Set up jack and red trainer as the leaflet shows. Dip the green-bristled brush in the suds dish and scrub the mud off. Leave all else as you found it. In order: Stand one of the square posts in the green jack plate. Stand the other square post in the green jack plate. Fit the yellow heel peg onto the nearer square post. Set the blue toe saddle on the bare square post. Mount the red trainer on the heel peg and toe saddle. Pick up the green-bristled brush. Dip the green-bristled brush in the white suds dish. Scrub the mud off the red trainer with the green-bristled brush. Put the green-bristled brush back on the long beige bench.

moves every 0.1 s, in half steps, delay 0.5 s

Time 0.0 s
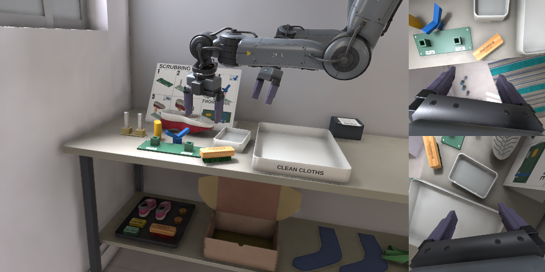C520 R563567535475596489467502594094e655503556 L506569468502599515586506450094e585514419

hold
B500500502
B499499509
B499498517
B498497526
B497496534
B497494541
B496493548
B496493555
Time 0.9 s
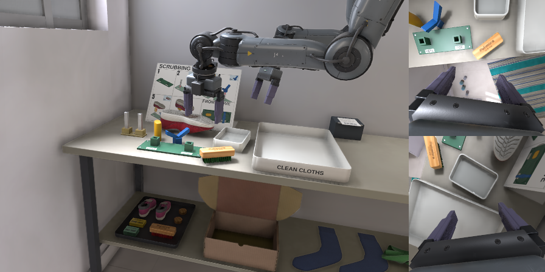C520 R562567534475596489465502594094e654503557 L506569467502599515587506452094e586514419

B496493561
B495492567
B495491571
B495490574
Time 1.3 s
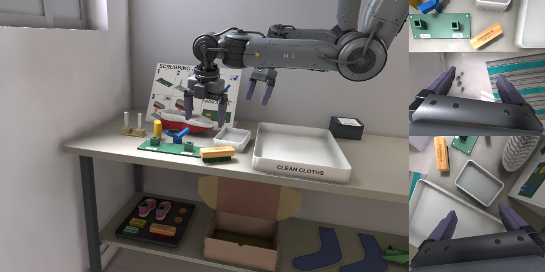C520 R555567529476596486455502589094e645503561 L507569455500599515592506462094e591514417

B495490577
B494490579
B494490580
B494490579
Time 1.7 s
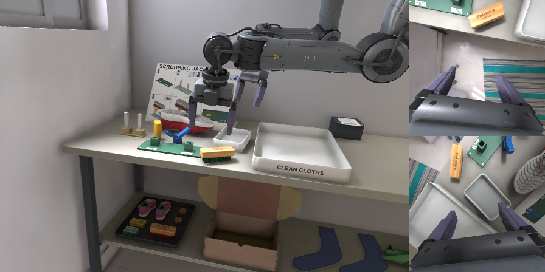C520 R546567519479596482440502580094e628503566 L511568439498599515597506478094e602514415

B494490579
B495490577
B495490574
B495491571
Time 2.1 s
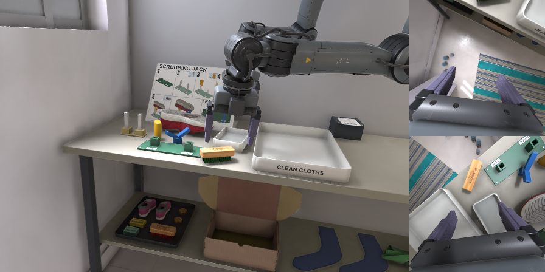C520 R537567504484596478423502564094e605503569 L522569417494599514600506502094e615514416

B495492566
B496492561
B496493555
B496494549
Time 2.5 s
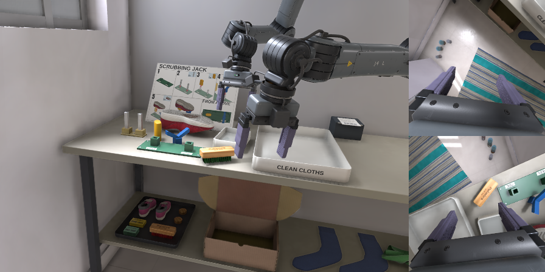C520 R531567486490596475410502543094e581503565 L538569398491599513596506526094e629514419

B497495542
B498496534
B498497525
B498498517
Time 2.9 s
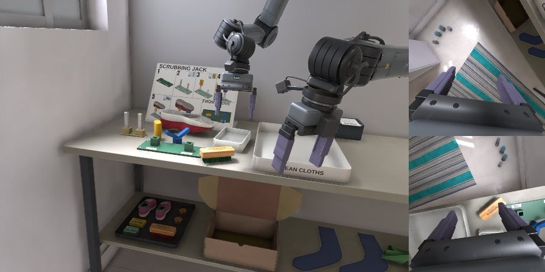C520 R530567468496596473402502521094e562503558 L556569384488599510588506547094e639514425

B499499509
hold
hold
hold
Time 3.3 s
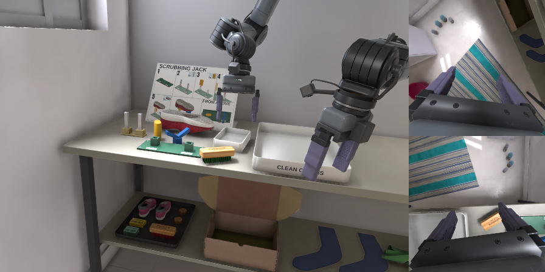C520 R531567459499596473401502510094e551503551 L566569379487599509582506557094e645514430

hold
hold
hold
R501500497
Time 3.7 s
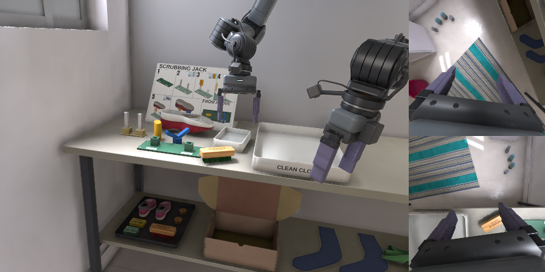C520 R531567457500596472400502507094e549503550 L570569378487599508580506559094e646514431

R501502493499502498500e490498498
R504504488498504496500e478496494
R503506481500506496500e470496491
R504508479500510494500e462492486
R503510477499512492500e453488485
R500514480501514491500e445484482
R496520486505518491500e438478481
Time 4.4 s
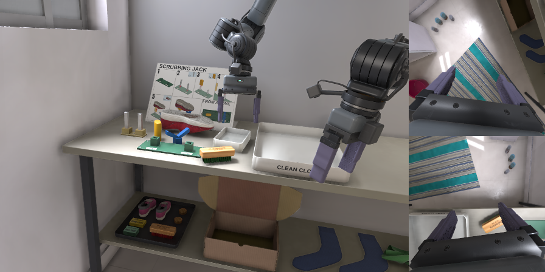C520 R532568456500596472400503508094e548503549 L570569378487599508580506559094e646514431

R491524493505522491500e433472480
R480528504508526492500e431464481
R467530518510530494500e429458482
R450532530512534497500e428448484
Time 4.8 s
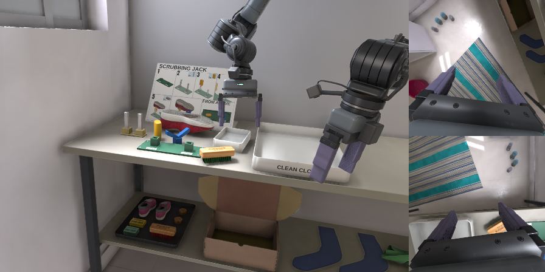C520 R532570451503596472402508516094e539501547 L570569378487599508580506559094e646514431

R434534545513538499500e432442487
R419532560514544503500e436434492
R402528578515548505500e442430496
R388520590514552507500e449426502
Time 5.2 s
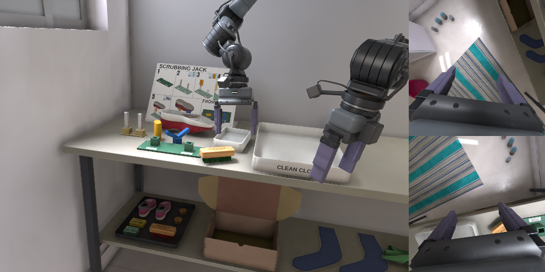C520 R529575451504597476407512534094e525495542 L570569378487599508580506559094e646514431

R378510603513556510500e456422508
R375500611510556513500e466424512
R379492614506554515500e475428519
R389484612503552516500e483432522
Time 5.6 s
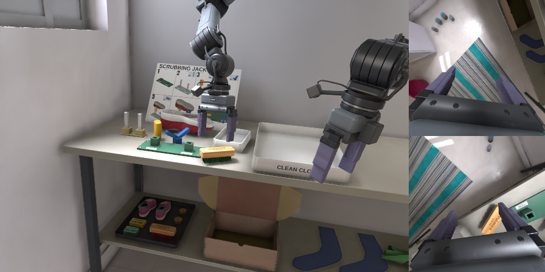C520 R513583462498599486422507562094e510482539 L570569378487599508580506559094e646514431

R398480608499548518500e490438524
R411476603496544517500e494444522
R422474598495540515500e499450524
R432474591495534513500e503460523
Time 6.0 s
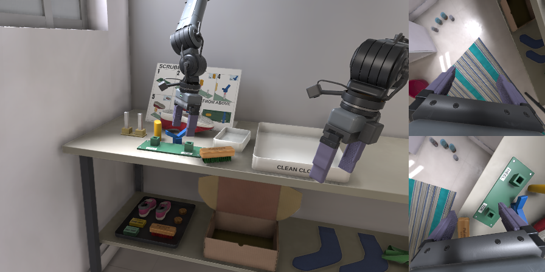C520 R489585482488599497451496587094e500465541 L570569378487599508580506559094e646514431

R445476586496530512500
R456476575496528510500
R466480564495522509500
R475482549497516508500
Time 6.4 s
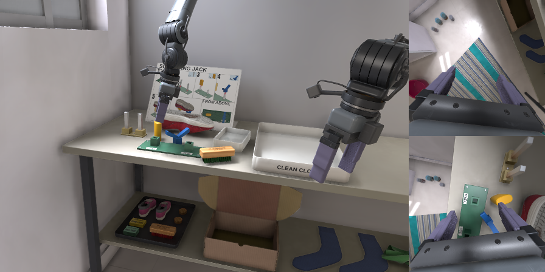C520 R466580506475597504487493599094e497451546 L570569378487599508580506559094e646514431

R484488535498512505500
R493494518
R496498506498502501500
hold
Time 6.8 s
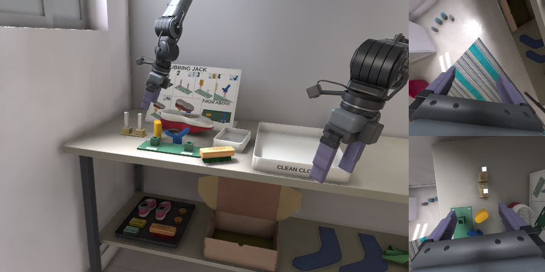C520 R453575525468594507512497599094e499443551 L570569378487599508580506559094e646514431

hold
hold
R496514500502500499460
R490532502502500499460
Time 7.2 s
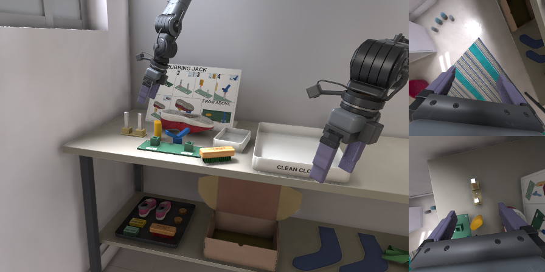C520 R449572534465593508522500598094e500440554 L570569378487599508580506559094e646514431

R484550503500500500460
R478560505501500502460
R477560503501500502462
R479554502
R484542504
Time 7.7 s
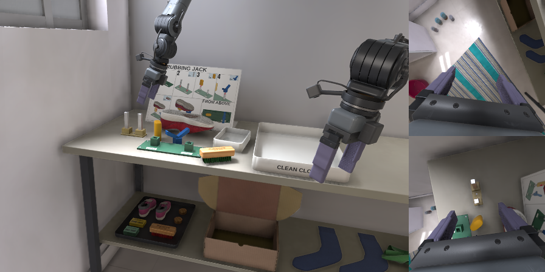C520 R448573534465593508522500598094e499441553 L570569378487599508580506559094e646514431

R490528502
R494514502
hold
hold
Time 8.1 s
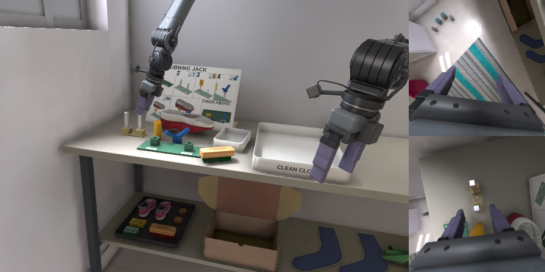C520 R445584534465593508522500598057e498453547 L570569378487599508580506559094e646514431

R500500500500500500460
hold
hold
hold
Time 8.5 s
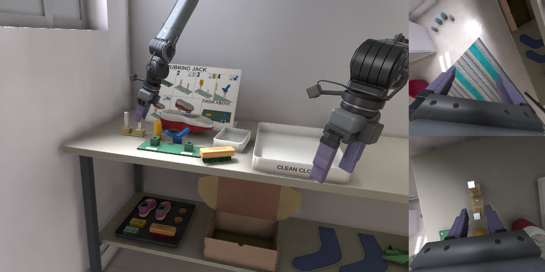C520 R442592535464593508522500598040e498460542 L570569378487599508580506559094e646514431

hold
hold
hold
hold
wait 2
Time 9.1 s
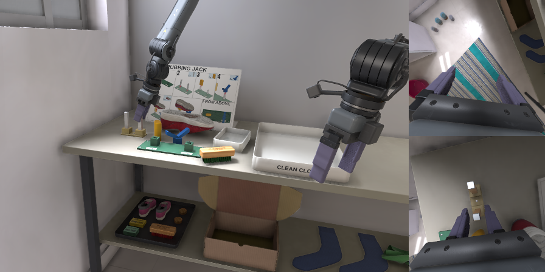C520 R441592535464593508522500598029e498460542 L570569378487599508580506559094e646514431

R500480500
R499460498
R500448500
R505442496
R516432487
R531426476
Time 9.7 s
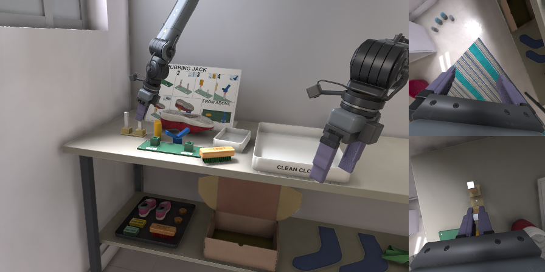C520 R442592535464593508522500598013e498460542 L570569378487599508580506559094e646514431

R553434460
R571450446
R583472439
R586490436
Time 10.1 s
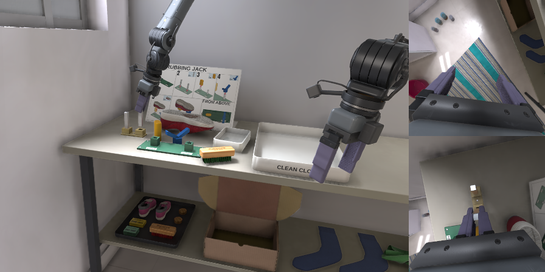C520 R442581535464593508522500598013e498450548 L570569378487599508580506559094e646514431

R586504436
R586514436
R586522436
R584528437
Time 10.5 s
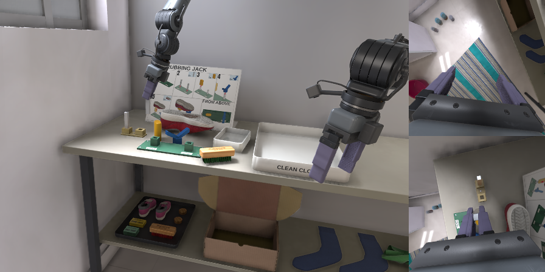C520 R453567526464593508522500598013e500438555 L570569378487599508580506559094e646514431

R579536441
R571540446e489558453
R550536464
R526530478
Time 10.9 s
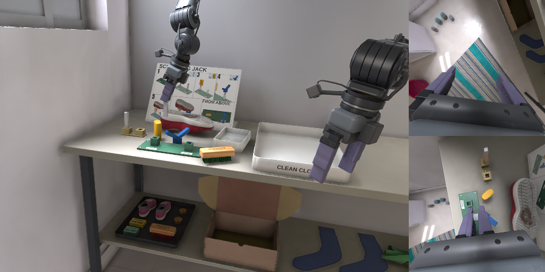C520 R472567512464593508522500598013e499440553 L570569378487599508580506559094e646514431

R512518493
hold
R500500500
hold
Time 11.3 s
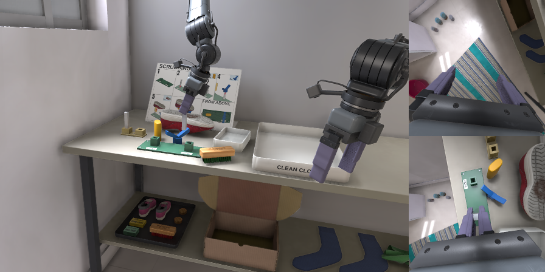C520 R488573501464593508522500598013e497452545 L570569378487599508580506559094e646514431

R498502501
R497512503502500499500
R497524503
R498528501
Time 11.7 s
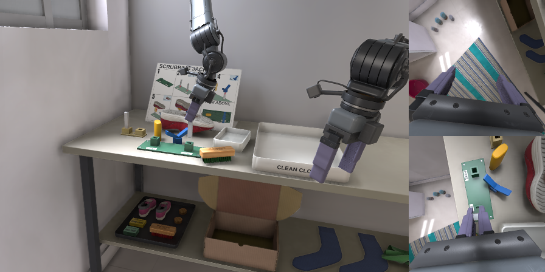C520 R494579496464593508522500598013e497457541 L570569378487599508580506559094e646514431

R500528500
R500530500
R500534500
R501534502500500500500
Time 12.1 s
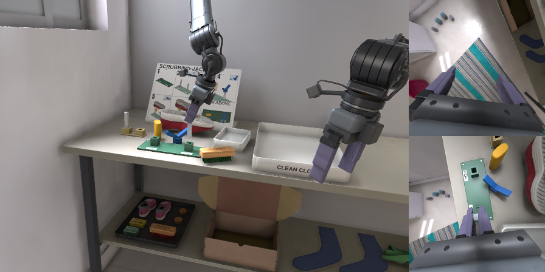C520 R493581497465593509522499598013e497458540 L570569378487599508580506559094e646514431

R501528502
R498516501
hold
hold
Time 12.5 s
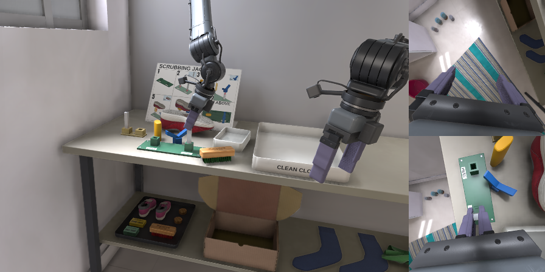C520 R493588496465593509522499597013e497462538 L570569378487599508580506559094e646514431

R500506500500500500527
hold
hold
hold
hold
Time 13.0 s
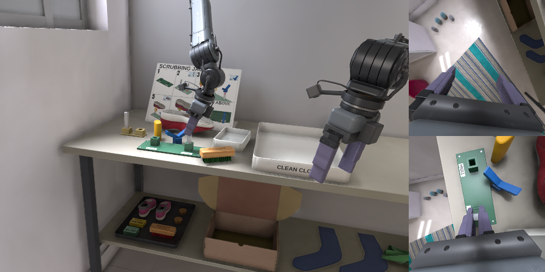C520 R493592497465593509522499598013e498465537 L570569378487599508580506559094e646514431

R500504500
hold
hold
hold
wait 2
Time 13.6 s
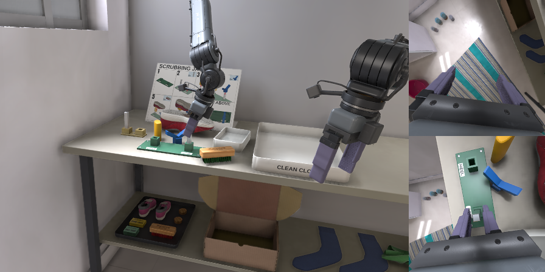C520 R493592497465593509522499598029e498466536 L570569378487599508580506559094e646514431

hold
hold
R504480498
R504460500
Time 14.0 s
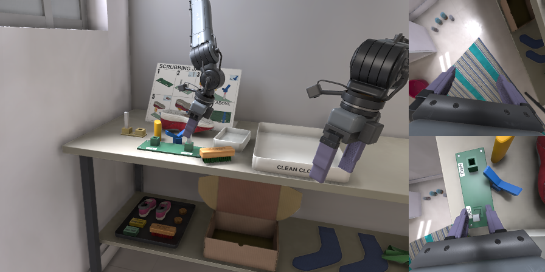C520 R493593497465593509522499598040e498466536 L570569378487599508580506559094e646514431

R489446511
R471442523
R444456537
R425474549501500502500
R417486555
R417494556
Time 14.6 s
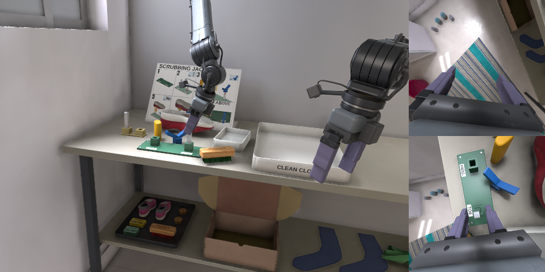C520 R494588496465593508522500598040e498463538 L570569378487599508580506559094e646514431

R415500555
R415502555501500502500
R417504555
R417506555499500503500
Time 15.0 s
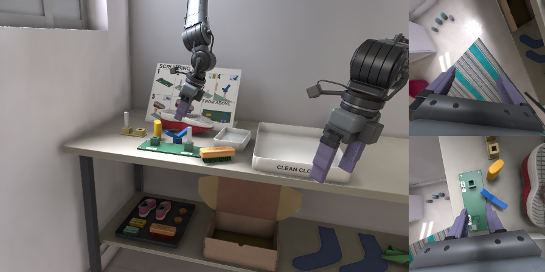C520 R483579504464593509522499598040e497452546 L570569378487599508580506559094e646514431

R415506555
R417508555
R420508551
R428508545501500502500
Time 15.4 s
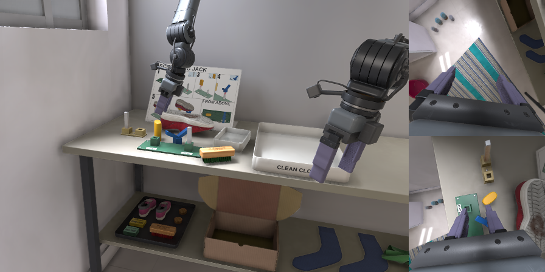C520 R464578517464593509522499597040e498447549 L570569378487599508580506559094e646514431

R446506536
R463504524
R481500512
hold
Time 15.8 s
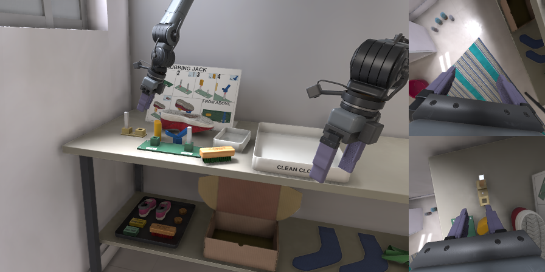C520 R445580529463592509522500598040e498449548 L570569378487599508580506559094e646514431

R500500500
hold
R500502500
R494512500
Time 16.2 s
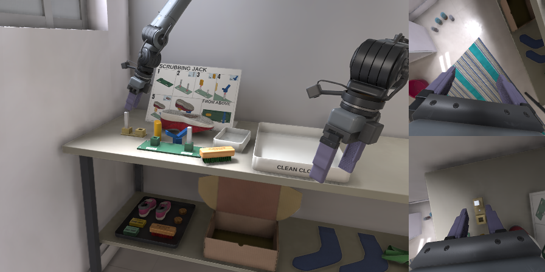C520 R433581537463592509522500598040e498454545 L570569378487599508580506559094e646514431

R489526500e497526477
R487538501499500503500e498538468
R482542503e503548466
R484538504
R490526502
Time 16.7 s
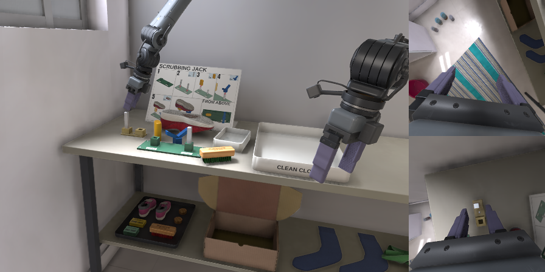C520 R431581538462592509522500598040e498454545 L570569378487599508580506559094e646514431

R494512502
hold
hold
R500500500500500500460
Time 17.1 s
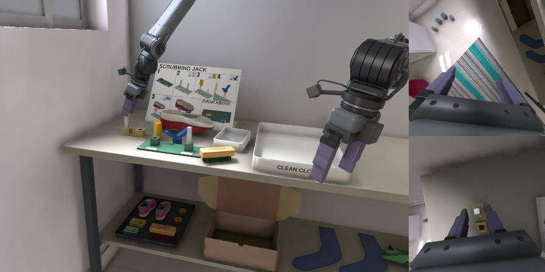C520 R428589538461592508522500597040e498462539 L570569378487599508580506559094e646514431

hold
hold
hold
hold
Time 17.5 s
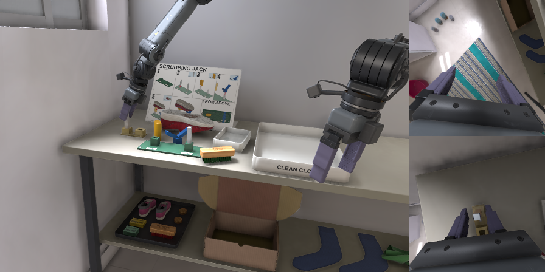C520 R427592538461592508522500598040e499467536 L570569378487599508580506559094e646514431

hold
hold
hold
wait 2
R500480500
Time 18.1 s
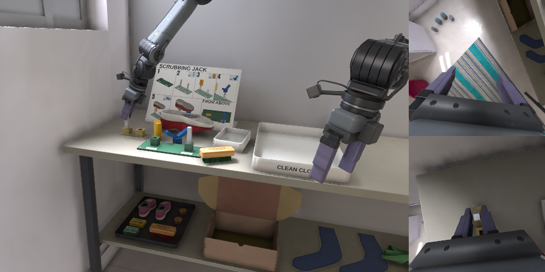C520 R427592538461592508522500598016e499467536 L570569378487599508580506559094e646514431

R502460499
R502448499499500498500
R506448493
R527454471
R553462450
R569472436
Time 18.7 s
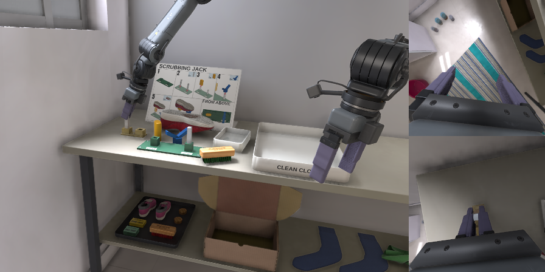C520 R427591538461592509522500597013e498466537 L570569378487599508580506559094e646514431

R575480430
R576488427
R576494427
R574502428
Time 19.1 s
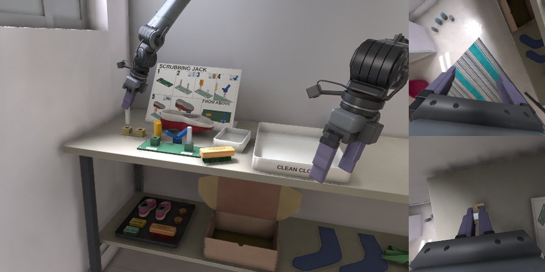C520 R430580536461592509522500597013e497453544 L569569378487599508580506559094e646514431

R568512435500502500500
R548520454
R527524476
R511516491
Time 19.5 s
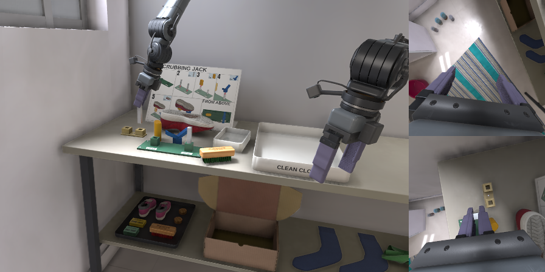C520 R446575521461592509522500597013e497447548 L570569378487599508580506559094e646514431

hold
hold
R498500501
R498502501
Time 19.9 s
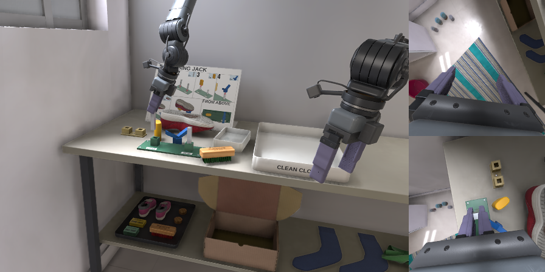C520 R460577507461592509523500597013e497450545 L570569378487599508580506559094e646514431

R498512501499498503500
R499522503500498504500
R501526502
R502528499
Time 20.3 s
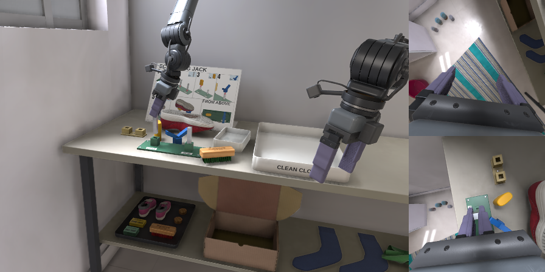C520 R461579506461592509523500597013e497452544 L570569378487599508580506559094e646514431

R500532500
R498534501e498522479
R500532500
R500526500
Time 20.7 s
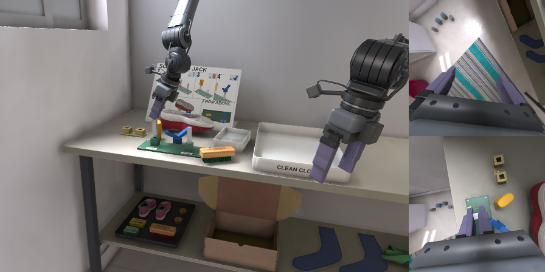C520 R461581506460591508522501597013e497454543 L570569378487599508580506559094e646514431

R500514500
R501514502
hold
hold
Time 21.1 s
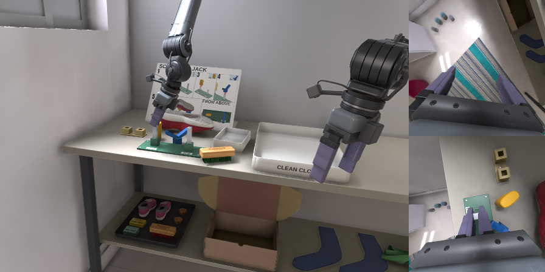C520 R461589506460591508522501597013e497459540 L570569378487599508580506559094e646514431

R501514502500498500527
hold
hold
hold
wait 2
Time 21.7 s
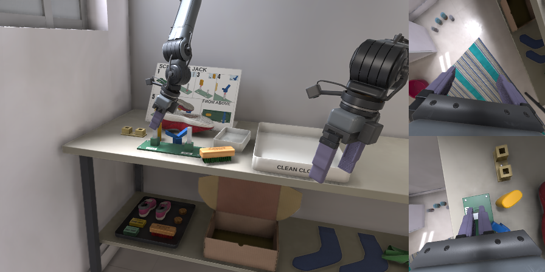C520 R461591506460591509522501597013e497460538 L569569378487599508580506559094e646514431

hold
hold
hold
hold
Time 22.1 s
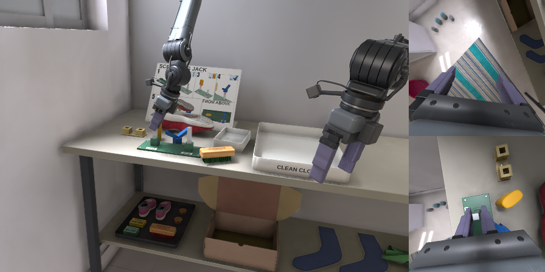C520 R461592506460591509522500598028e497461538 L570569378487599508580506559094e646514431

hold
hold
hold
hold
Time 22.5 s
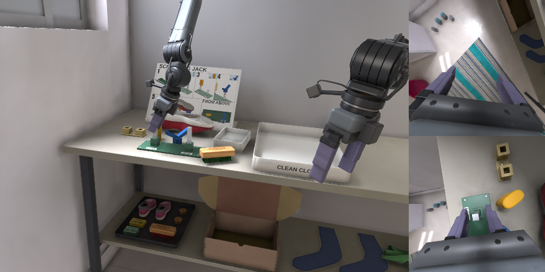C520 R461592506460591508522501598040e497462538 L570569378487599508580506559094e646514431

hold
R504482498
R508464499500502500515
R505456502500510500500
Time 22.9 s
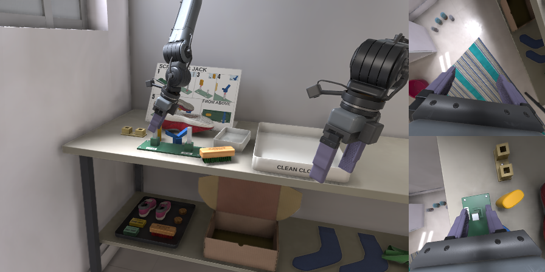C520 R461592506460591508522501598040e497462538 L570569378487599508580506559094e646514431

R507458506500518500500
R505466511500526500500
R501476517499532498500
R499484522499534498500
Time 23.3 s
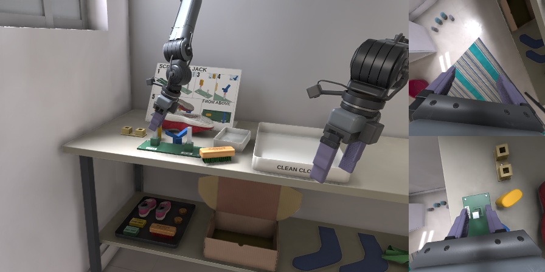C520 R462590506460591508522501598040e497460539 L570569378487599508580506559094e646514431

R498488527499534498500
R498492527499536498500
R499494529499536498500
R498500527499534498500
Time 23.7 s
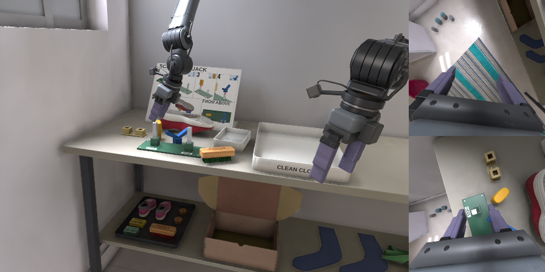C520 R463581508462591514537501593055e496455542 L570569378487599508580506559094e646514431

R498504527500534500500
R499508524500534500500
R499514524499534498500
R500518520499534498500
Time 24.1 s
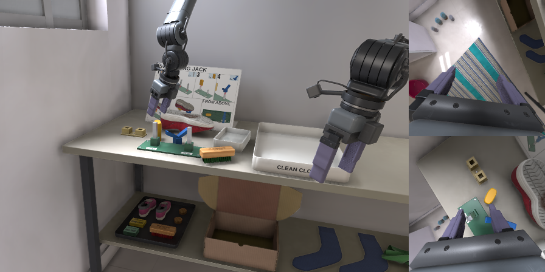C520 R463579513468592523561501579055e496454542 L570569378487599508580506559094e646514431

R500522515499534498500
R500522511499534498500
R503522507499530498500
R502516504500522500500
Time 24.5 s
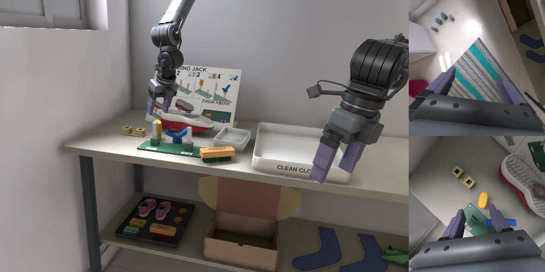C520 R462580519476592530579501561055e496455541 L570569378487599508580506559094e646514431

R502510504500516500500
R501506502
hold
hold
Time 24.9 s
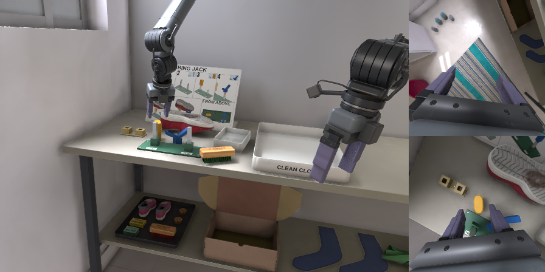C520 R462584522484593534591500541055e496460538 L570569378487599508580506559094e646514431

R499514507
R496530512500498500500
R497542514
R496544517
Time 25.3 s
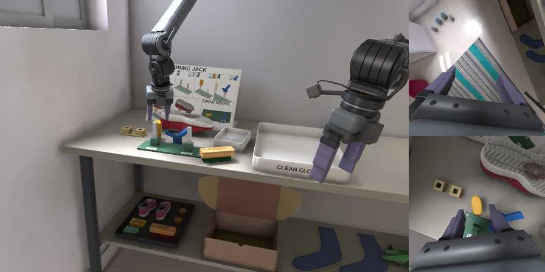C520 R463587523489593535596500529055e496463535 L570569378487599508580506559094e646514431

R495538515e505522481
R496528510
R497514503
hold
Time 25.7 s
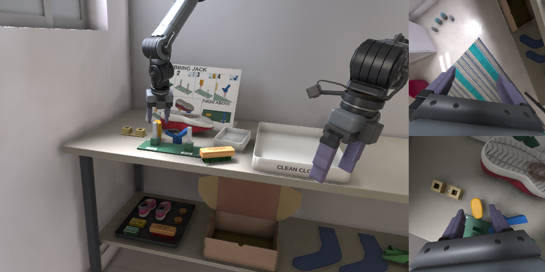C520 R462591525489593536596500529055e497465534 L570569378487599508580506559094e646514431

hold
R499500498500500500460
R499500498500500500460
R502500499500500500460
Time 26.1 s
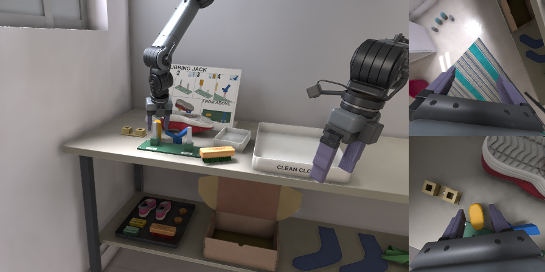C520 R461599528489593535596500530055e498471530 L570569378487599508580506559094e646514431

hold
hold
R500500500500500500460
R500500500500500500472
hold
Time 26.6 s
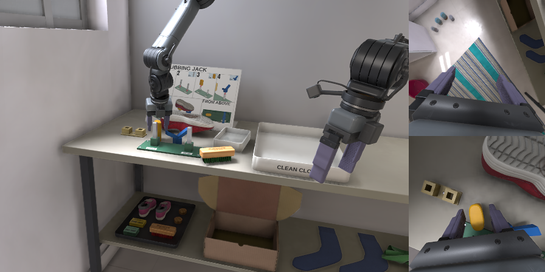C520 R461599528489593535596500530055e498471530 L570569378487599508580506559094e646514431

hold
hold
hold
hold
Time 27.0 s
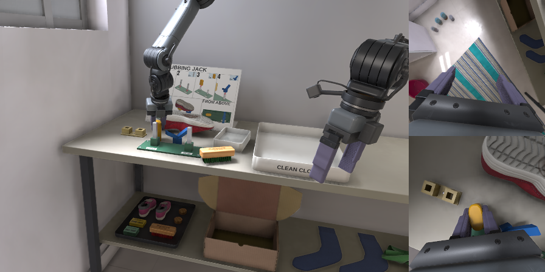C520 R461599528489593535596500530027e498471530 L570569378487599508580506559094e646514431

R499484498500496500500
R499470498500490500500
R495460498500480500500
R496456495500470500500
R497452493500466500500
R498452490500464500500
R499452487500464500500
R499452483500464500500
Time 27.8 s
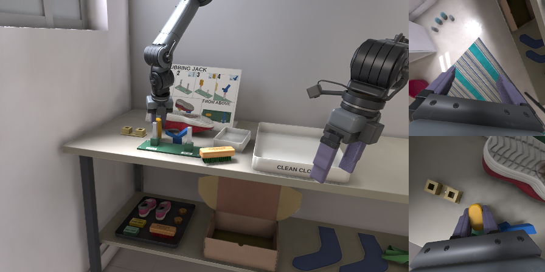C520 R462597527488593535595500532027e498468533 L570569378487599508580506559094e646514431

R498454479500464500500
R498456475500464500500
R498460470500464500500
R499462466500462500500
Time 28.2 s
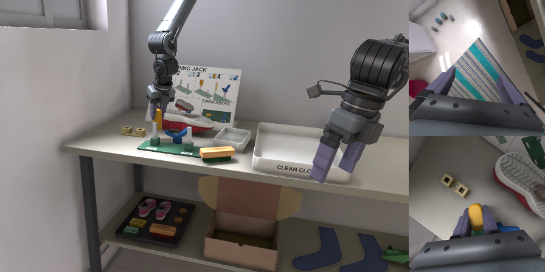C520 R461586526480593531585500553027e496458540 L570569378487599508580506559094e646514431

R501468461500462500500
R501478456500464500500
R502494454500466500500
R501506456500468500500
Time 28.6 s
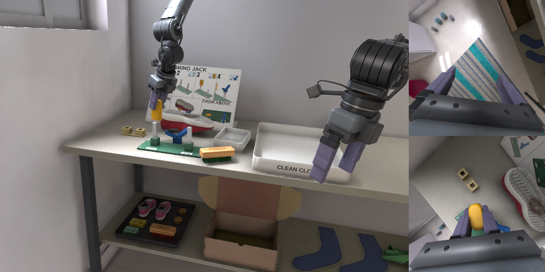C520 R461575521471593524564500577027e497449546 L570569378487599508580506559094e646514431

R501516471500476500500
R501522487498486501500
R500514496
hold
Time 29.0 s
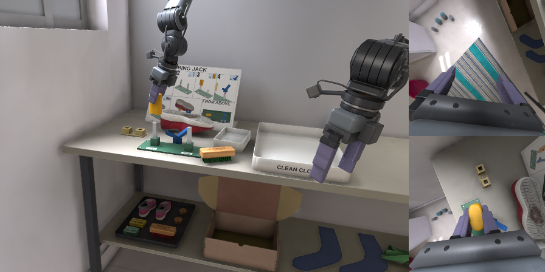C520 R461568513466593515540500592027e498444549 L570569378487599508580506559094e646514431

hold
R503512501501500497500
R505524502
R503530501
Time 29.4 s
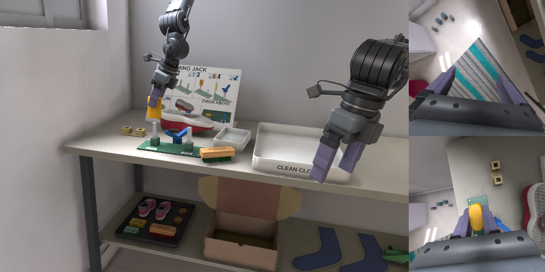C520 R461571506463593508522500598027e497447548 L570569378487599508580506559094e646514431

R500528500
R499528498
R500524500
R500514500
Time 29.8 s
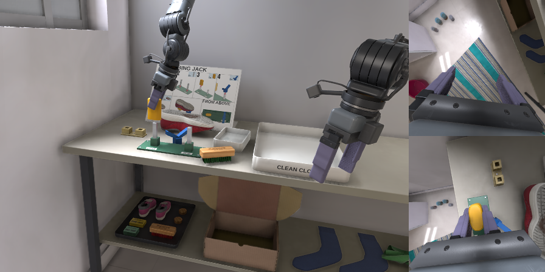C520 R461572506464593508522500598027e497447547 L570569378487599508580506559094e646514431

hold
hold
R501506502500500500528
hold
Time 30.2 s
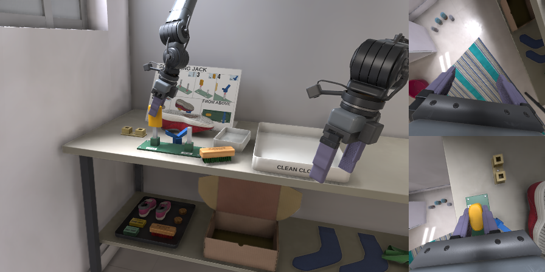C520 R461579506464593508522500598027e497452544 L570569378487599508580506559094e646514431

hold
hold
R500500500
hold
hold
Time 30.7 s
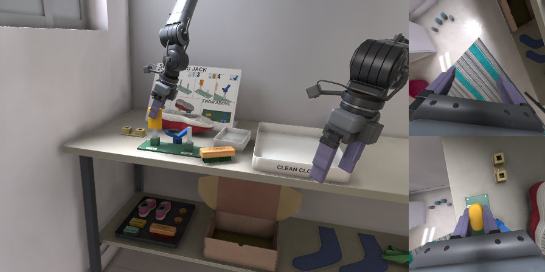C520 R461580506464593508522500598027e497453544 L569569378487599508580506559094e646514431

hold
hold
hold
R504482498
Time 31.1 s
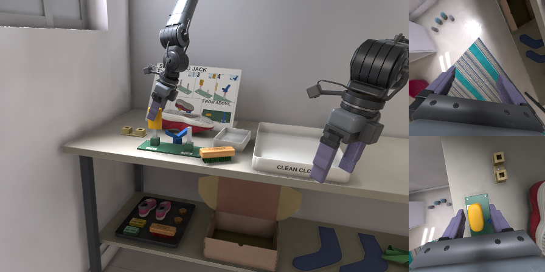C520 R461581506464593508522500598055e497453544 L570569378487599508580506559094e646514431

R508462499
R512444502500494500500
R519440505501486497500
R533456517501476497500
R546478526499468498500
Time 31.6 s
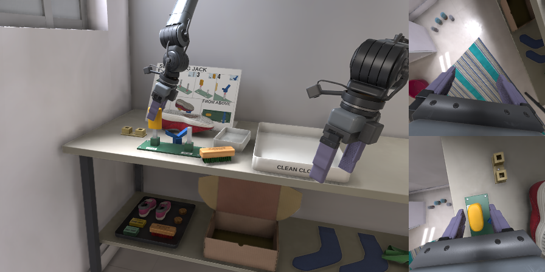C520 R462580506464593508522500598055e497453544 L570569378487599508580506559094e646514431

R553502534499464498500
R551522533499464498500
R547536530501466497500
R544542527501466497500
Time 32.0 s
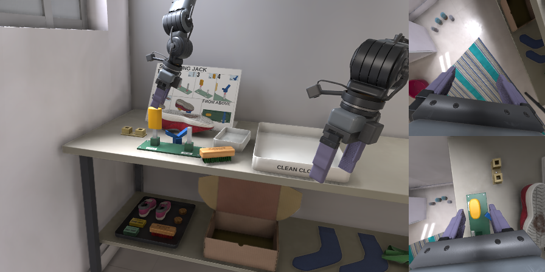C520 R465568507464593506514500599055e498445549 L570569378487599508580506559094e646514431

R538550523499464498500
R530556520500464500500
R525558513500468500500
R519554509499470498500
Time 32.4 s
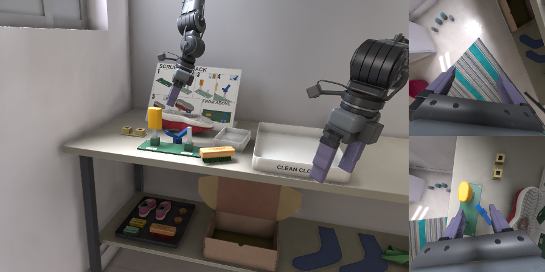C520 R475569513465594497490500600055e501438555 L570569378487599508580506559094e646514431

R514542507499476498500
R506528504500484500500
R503514501500492500500
R502504499
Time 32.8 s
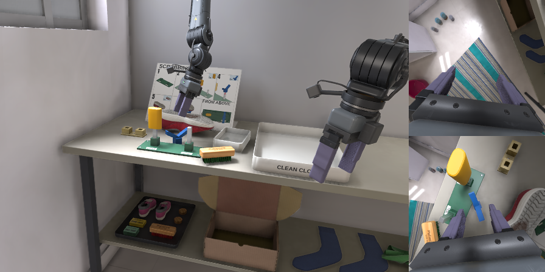C520 R483580518468594489464499593055e501443555 L570569378487599508580506559094e646514431

hold
R498500501
R498502501
R495514498
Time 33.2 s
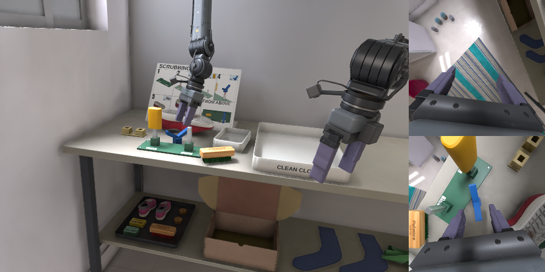C520 R486590520471594483448500585055e501450552 L570569378487599508580506559094e646514431

R491528495e497526484
R490540491e496536476
R485548489
R485552491
R487548490
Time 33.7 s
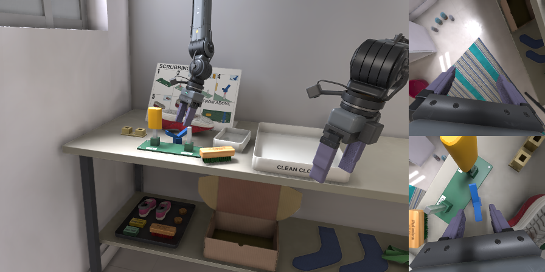C520 R486591520472594482447500585055e501451552 L570569378487599508580506559094e646514431

R490536491
R491524495
R496512500
hold
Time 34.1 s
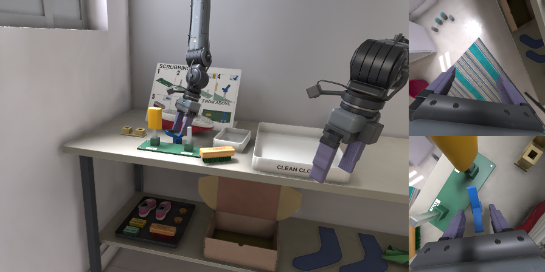C520 R483600518472594482447500585055e501459548 L570569378487599508580506559094e646514431

R498506501501500502460
R498506501501500502460
R498506501503500501460
hold
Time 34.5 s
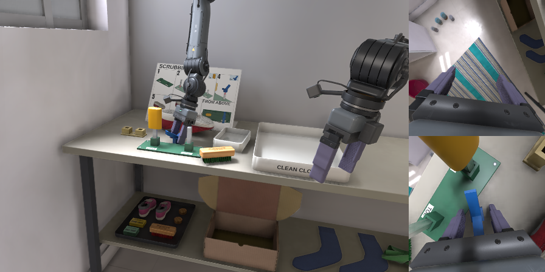C520 R481607517472594482447501585055e502466544 L570569378487599508580506559094e646514431

hold
R490506513504502505460
R499504503502500504500
hold
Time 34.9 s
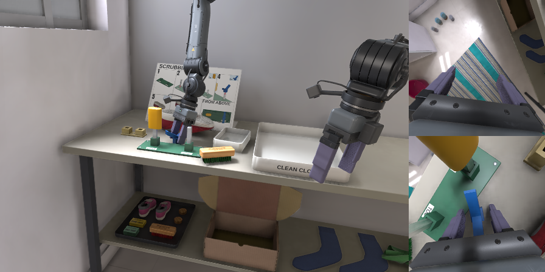C520 R481607517473594481447502585055e502466544 L570569378487599508580506559094e646514431

R500504500
hold
hold
hold
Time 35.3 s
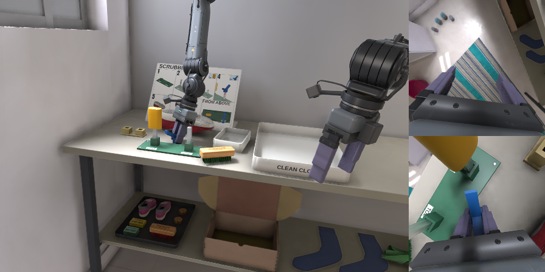C520 R481607517473594482447501585026e502467543 L569569378487599508580506559094e646514431

hold
R502486499500496500500
R503466497500490500500
R503448492500480500500
R507438486500470500500
R512432478500464500500
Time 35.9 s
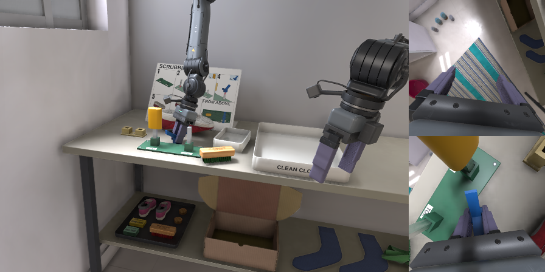C520 R481607517472594482447500585026e502467543 L570569378487599508580506559094e646514431

R516434471499462498500
R518436466499462498500
R523440462500462500500
R526444459500462500500
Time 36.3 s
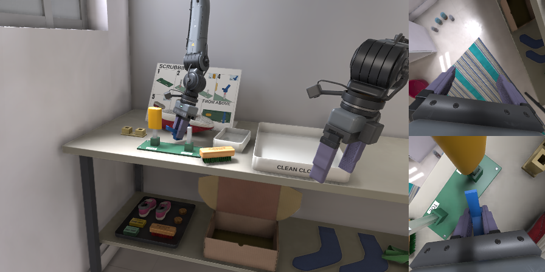C520 R482601516473594480440499580026e501461546 L570569378487599508580506559094e646514431

R527452452499464498500
R528474449499464498500
R529496451500466500500
R521516467500476500500
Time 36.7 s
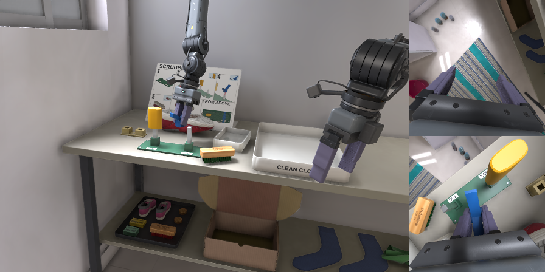C520 R485586510480594474420500560026e500448552 L570569378487599508580506559094e646514431

R509526485500486500500
R503520497
hold
R501500502500500500500
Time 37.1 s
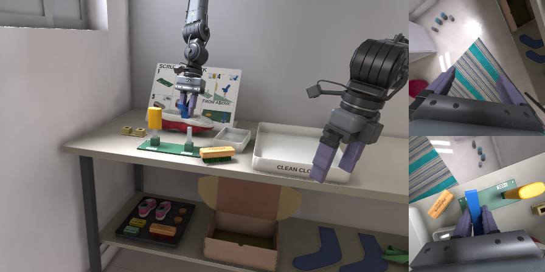C520 R491576500488594469406500534026e500442554 L569569378487599508580506559094e646514431

hold
R498502501
R500512500
R501522502502500499500
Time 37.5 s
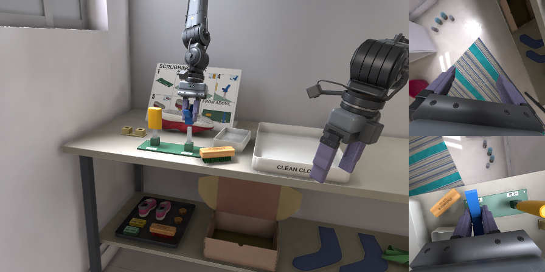C520 R494580495492594468402500522026e499446551 L570569378487599508580506559094e646514431

R501528502
R500528500
R500528500
R500524500
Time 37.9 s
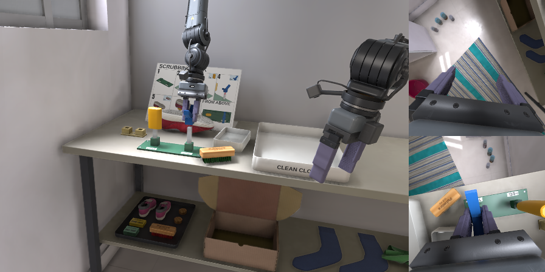C520 R494580495492594468402500522026e499446551 L570569378487599508580506559094e646514431

R500514500
R500500500
hold
hold
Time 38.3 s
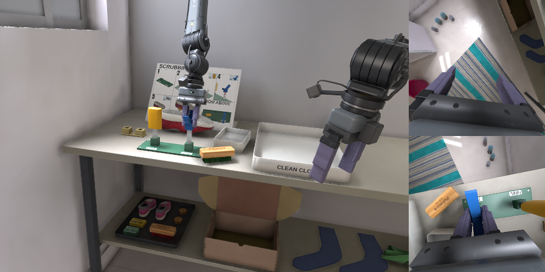C520 R494586495493595469402500522026e499451549 L570569378487599508580506559094e646514431

hold
hold
R500500500500500500529
hold
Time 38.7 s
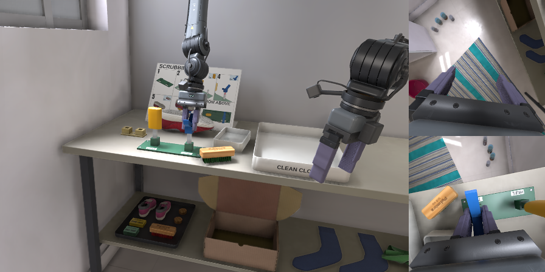C520 R494588495493595469402500522026e499453548 L570569378487599508580506559094e646514431

hold
hold
hold
hold
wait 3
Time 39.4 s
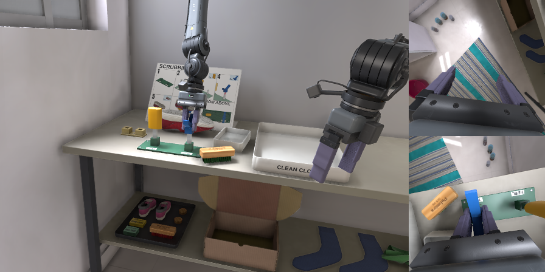C520 R494588495493595469402500522026e499453548 L570569378487599508580506559094e646514431

hold
R502480504
R500460506
R498442512500502500500
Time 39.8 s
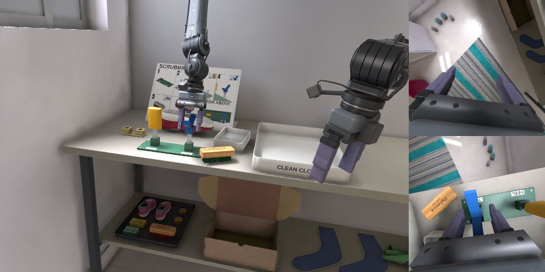C520 R494588495493595469402500522055e499453548 L570569378487599508580506559094e646514431

R502434514498506501537
R499444522499518503500
R495462530501528502500
R495476535499534503500
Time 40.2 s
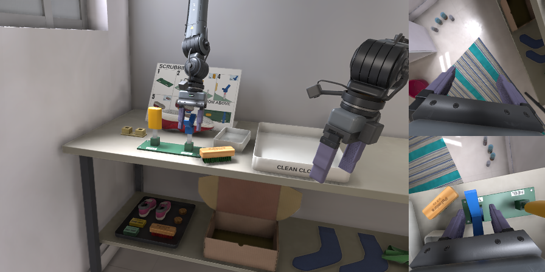C520 R494588495493595469402500522055e499451548 L570569378487599508580506559094e646514431

R494484542500536504500
R493490546500536504500
R493494546500534504500
R493498546502534504500
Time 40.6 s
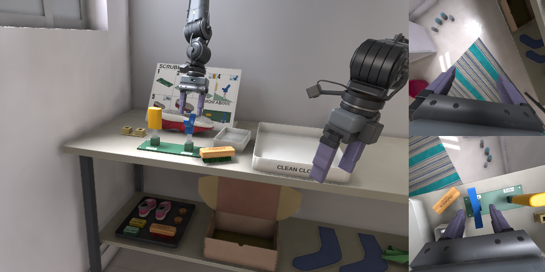C520 R494574499490594469404499529055e501440555 L570569378487599508580506559094e646514431

R493500546502536504500
R494502548500536504500
R494502548500534504500
R493504546499534503500
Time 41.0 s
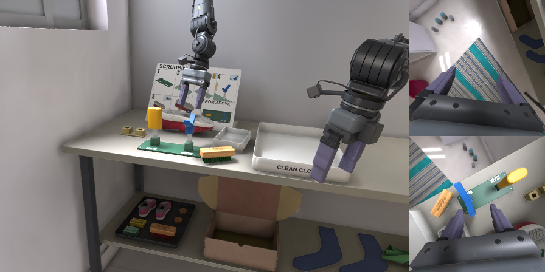C520 R493570507480594472414497550059e502434558 L570569378487599508580506559094e646514431

R493508546499536503500
R494510548502536504500
R494510548502534504500
R493512546500534504500
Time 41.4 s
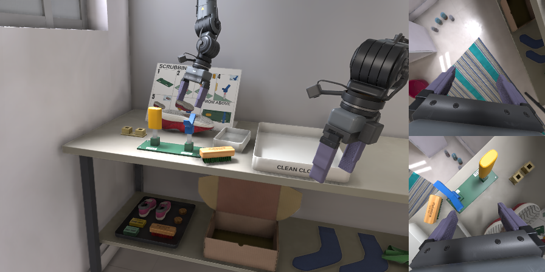C520 R492569517471593480431494572092e503433559 L570569378487599508580506559094e646514431

R495514545500536504500
R495516545502536504500
R495518545502534504500
R496520543502534504500
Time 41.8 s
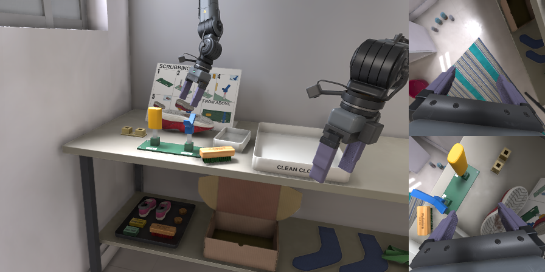C520 R490571529464593490456493590092e503433559 L570569378487599508580506559094e646514431

R497524540500536504500
R498526536500534504500
R498526531501530502500
R499522522501524502500
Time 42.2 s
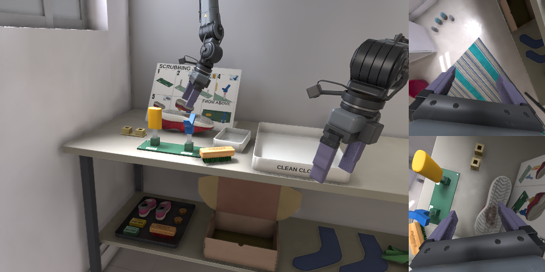C520 R489573538459591499479492597092e503436558 L570569378487599508580506559094e646514431

R499516513501516502500
R500510504
R498502501500502500500
hold
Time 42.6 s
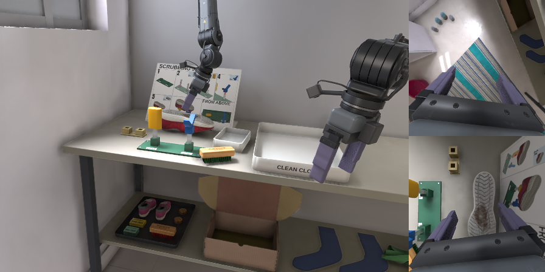C520 R488578547458590510506492599092e502441557 L570569378487599508580506559094e646514431

hold
R497516503
R490534508
R484546509
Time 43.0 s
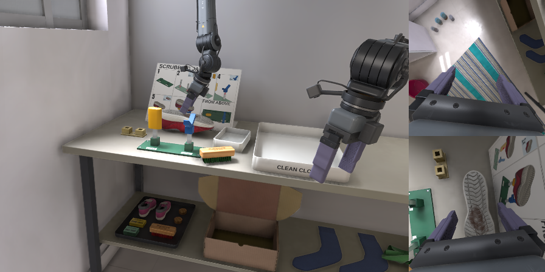C520 R488583552459590517522492597092e502445556 L570569378487599508580506559094e646514431

R480548510
R482542508e497538477
R487530505
R492514501
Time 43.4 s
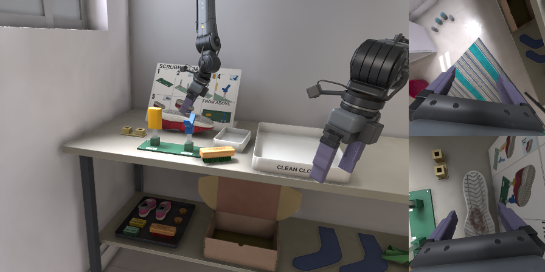C520 R487584552459590517522492597092e502446555 L570569378487599508580506559094e646514431

hold
hold
R500500500502500499494
hold
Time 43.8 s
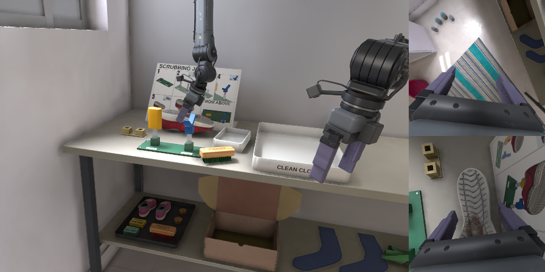C520 R484594554459590517522492597092e501455551 L570569378487599508580506559094e646514431

hold
hold
R500500500500500500494
R500500500500500500494
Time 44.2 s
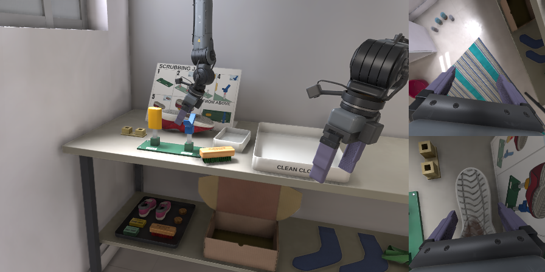C520 R483596555459590517522492597092e501457550 L570569378487599508580506559094e646514431

R500500500500500500494
R500500500500500500494
R500500500500500500494
R500500500500500500494
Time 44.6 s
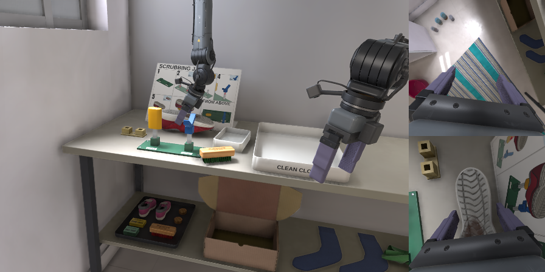C520 R483596555459590518522491597086e501457550 L570569378487599508580506559094e646514431

R500500500500500500494
R500500500500500500494
R500500500500500500494
hold
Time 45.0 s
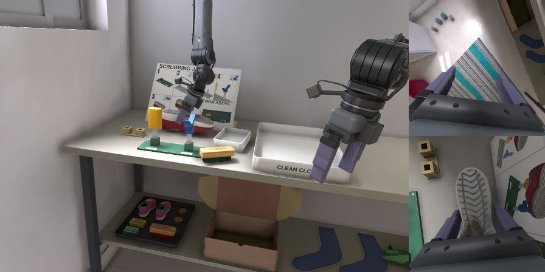C520 R483596555459590518522491597074e501457550 L570569378487599508580506559094e646514431

R500500500498500501494
hold
R500500500500500500504
hold
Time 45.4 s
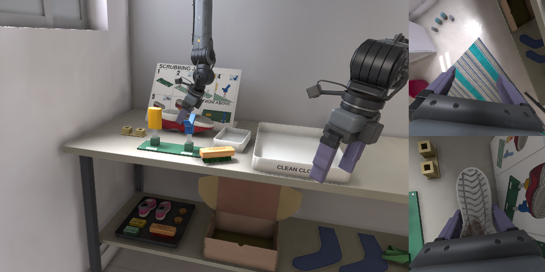C520 R483596555459590518522491597065e501457550 L570569378487599508580506559094e646514431

hold
R498480496
R498460490
R490438476497500499500
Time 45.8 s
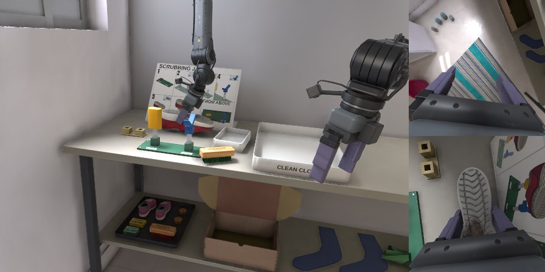C520 R483596555459590517522491597063e501457550 L570569378487599508580506559094e646514431

R486424456
R485420443497500497500
R484422435495500498500
R482422432495500498500
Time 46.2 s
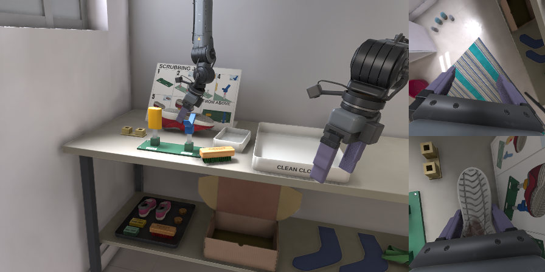C520 R483593554459590517522491597063e501455551 L570569378487599508580506559094e646514431

R481424430
R481428428497500499500
R479432424495500498500
R477436421495500498504
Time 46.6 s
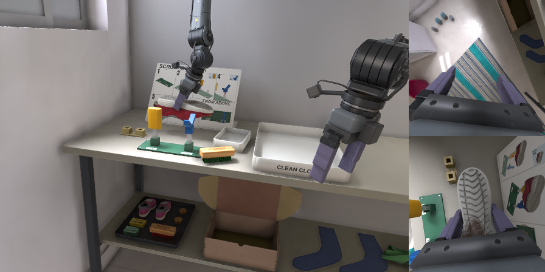C520 R480577544460591515522493597063e501441556 L570569378487599508580506559094e646514431

R479444418
R478462416497500499500
R479484418497500497500
R484508442
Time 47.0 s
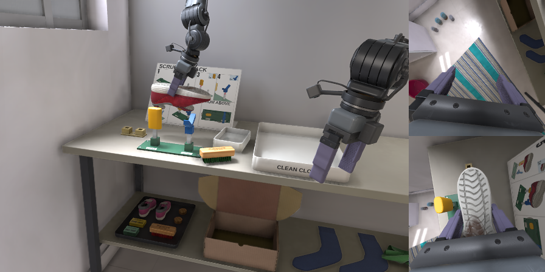C520 R476560528461591513522496598063e503431559 L570569378487599508580506559094e646514431

R491524469
R497518488498500501500
hold
hold
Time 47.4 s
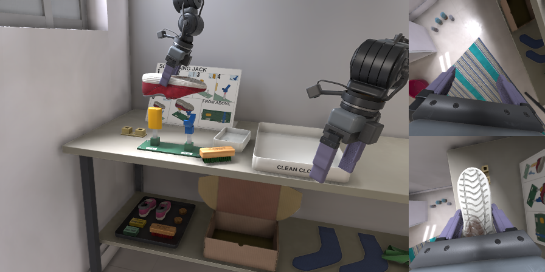C520 R471550509463592510521498598062e502431558 L570569378487599508580506559094e646514431

R498518501
R498538501499498498500
R500552500
R498556501
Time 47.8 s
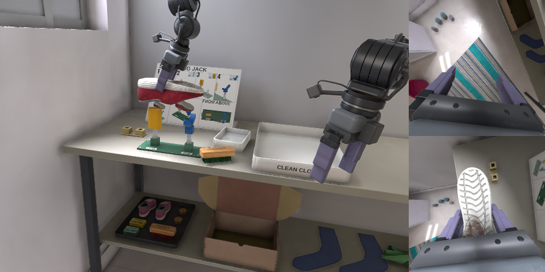C520 R470553503463593509522499598062e499437553 L570569378487599508580506559094e646514431

R500552500
R502542499
R501532502
R500524500
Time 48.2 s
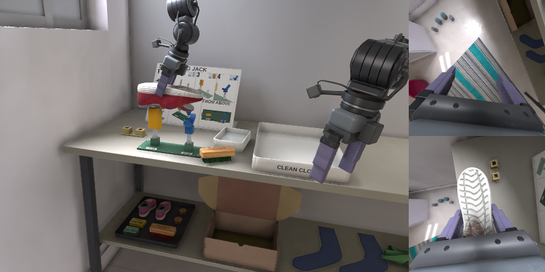C520 R469558503463593508521500598062e498439552 L570569378487599508580506559094e646514431

R500512500
hold
hold
hold
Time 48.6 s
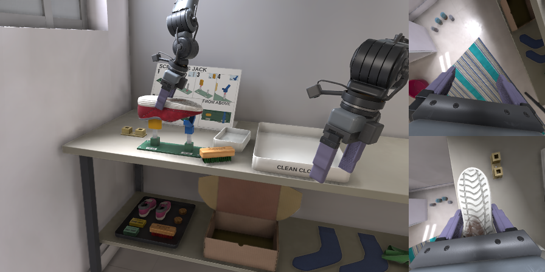C520 R469570503464593508521500598062e497446548 L570569378487599508580506559094e646514431

R502504499500500500530
hold
hold
hold
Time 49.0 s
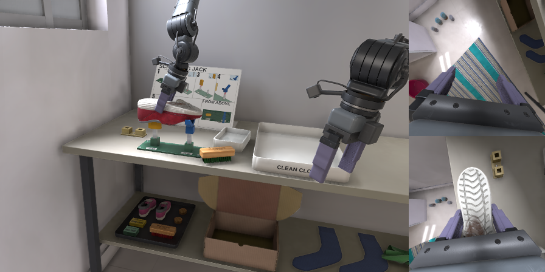C520 R469572503463593508521500598062e497448547 L570569378487599508580506559094e646514431

hold
R500500500
hold
hold
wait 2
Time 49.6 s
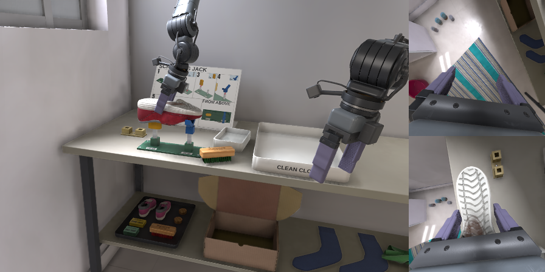C520 R469573503463593508521499598081e497448546 L570569378487599508580506559094e646514431

R502480499
R509458496
R523440493500496500500
R541434485499492498476
R565442475499486498500
R586458466500482500500
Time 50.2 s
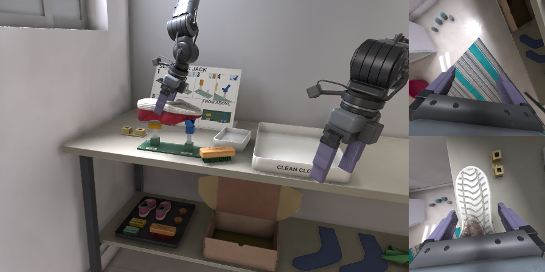C520 R469573503463593508521500598092e497448547 L570569378487599508580506559094e646514431

R597476462500480500500
R600490458499480498500
R598508459501480497500
R594528461502480499500e486558456
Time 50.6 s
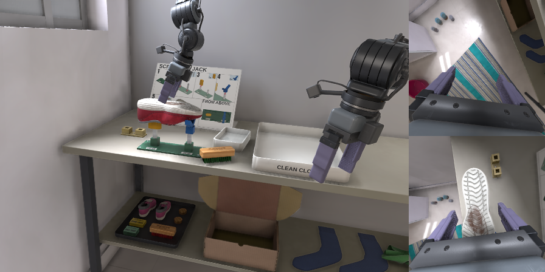C520 R473562502463593507519500598092e498441551 L570569378487599508580506559094e646514431

R587552464500480500500e489562453
R573570467499482498500
R558586478499480498500
R545596483500480500500
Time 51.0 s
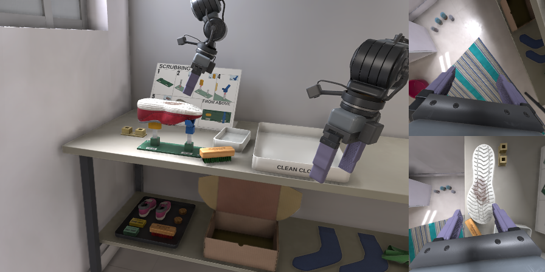C520 R495554493463593501503500600068e498442550 L570569378487599508580506559094e646514431

R530596489500480500500
R520592490499482498500
R510572494497486499500
R507548495497490499500
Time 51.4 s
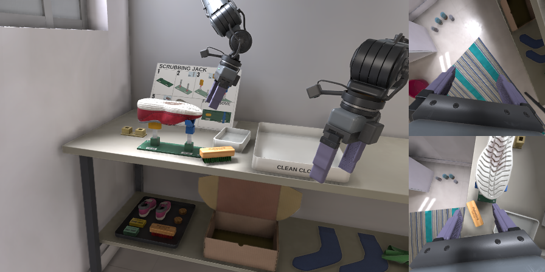C520 R512562486464593496490500599068e496456541 L570569378487599508580506559094e646514431

R504524498
hold
R498500501500500500500
hold
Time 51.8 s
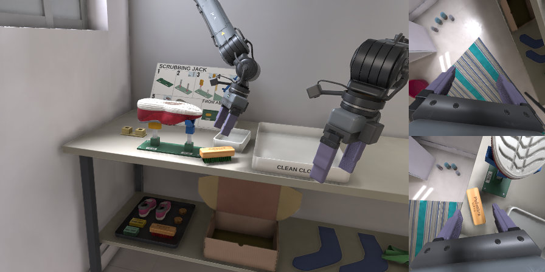C520 R521586482465593491474500596068e498469533 L570569378487599508580506559094e646514431

R497502499
R496514500e499506487
R493526499
R487536495
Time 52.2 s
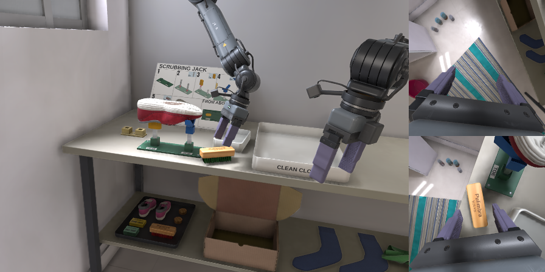C520 R523592481466593488469501595068e500473530 L570569378487599508580506559094e646514431

R485544495503498501500
R487538495
R491526495500500500500
R494512500
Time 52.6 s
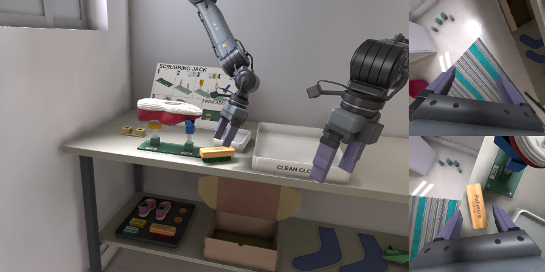C520 R522594481466593489469500595068e499473529 L570569378487599508580506559094e646514431

R498504501
hold
R502500499500500500460
R500500500500500500460
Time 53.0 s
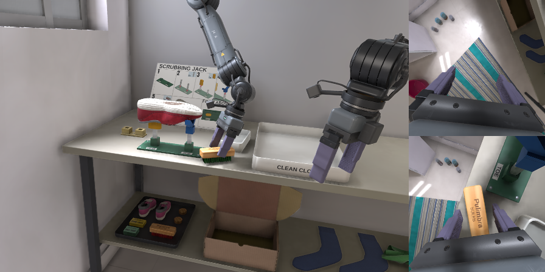C520 R519602480466593489468500595068e501478525 L570569378487599508580506559094e646514431

R500500500500500500460
hold
R500500500500500500460
R500500500500500500460
R500500500500500500490
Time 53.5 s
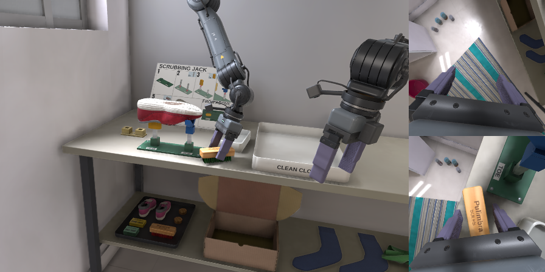C520 R518604480466593489469500595068e502479525 L570569378487599508580506559094e646514431

R500500500500500500490
R500498500500500500490
hold
R500500500
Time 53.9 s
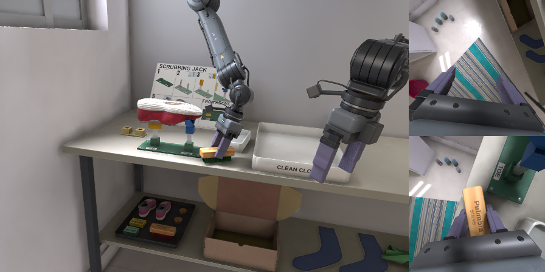C520 R518604480466593489469500595043e502479525 L570569378487599508580506559094e646514431

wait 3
R501482502500498500500
R502462506500492500500
R505450517500480500500
R510444528500470500500
R518448542500466500500
R522456553500464500500
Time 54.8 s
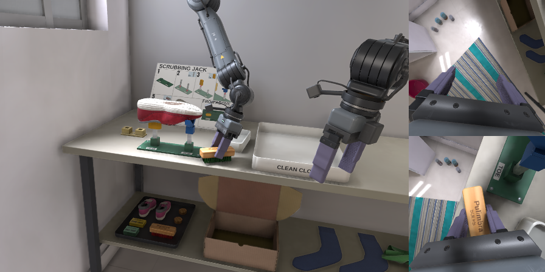C520 R518604480466593489469500595042e502479525 L570569378487599508580506559094e646514431

R526466561498462501500
R527474565498462501500e513472557
R529482568500462500500e518476558
R528488573500462500500e513478542
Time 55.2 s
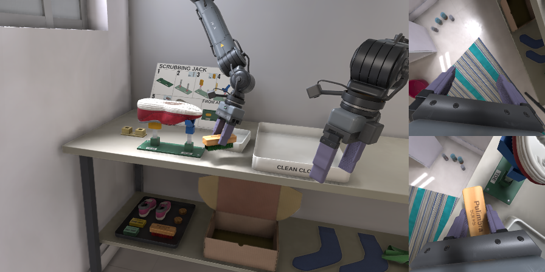C520 R520592485468593483453499588042e498470531 L570569378487599508580506559094e646514431

R528496571500462500500e514484533
R529502568500464500500e514490529
R529510568500464500500e513498521
R526516561500468500500e513506516
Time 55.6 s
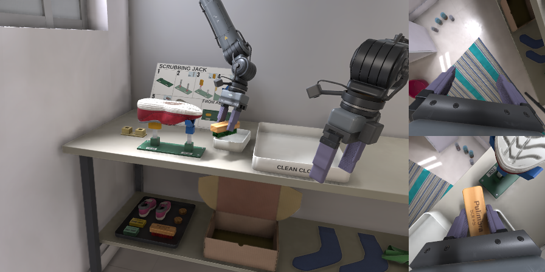C520 R525586496473593476432500574042e499462542 L570569378487599508580506559094e646514431

R518522542500476500500
R509524522500486500500
R503514507500494500500
R501504502
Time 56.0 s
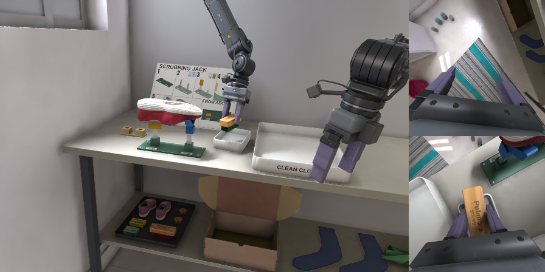C520 R532584512481593469414500551042e502458550 L570569378487599508580506559094e646514431

hold
R500500500
R500502500
R503516501
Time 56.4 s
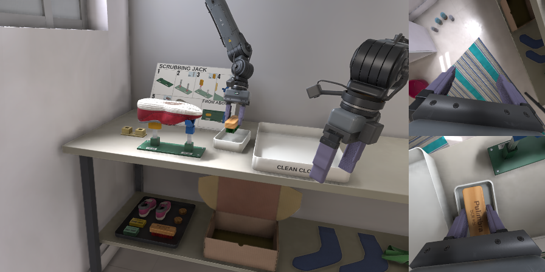C520 R536589522487593466406500534042e504461552 L570569378487599508580506559094e646514431

R503532503
R504542500
R502546499
R500540500
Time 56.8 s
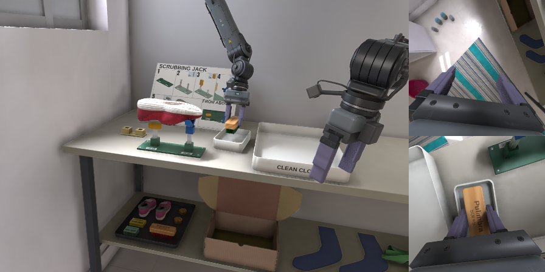C520 R536590522488593466406500533042e504461552 L570569378487599508580506559094e646514431

R500528500
R500514500
hold
R500500500
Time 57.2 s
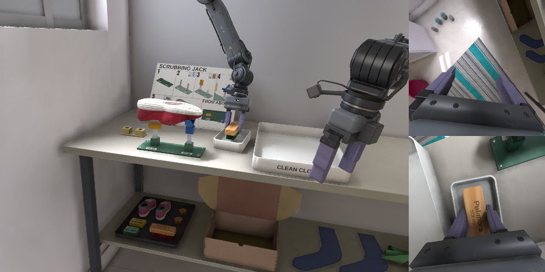C520 R537596523488593466406500533042e505467550 L570569378487599508580506559094e646514431

hold
R500496500
R500480500
R498460501
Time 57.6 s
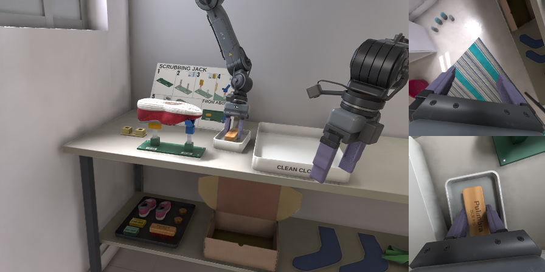C520 R536603522488593466406500533042e507472548 L570569378487599508580506559094e646514431

R496444502501500502500
R496432500
R489418494502498504500
R479406487501496508500
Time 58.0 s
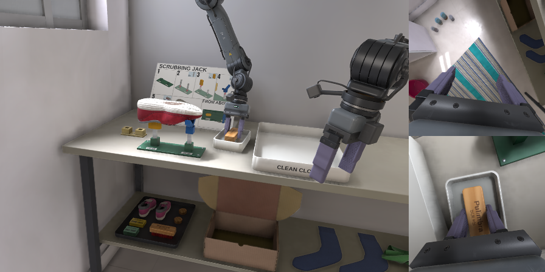C520 R537602522488593466406500533042e507472548 L570569378487599508580506559094e646514431

R470404480501494508500
R461406473501494508500
R449412465501496508500
R440420460501496508500
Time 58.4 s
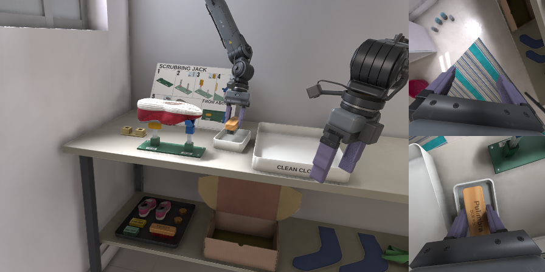C520 R536591522487593467406499534042e505462552 L570569378487599508580506559094e646514431

R431434453502496510500
R422448448504494509500e518442516
R416464444503494507500e516468513
R413480443501496508500
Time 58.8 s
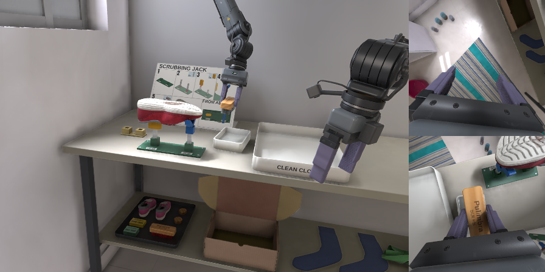C520 R528567517482593468405492529042e503442558 L570569378487599508580506559094e646514431

R418506445501496508500
R427528450503496507500
R454542467502498506500
R478546488
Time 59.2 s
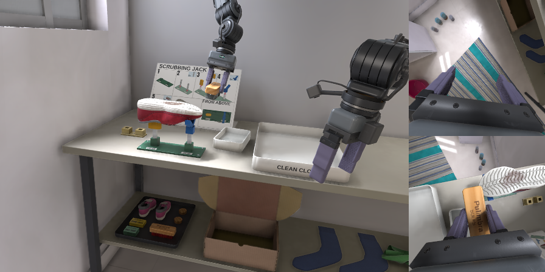C520 R514554508477592469405485526042e506425562 L570569378487599508580506559094e646514431

R486540502500498506500
R484526504501498508500
R491514504
R502510504
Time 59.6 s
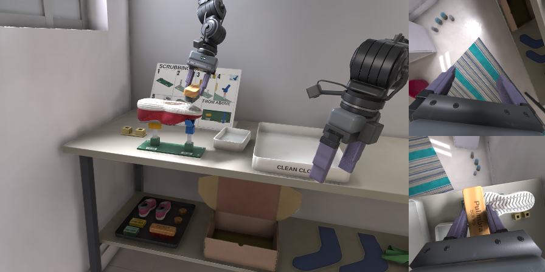C520 R495556495472591470405479522042e505428561 L570569378487599508580506559094e646514431

hold
hold
hold
R501508502
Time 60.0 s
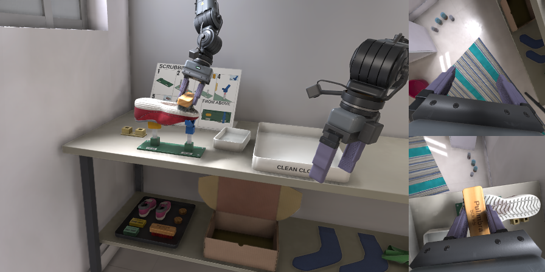C520 R491563495469590470406475522042e502435557 L569569378487599508580506559094e646514431

hold
hold
hold
hold
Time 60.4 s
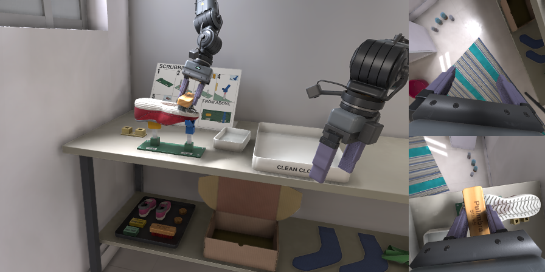C520 R491563495469590470406475522042e502436557 L569569378487599508580506559094e646514431

hold
hold
hold
hold
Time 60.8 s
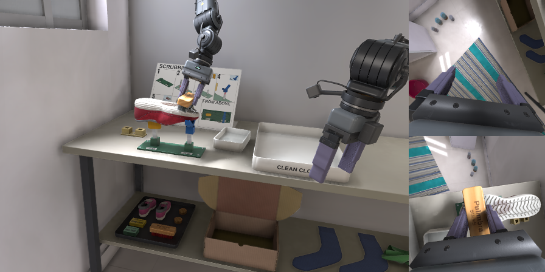C520 R491563495469590470406475522042e502436557 L569569378487599508580506559094e646514431

R462502518496500486500
R424492532494500474500
R393476539497502482500
R396470531498500486500
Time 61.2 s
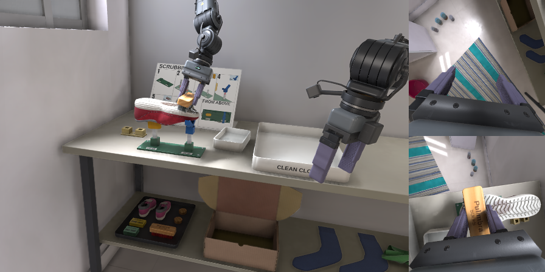C520 R491563495469590470406475522042e502436557 L569569378487599508580506559094e646514431

R404488519497500488490
R419512514498500490490
R491516499500500494490
R567512485
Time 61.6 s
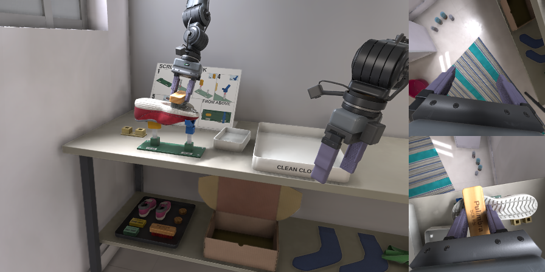C520 R481561498480592467403486522040e503432559 L570569378487599508580506559094e647514431

R609514476500500500500
R622516475500500500500
R615504474501500508500
R601496471504498516500
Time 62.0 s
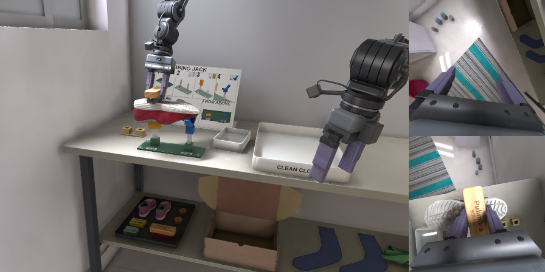C520 R463559502487593466403495522041e502432558 L570569378487599508580506559094e646514431

R551508481506500524500
R496526500506500524500
R451518518501500502500
R420494531497500482500
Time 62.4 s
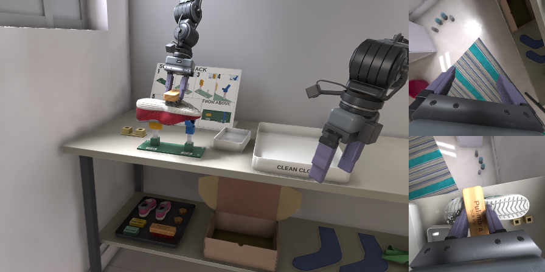C520 R483560498484593467403492523039e503430559 L569569378487599508580506559094e646514431

R391478539497502482500
R389472536497502488500e510484513
R400488520497500488500
R419510514498500490500
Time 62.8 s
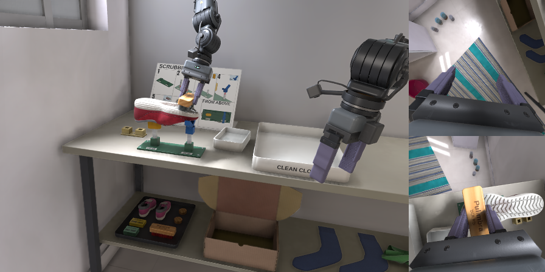C520 R492563495473591469405479522039e502435557 L570568378487599508580506559094e646514431

R491514499
R566512486
R607516477
R617516475500500500500
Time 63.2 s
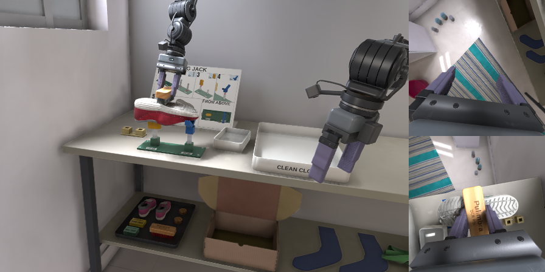C520 R470558502484593467403491523039e504430560 L569569378487599508580506559094e646514431

R620504471502500506500
R605496471504500516500
R551508481506500524500
R496526500506500524500
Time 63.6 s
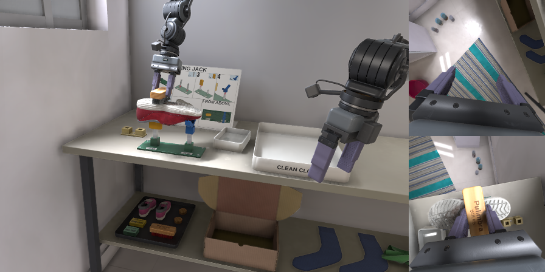C520 R471559501485593466403493523039e503431559 L569569378487599508580506559094e646515431

R451518518501498502500
R423494532496500480500
R393478540497502482500
R391472535499500487500
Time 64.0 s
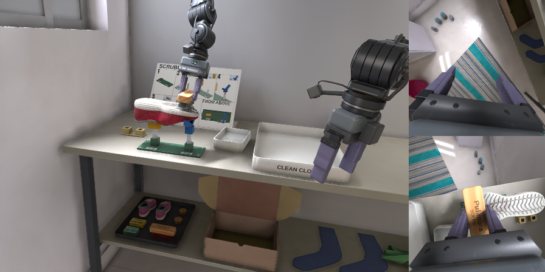C520 R492560495480592468404487523039e503431559 L570569378487599508580506559094e647515431

R403488521497500488500
R418510513498500490500
R490516498500500494500
R565514484
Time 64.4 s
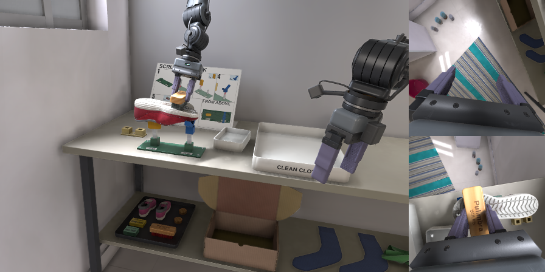C520 R482561498480592468403487523039e503431559 L570569378487599508580506559094e647515431

R612516477500500500500
R624516474500500500500
R620506471502500506500
R605500471504498514500
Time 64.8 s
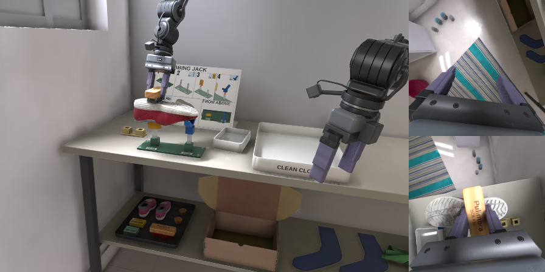C520 R463559503488593466403495522039e502432558 L569569378487599508580506559094e647515431

R551510481506498524500
R496526500506500524500
R451516518499500503500
R423494532496500480500
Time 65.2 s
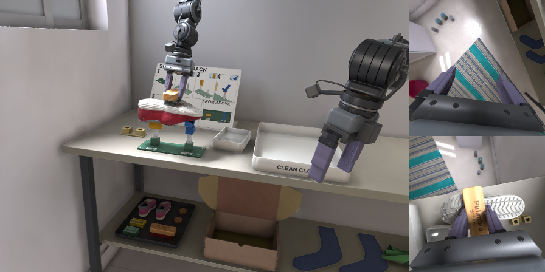C520 R482560498484593467403491523039e503430559 L569569378487599508580506559094e646515431

R394478538499502481500e511474517
R385470537500502489500
R402486519497500488500
R419512514498502490500
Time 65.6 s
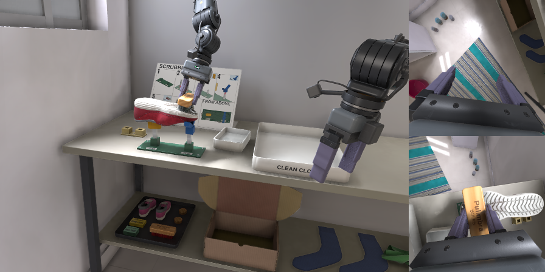C520 R492563495472591470405478522039e502435557 L570569378487599508580506559094e647515431

R490516498
R568512487
R608516479
R617516475500498500500
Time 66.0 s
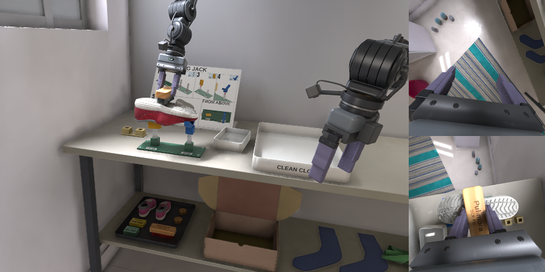C520 R470558502484593467403491522039e504430560 L569569378487599508580506559094e646515431

R618504472503498507500
R611490475505500513500
R591476505501500508500
R570472538498500496500
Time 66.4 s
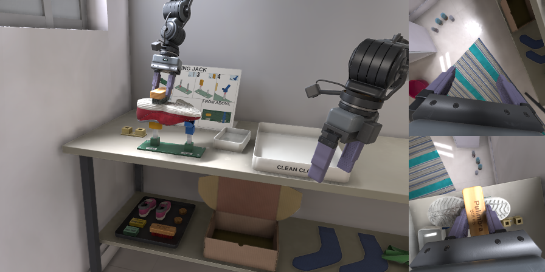C520 R471560501486593466403493523039e503431559 L569569378487599508580506559094e646515431

R539482536
R515494511e509492511
Re505502507
hold
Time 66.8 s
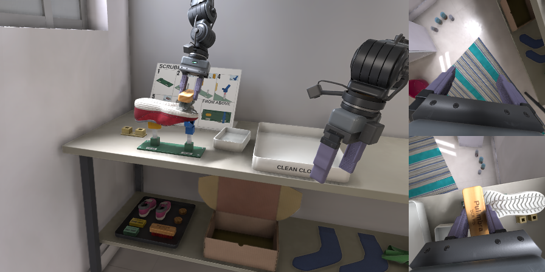C520 R492559495481593468403488522039e503430559 L570569378487599508580506559094e646515431

R496502500
R469512478502500504500
R445524458501500508500
R449534467503500516500
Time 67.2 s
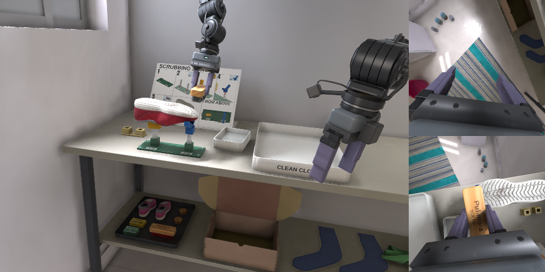C520 R502556501482593467403489522039e506425562 L570569378487599508580506559094e646514431

R464538496504500520500
R465522515502502506500
R455502521500502489500
R438500528499500483500
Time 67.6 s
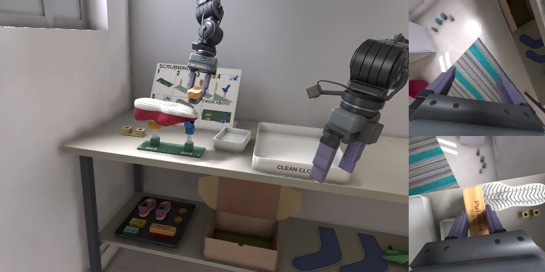C520 R497558498480593468403487522039e505427561 L570569378487599508580506559094e646514431

R430498529498500486500
R415486531500502489500
R414476527501502491500
R430488514500502494500
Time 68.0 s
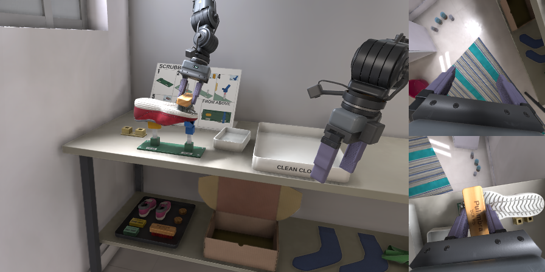C520 R490562495476592468404482522039e502434558 L570569378487599508580506559094e646514431

R458512504500500496500
R518520492
R572514485501500502500
R598516481501500502500
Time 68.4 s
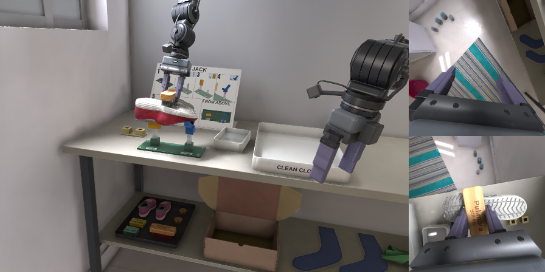C520 R474560501485593466403493522039e503430559 L570569378487599508580506559094e646514431

R600516480502500504500
R601504477503500507500
R589496475505500511500
R541508483503500518500
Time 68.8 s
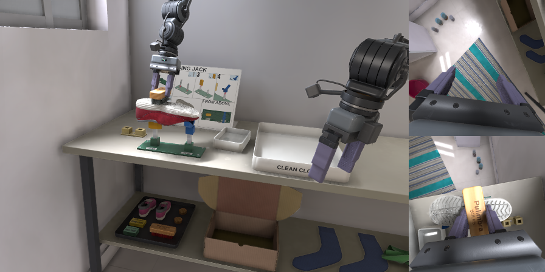C520 R470559501486593467403493523039e503431558 L569568378487599508580506559094e646514431

R491526499504500520500
R464518513500500506500
R452502520498500490500
R435498527497500484500
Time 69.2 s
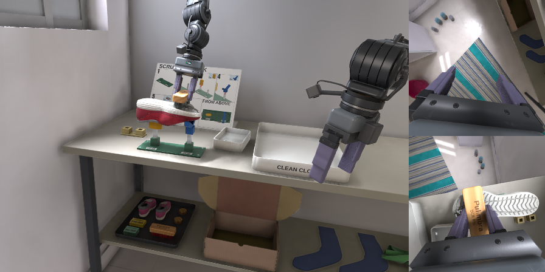C520 R490560496481593468403488523039e503431559 L570569378487599508580506559094e646514431

R426496531498500486500
R415484531500502489500
R413476526501502491500
R429490512499500492500
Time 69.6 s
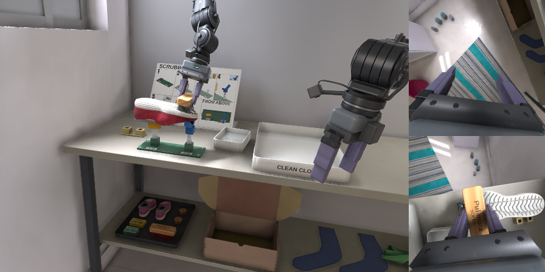C520 R490563495475591468404482522039e502434558 L570569378487599508580506559094e646514431

R458512504500500494500
R518518492
R573516487501500502500
R599516482501500502500
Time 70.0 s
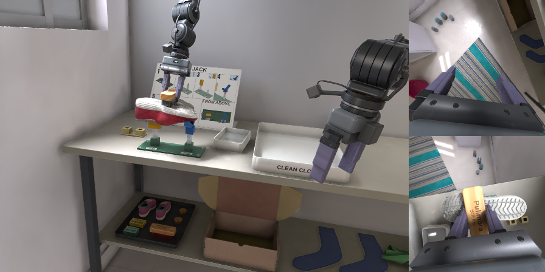C520 R474559501485593466403492523039e503430559 L570569378487599508580506559094e646514431

R602516479502500504500
R600504475503500507500
R589496475505500511500
R541508485504500520500
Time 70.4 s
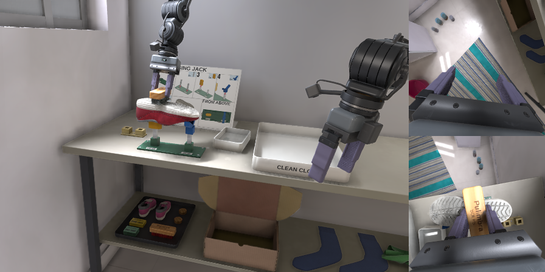C520 R469559501486593466403494523039e502431558 L569568378487599508580506559094e646514431

R491526499504500520500
R464520513502500504500
R454502519498500490500
R435498527498502486500
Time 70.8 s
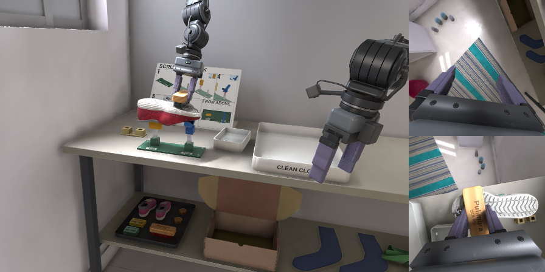C520 R487560497482593467403490523039e503430559 L569569378487599508580506559094e646514431

R427496528498502486500e506494508 Le500500500
R415484529500502489500
R411474526501500491500
R430490514499500492500
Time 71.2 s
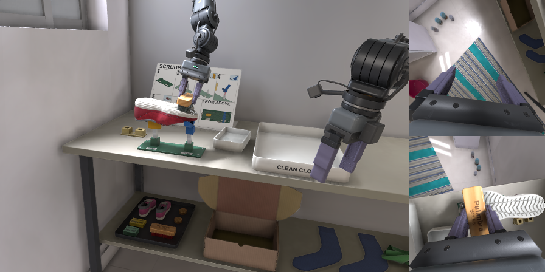C520 R490563495476592468404482522039e502434558 L570569378487599508580506559094e646514431

R458514504500500494500
R520518491499500498500
R572514485501500502500
R596516481501500502500
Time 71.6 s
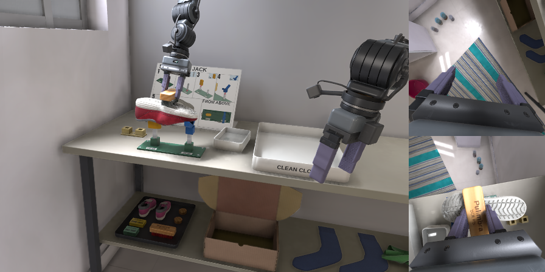C520 R476560500484593467403491523039e503430559 L570569378487599508580506559094e646514431

R600516480502500504500
R600504475503500507500
R599490478504500509500
R583476506500500504500
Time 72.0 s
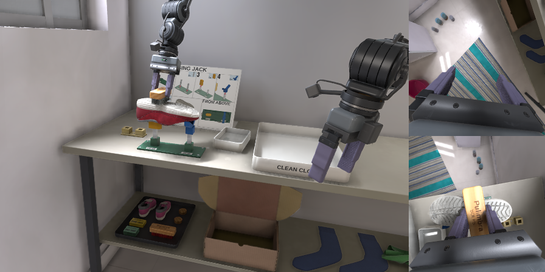C520 R468559501487593466403494522039e503432558 L569568378487599508580506559094e646514431

R565472540498500494500
R536482535
R514494512
hold
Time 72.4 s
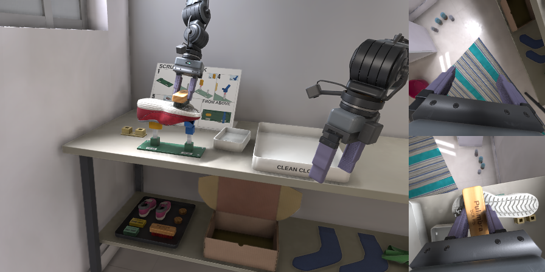C520 R490560496481593468403488523039e503431559 L570569378487599508580506559094e646514431

hold
hold
hold
R507492491499506498500
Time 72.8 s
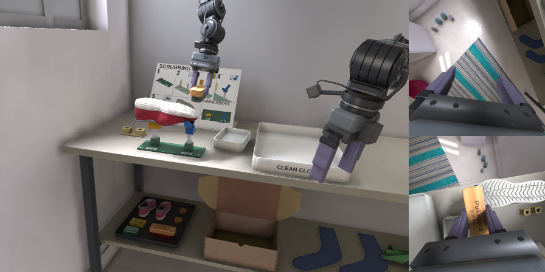C520 R501556501482593467403489523039e506425562 L570569378487599508580506559094e646514431

R515482479499514498500
R527474465499522498500
R535474453499528498500
R540492446499530498500
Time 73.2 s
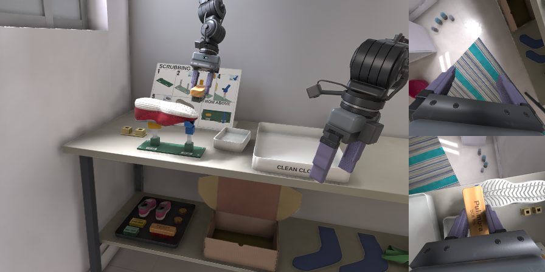C520 R502556501482593467403490523039e506425562 L570569378487599508580506559094e646514431

R541516444497532497500
R537544454497534497500
R527564467497534497500
R520572476497534497500
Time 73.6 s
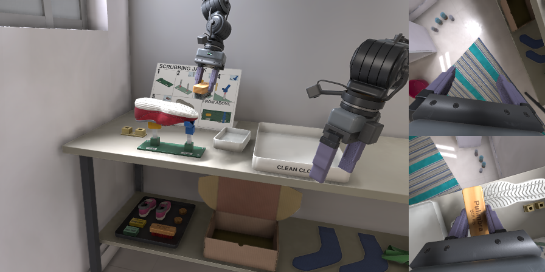C520 R506551496480593469407491535039e506425562 L570569378487599508580506559094e646514431

R515576483499534498500e488582451
R510578487499534498500e492576449
R506578489497534497500e500570452
R507580495497534497500
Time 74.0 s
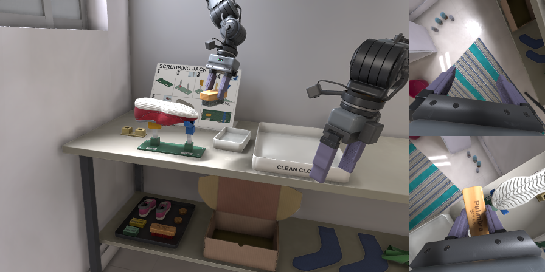C520 R514557485474593473419494558039e501438556 L570569378487599508580506559094e646514431

R506580498499534498500
R503578497499532498500
R503574497497530497500
R503562501498526496500
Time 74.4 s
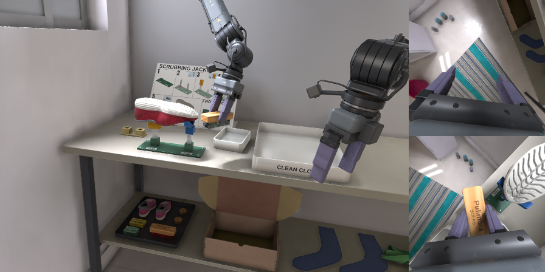C520 R517572481470593478434496575039e498456545 L570569378487599508580506559094e646514431

R501548502499518498500
R500536500500508500500
R500528500500502500500
R500514500
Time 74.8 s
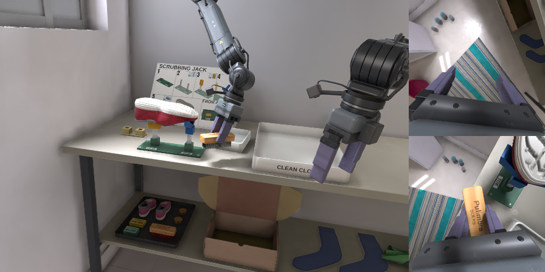C520 R518593480466593486458499591039e501471536 L570569378487599508580506559094e646514431

R500506500
hold
hold
R499504498499500503521
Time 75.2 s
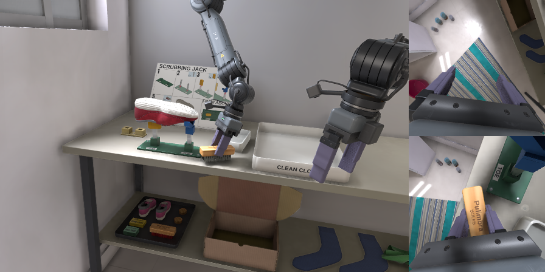C520 R518603480466593489469500595039e505480532 L570569378487599508580506559094e646514431

hold
hold
hold
R500502500
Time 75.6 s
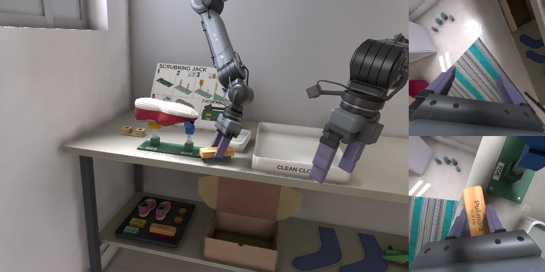C520 R518604480467594490469500595039e505481531 L570569378487599508580506559094e646514431

hold
R500490500
R504476500
R505458502
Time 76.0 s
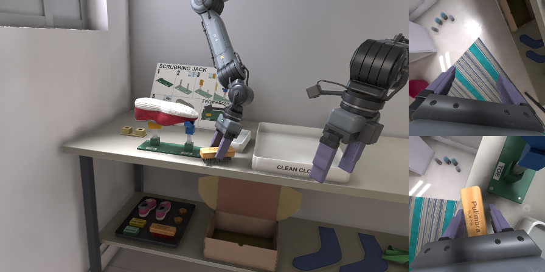C520 R518604480467594489469500595060e505481531 L570569378487599508580506559094e646514431

R505442502
R505432502
R503428501
R500436500
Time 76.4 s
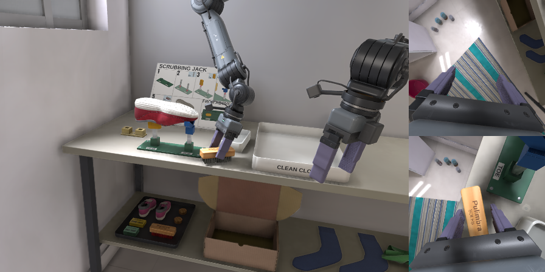C520 R518603480466593489469500595060e505481531 L570569378487599508580506559094e646514431

R500454500
R500474500
R500490500
hold
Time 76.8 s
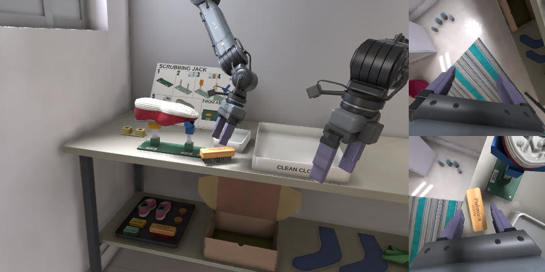C520 R520591480466593489469500595060e502474536 L570569378487599508580506559094e646514431

hold
hold
hold
hold
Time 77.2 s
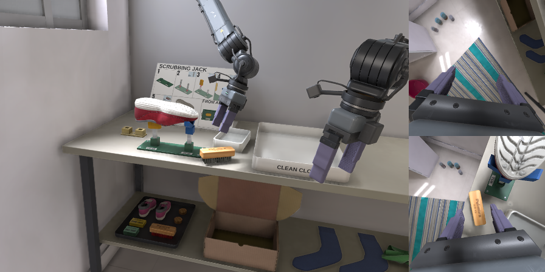C520 R520580480466593489469500595060e500467540 L570569378487599508580506559094e646514431

hold
hold
hold
hold
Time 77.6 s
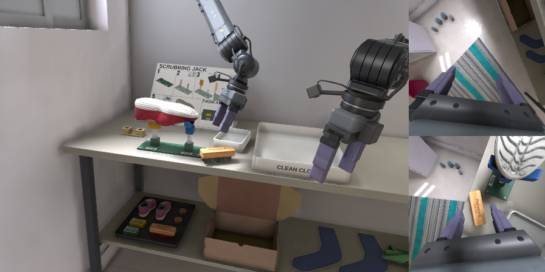C520 R520580480466593489469500595060e500467540 L570569378487599508580506559094e646514431

hold
hold
hold
hold
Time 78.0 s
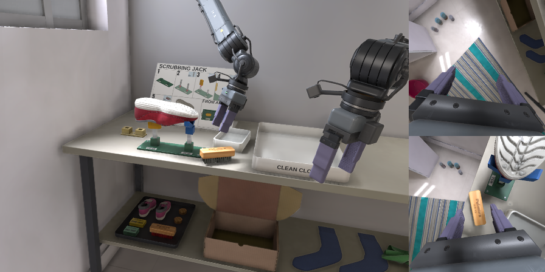C520 R520581480466593489469500595060e500467540 L570569378487599508580506559094e646514431

hold
hold
hold
hold
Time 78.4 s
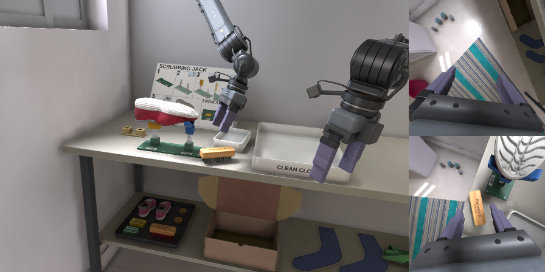C520 R520581480466593489469500595060e500467540 L570569378487599508580506559094e646514431

hold
hold
hold
hold
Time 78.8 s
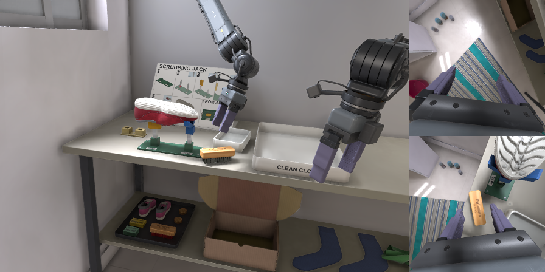C520 R520581480466593489469500595060e500467540 L570569378487599508580506559094e646514431

done
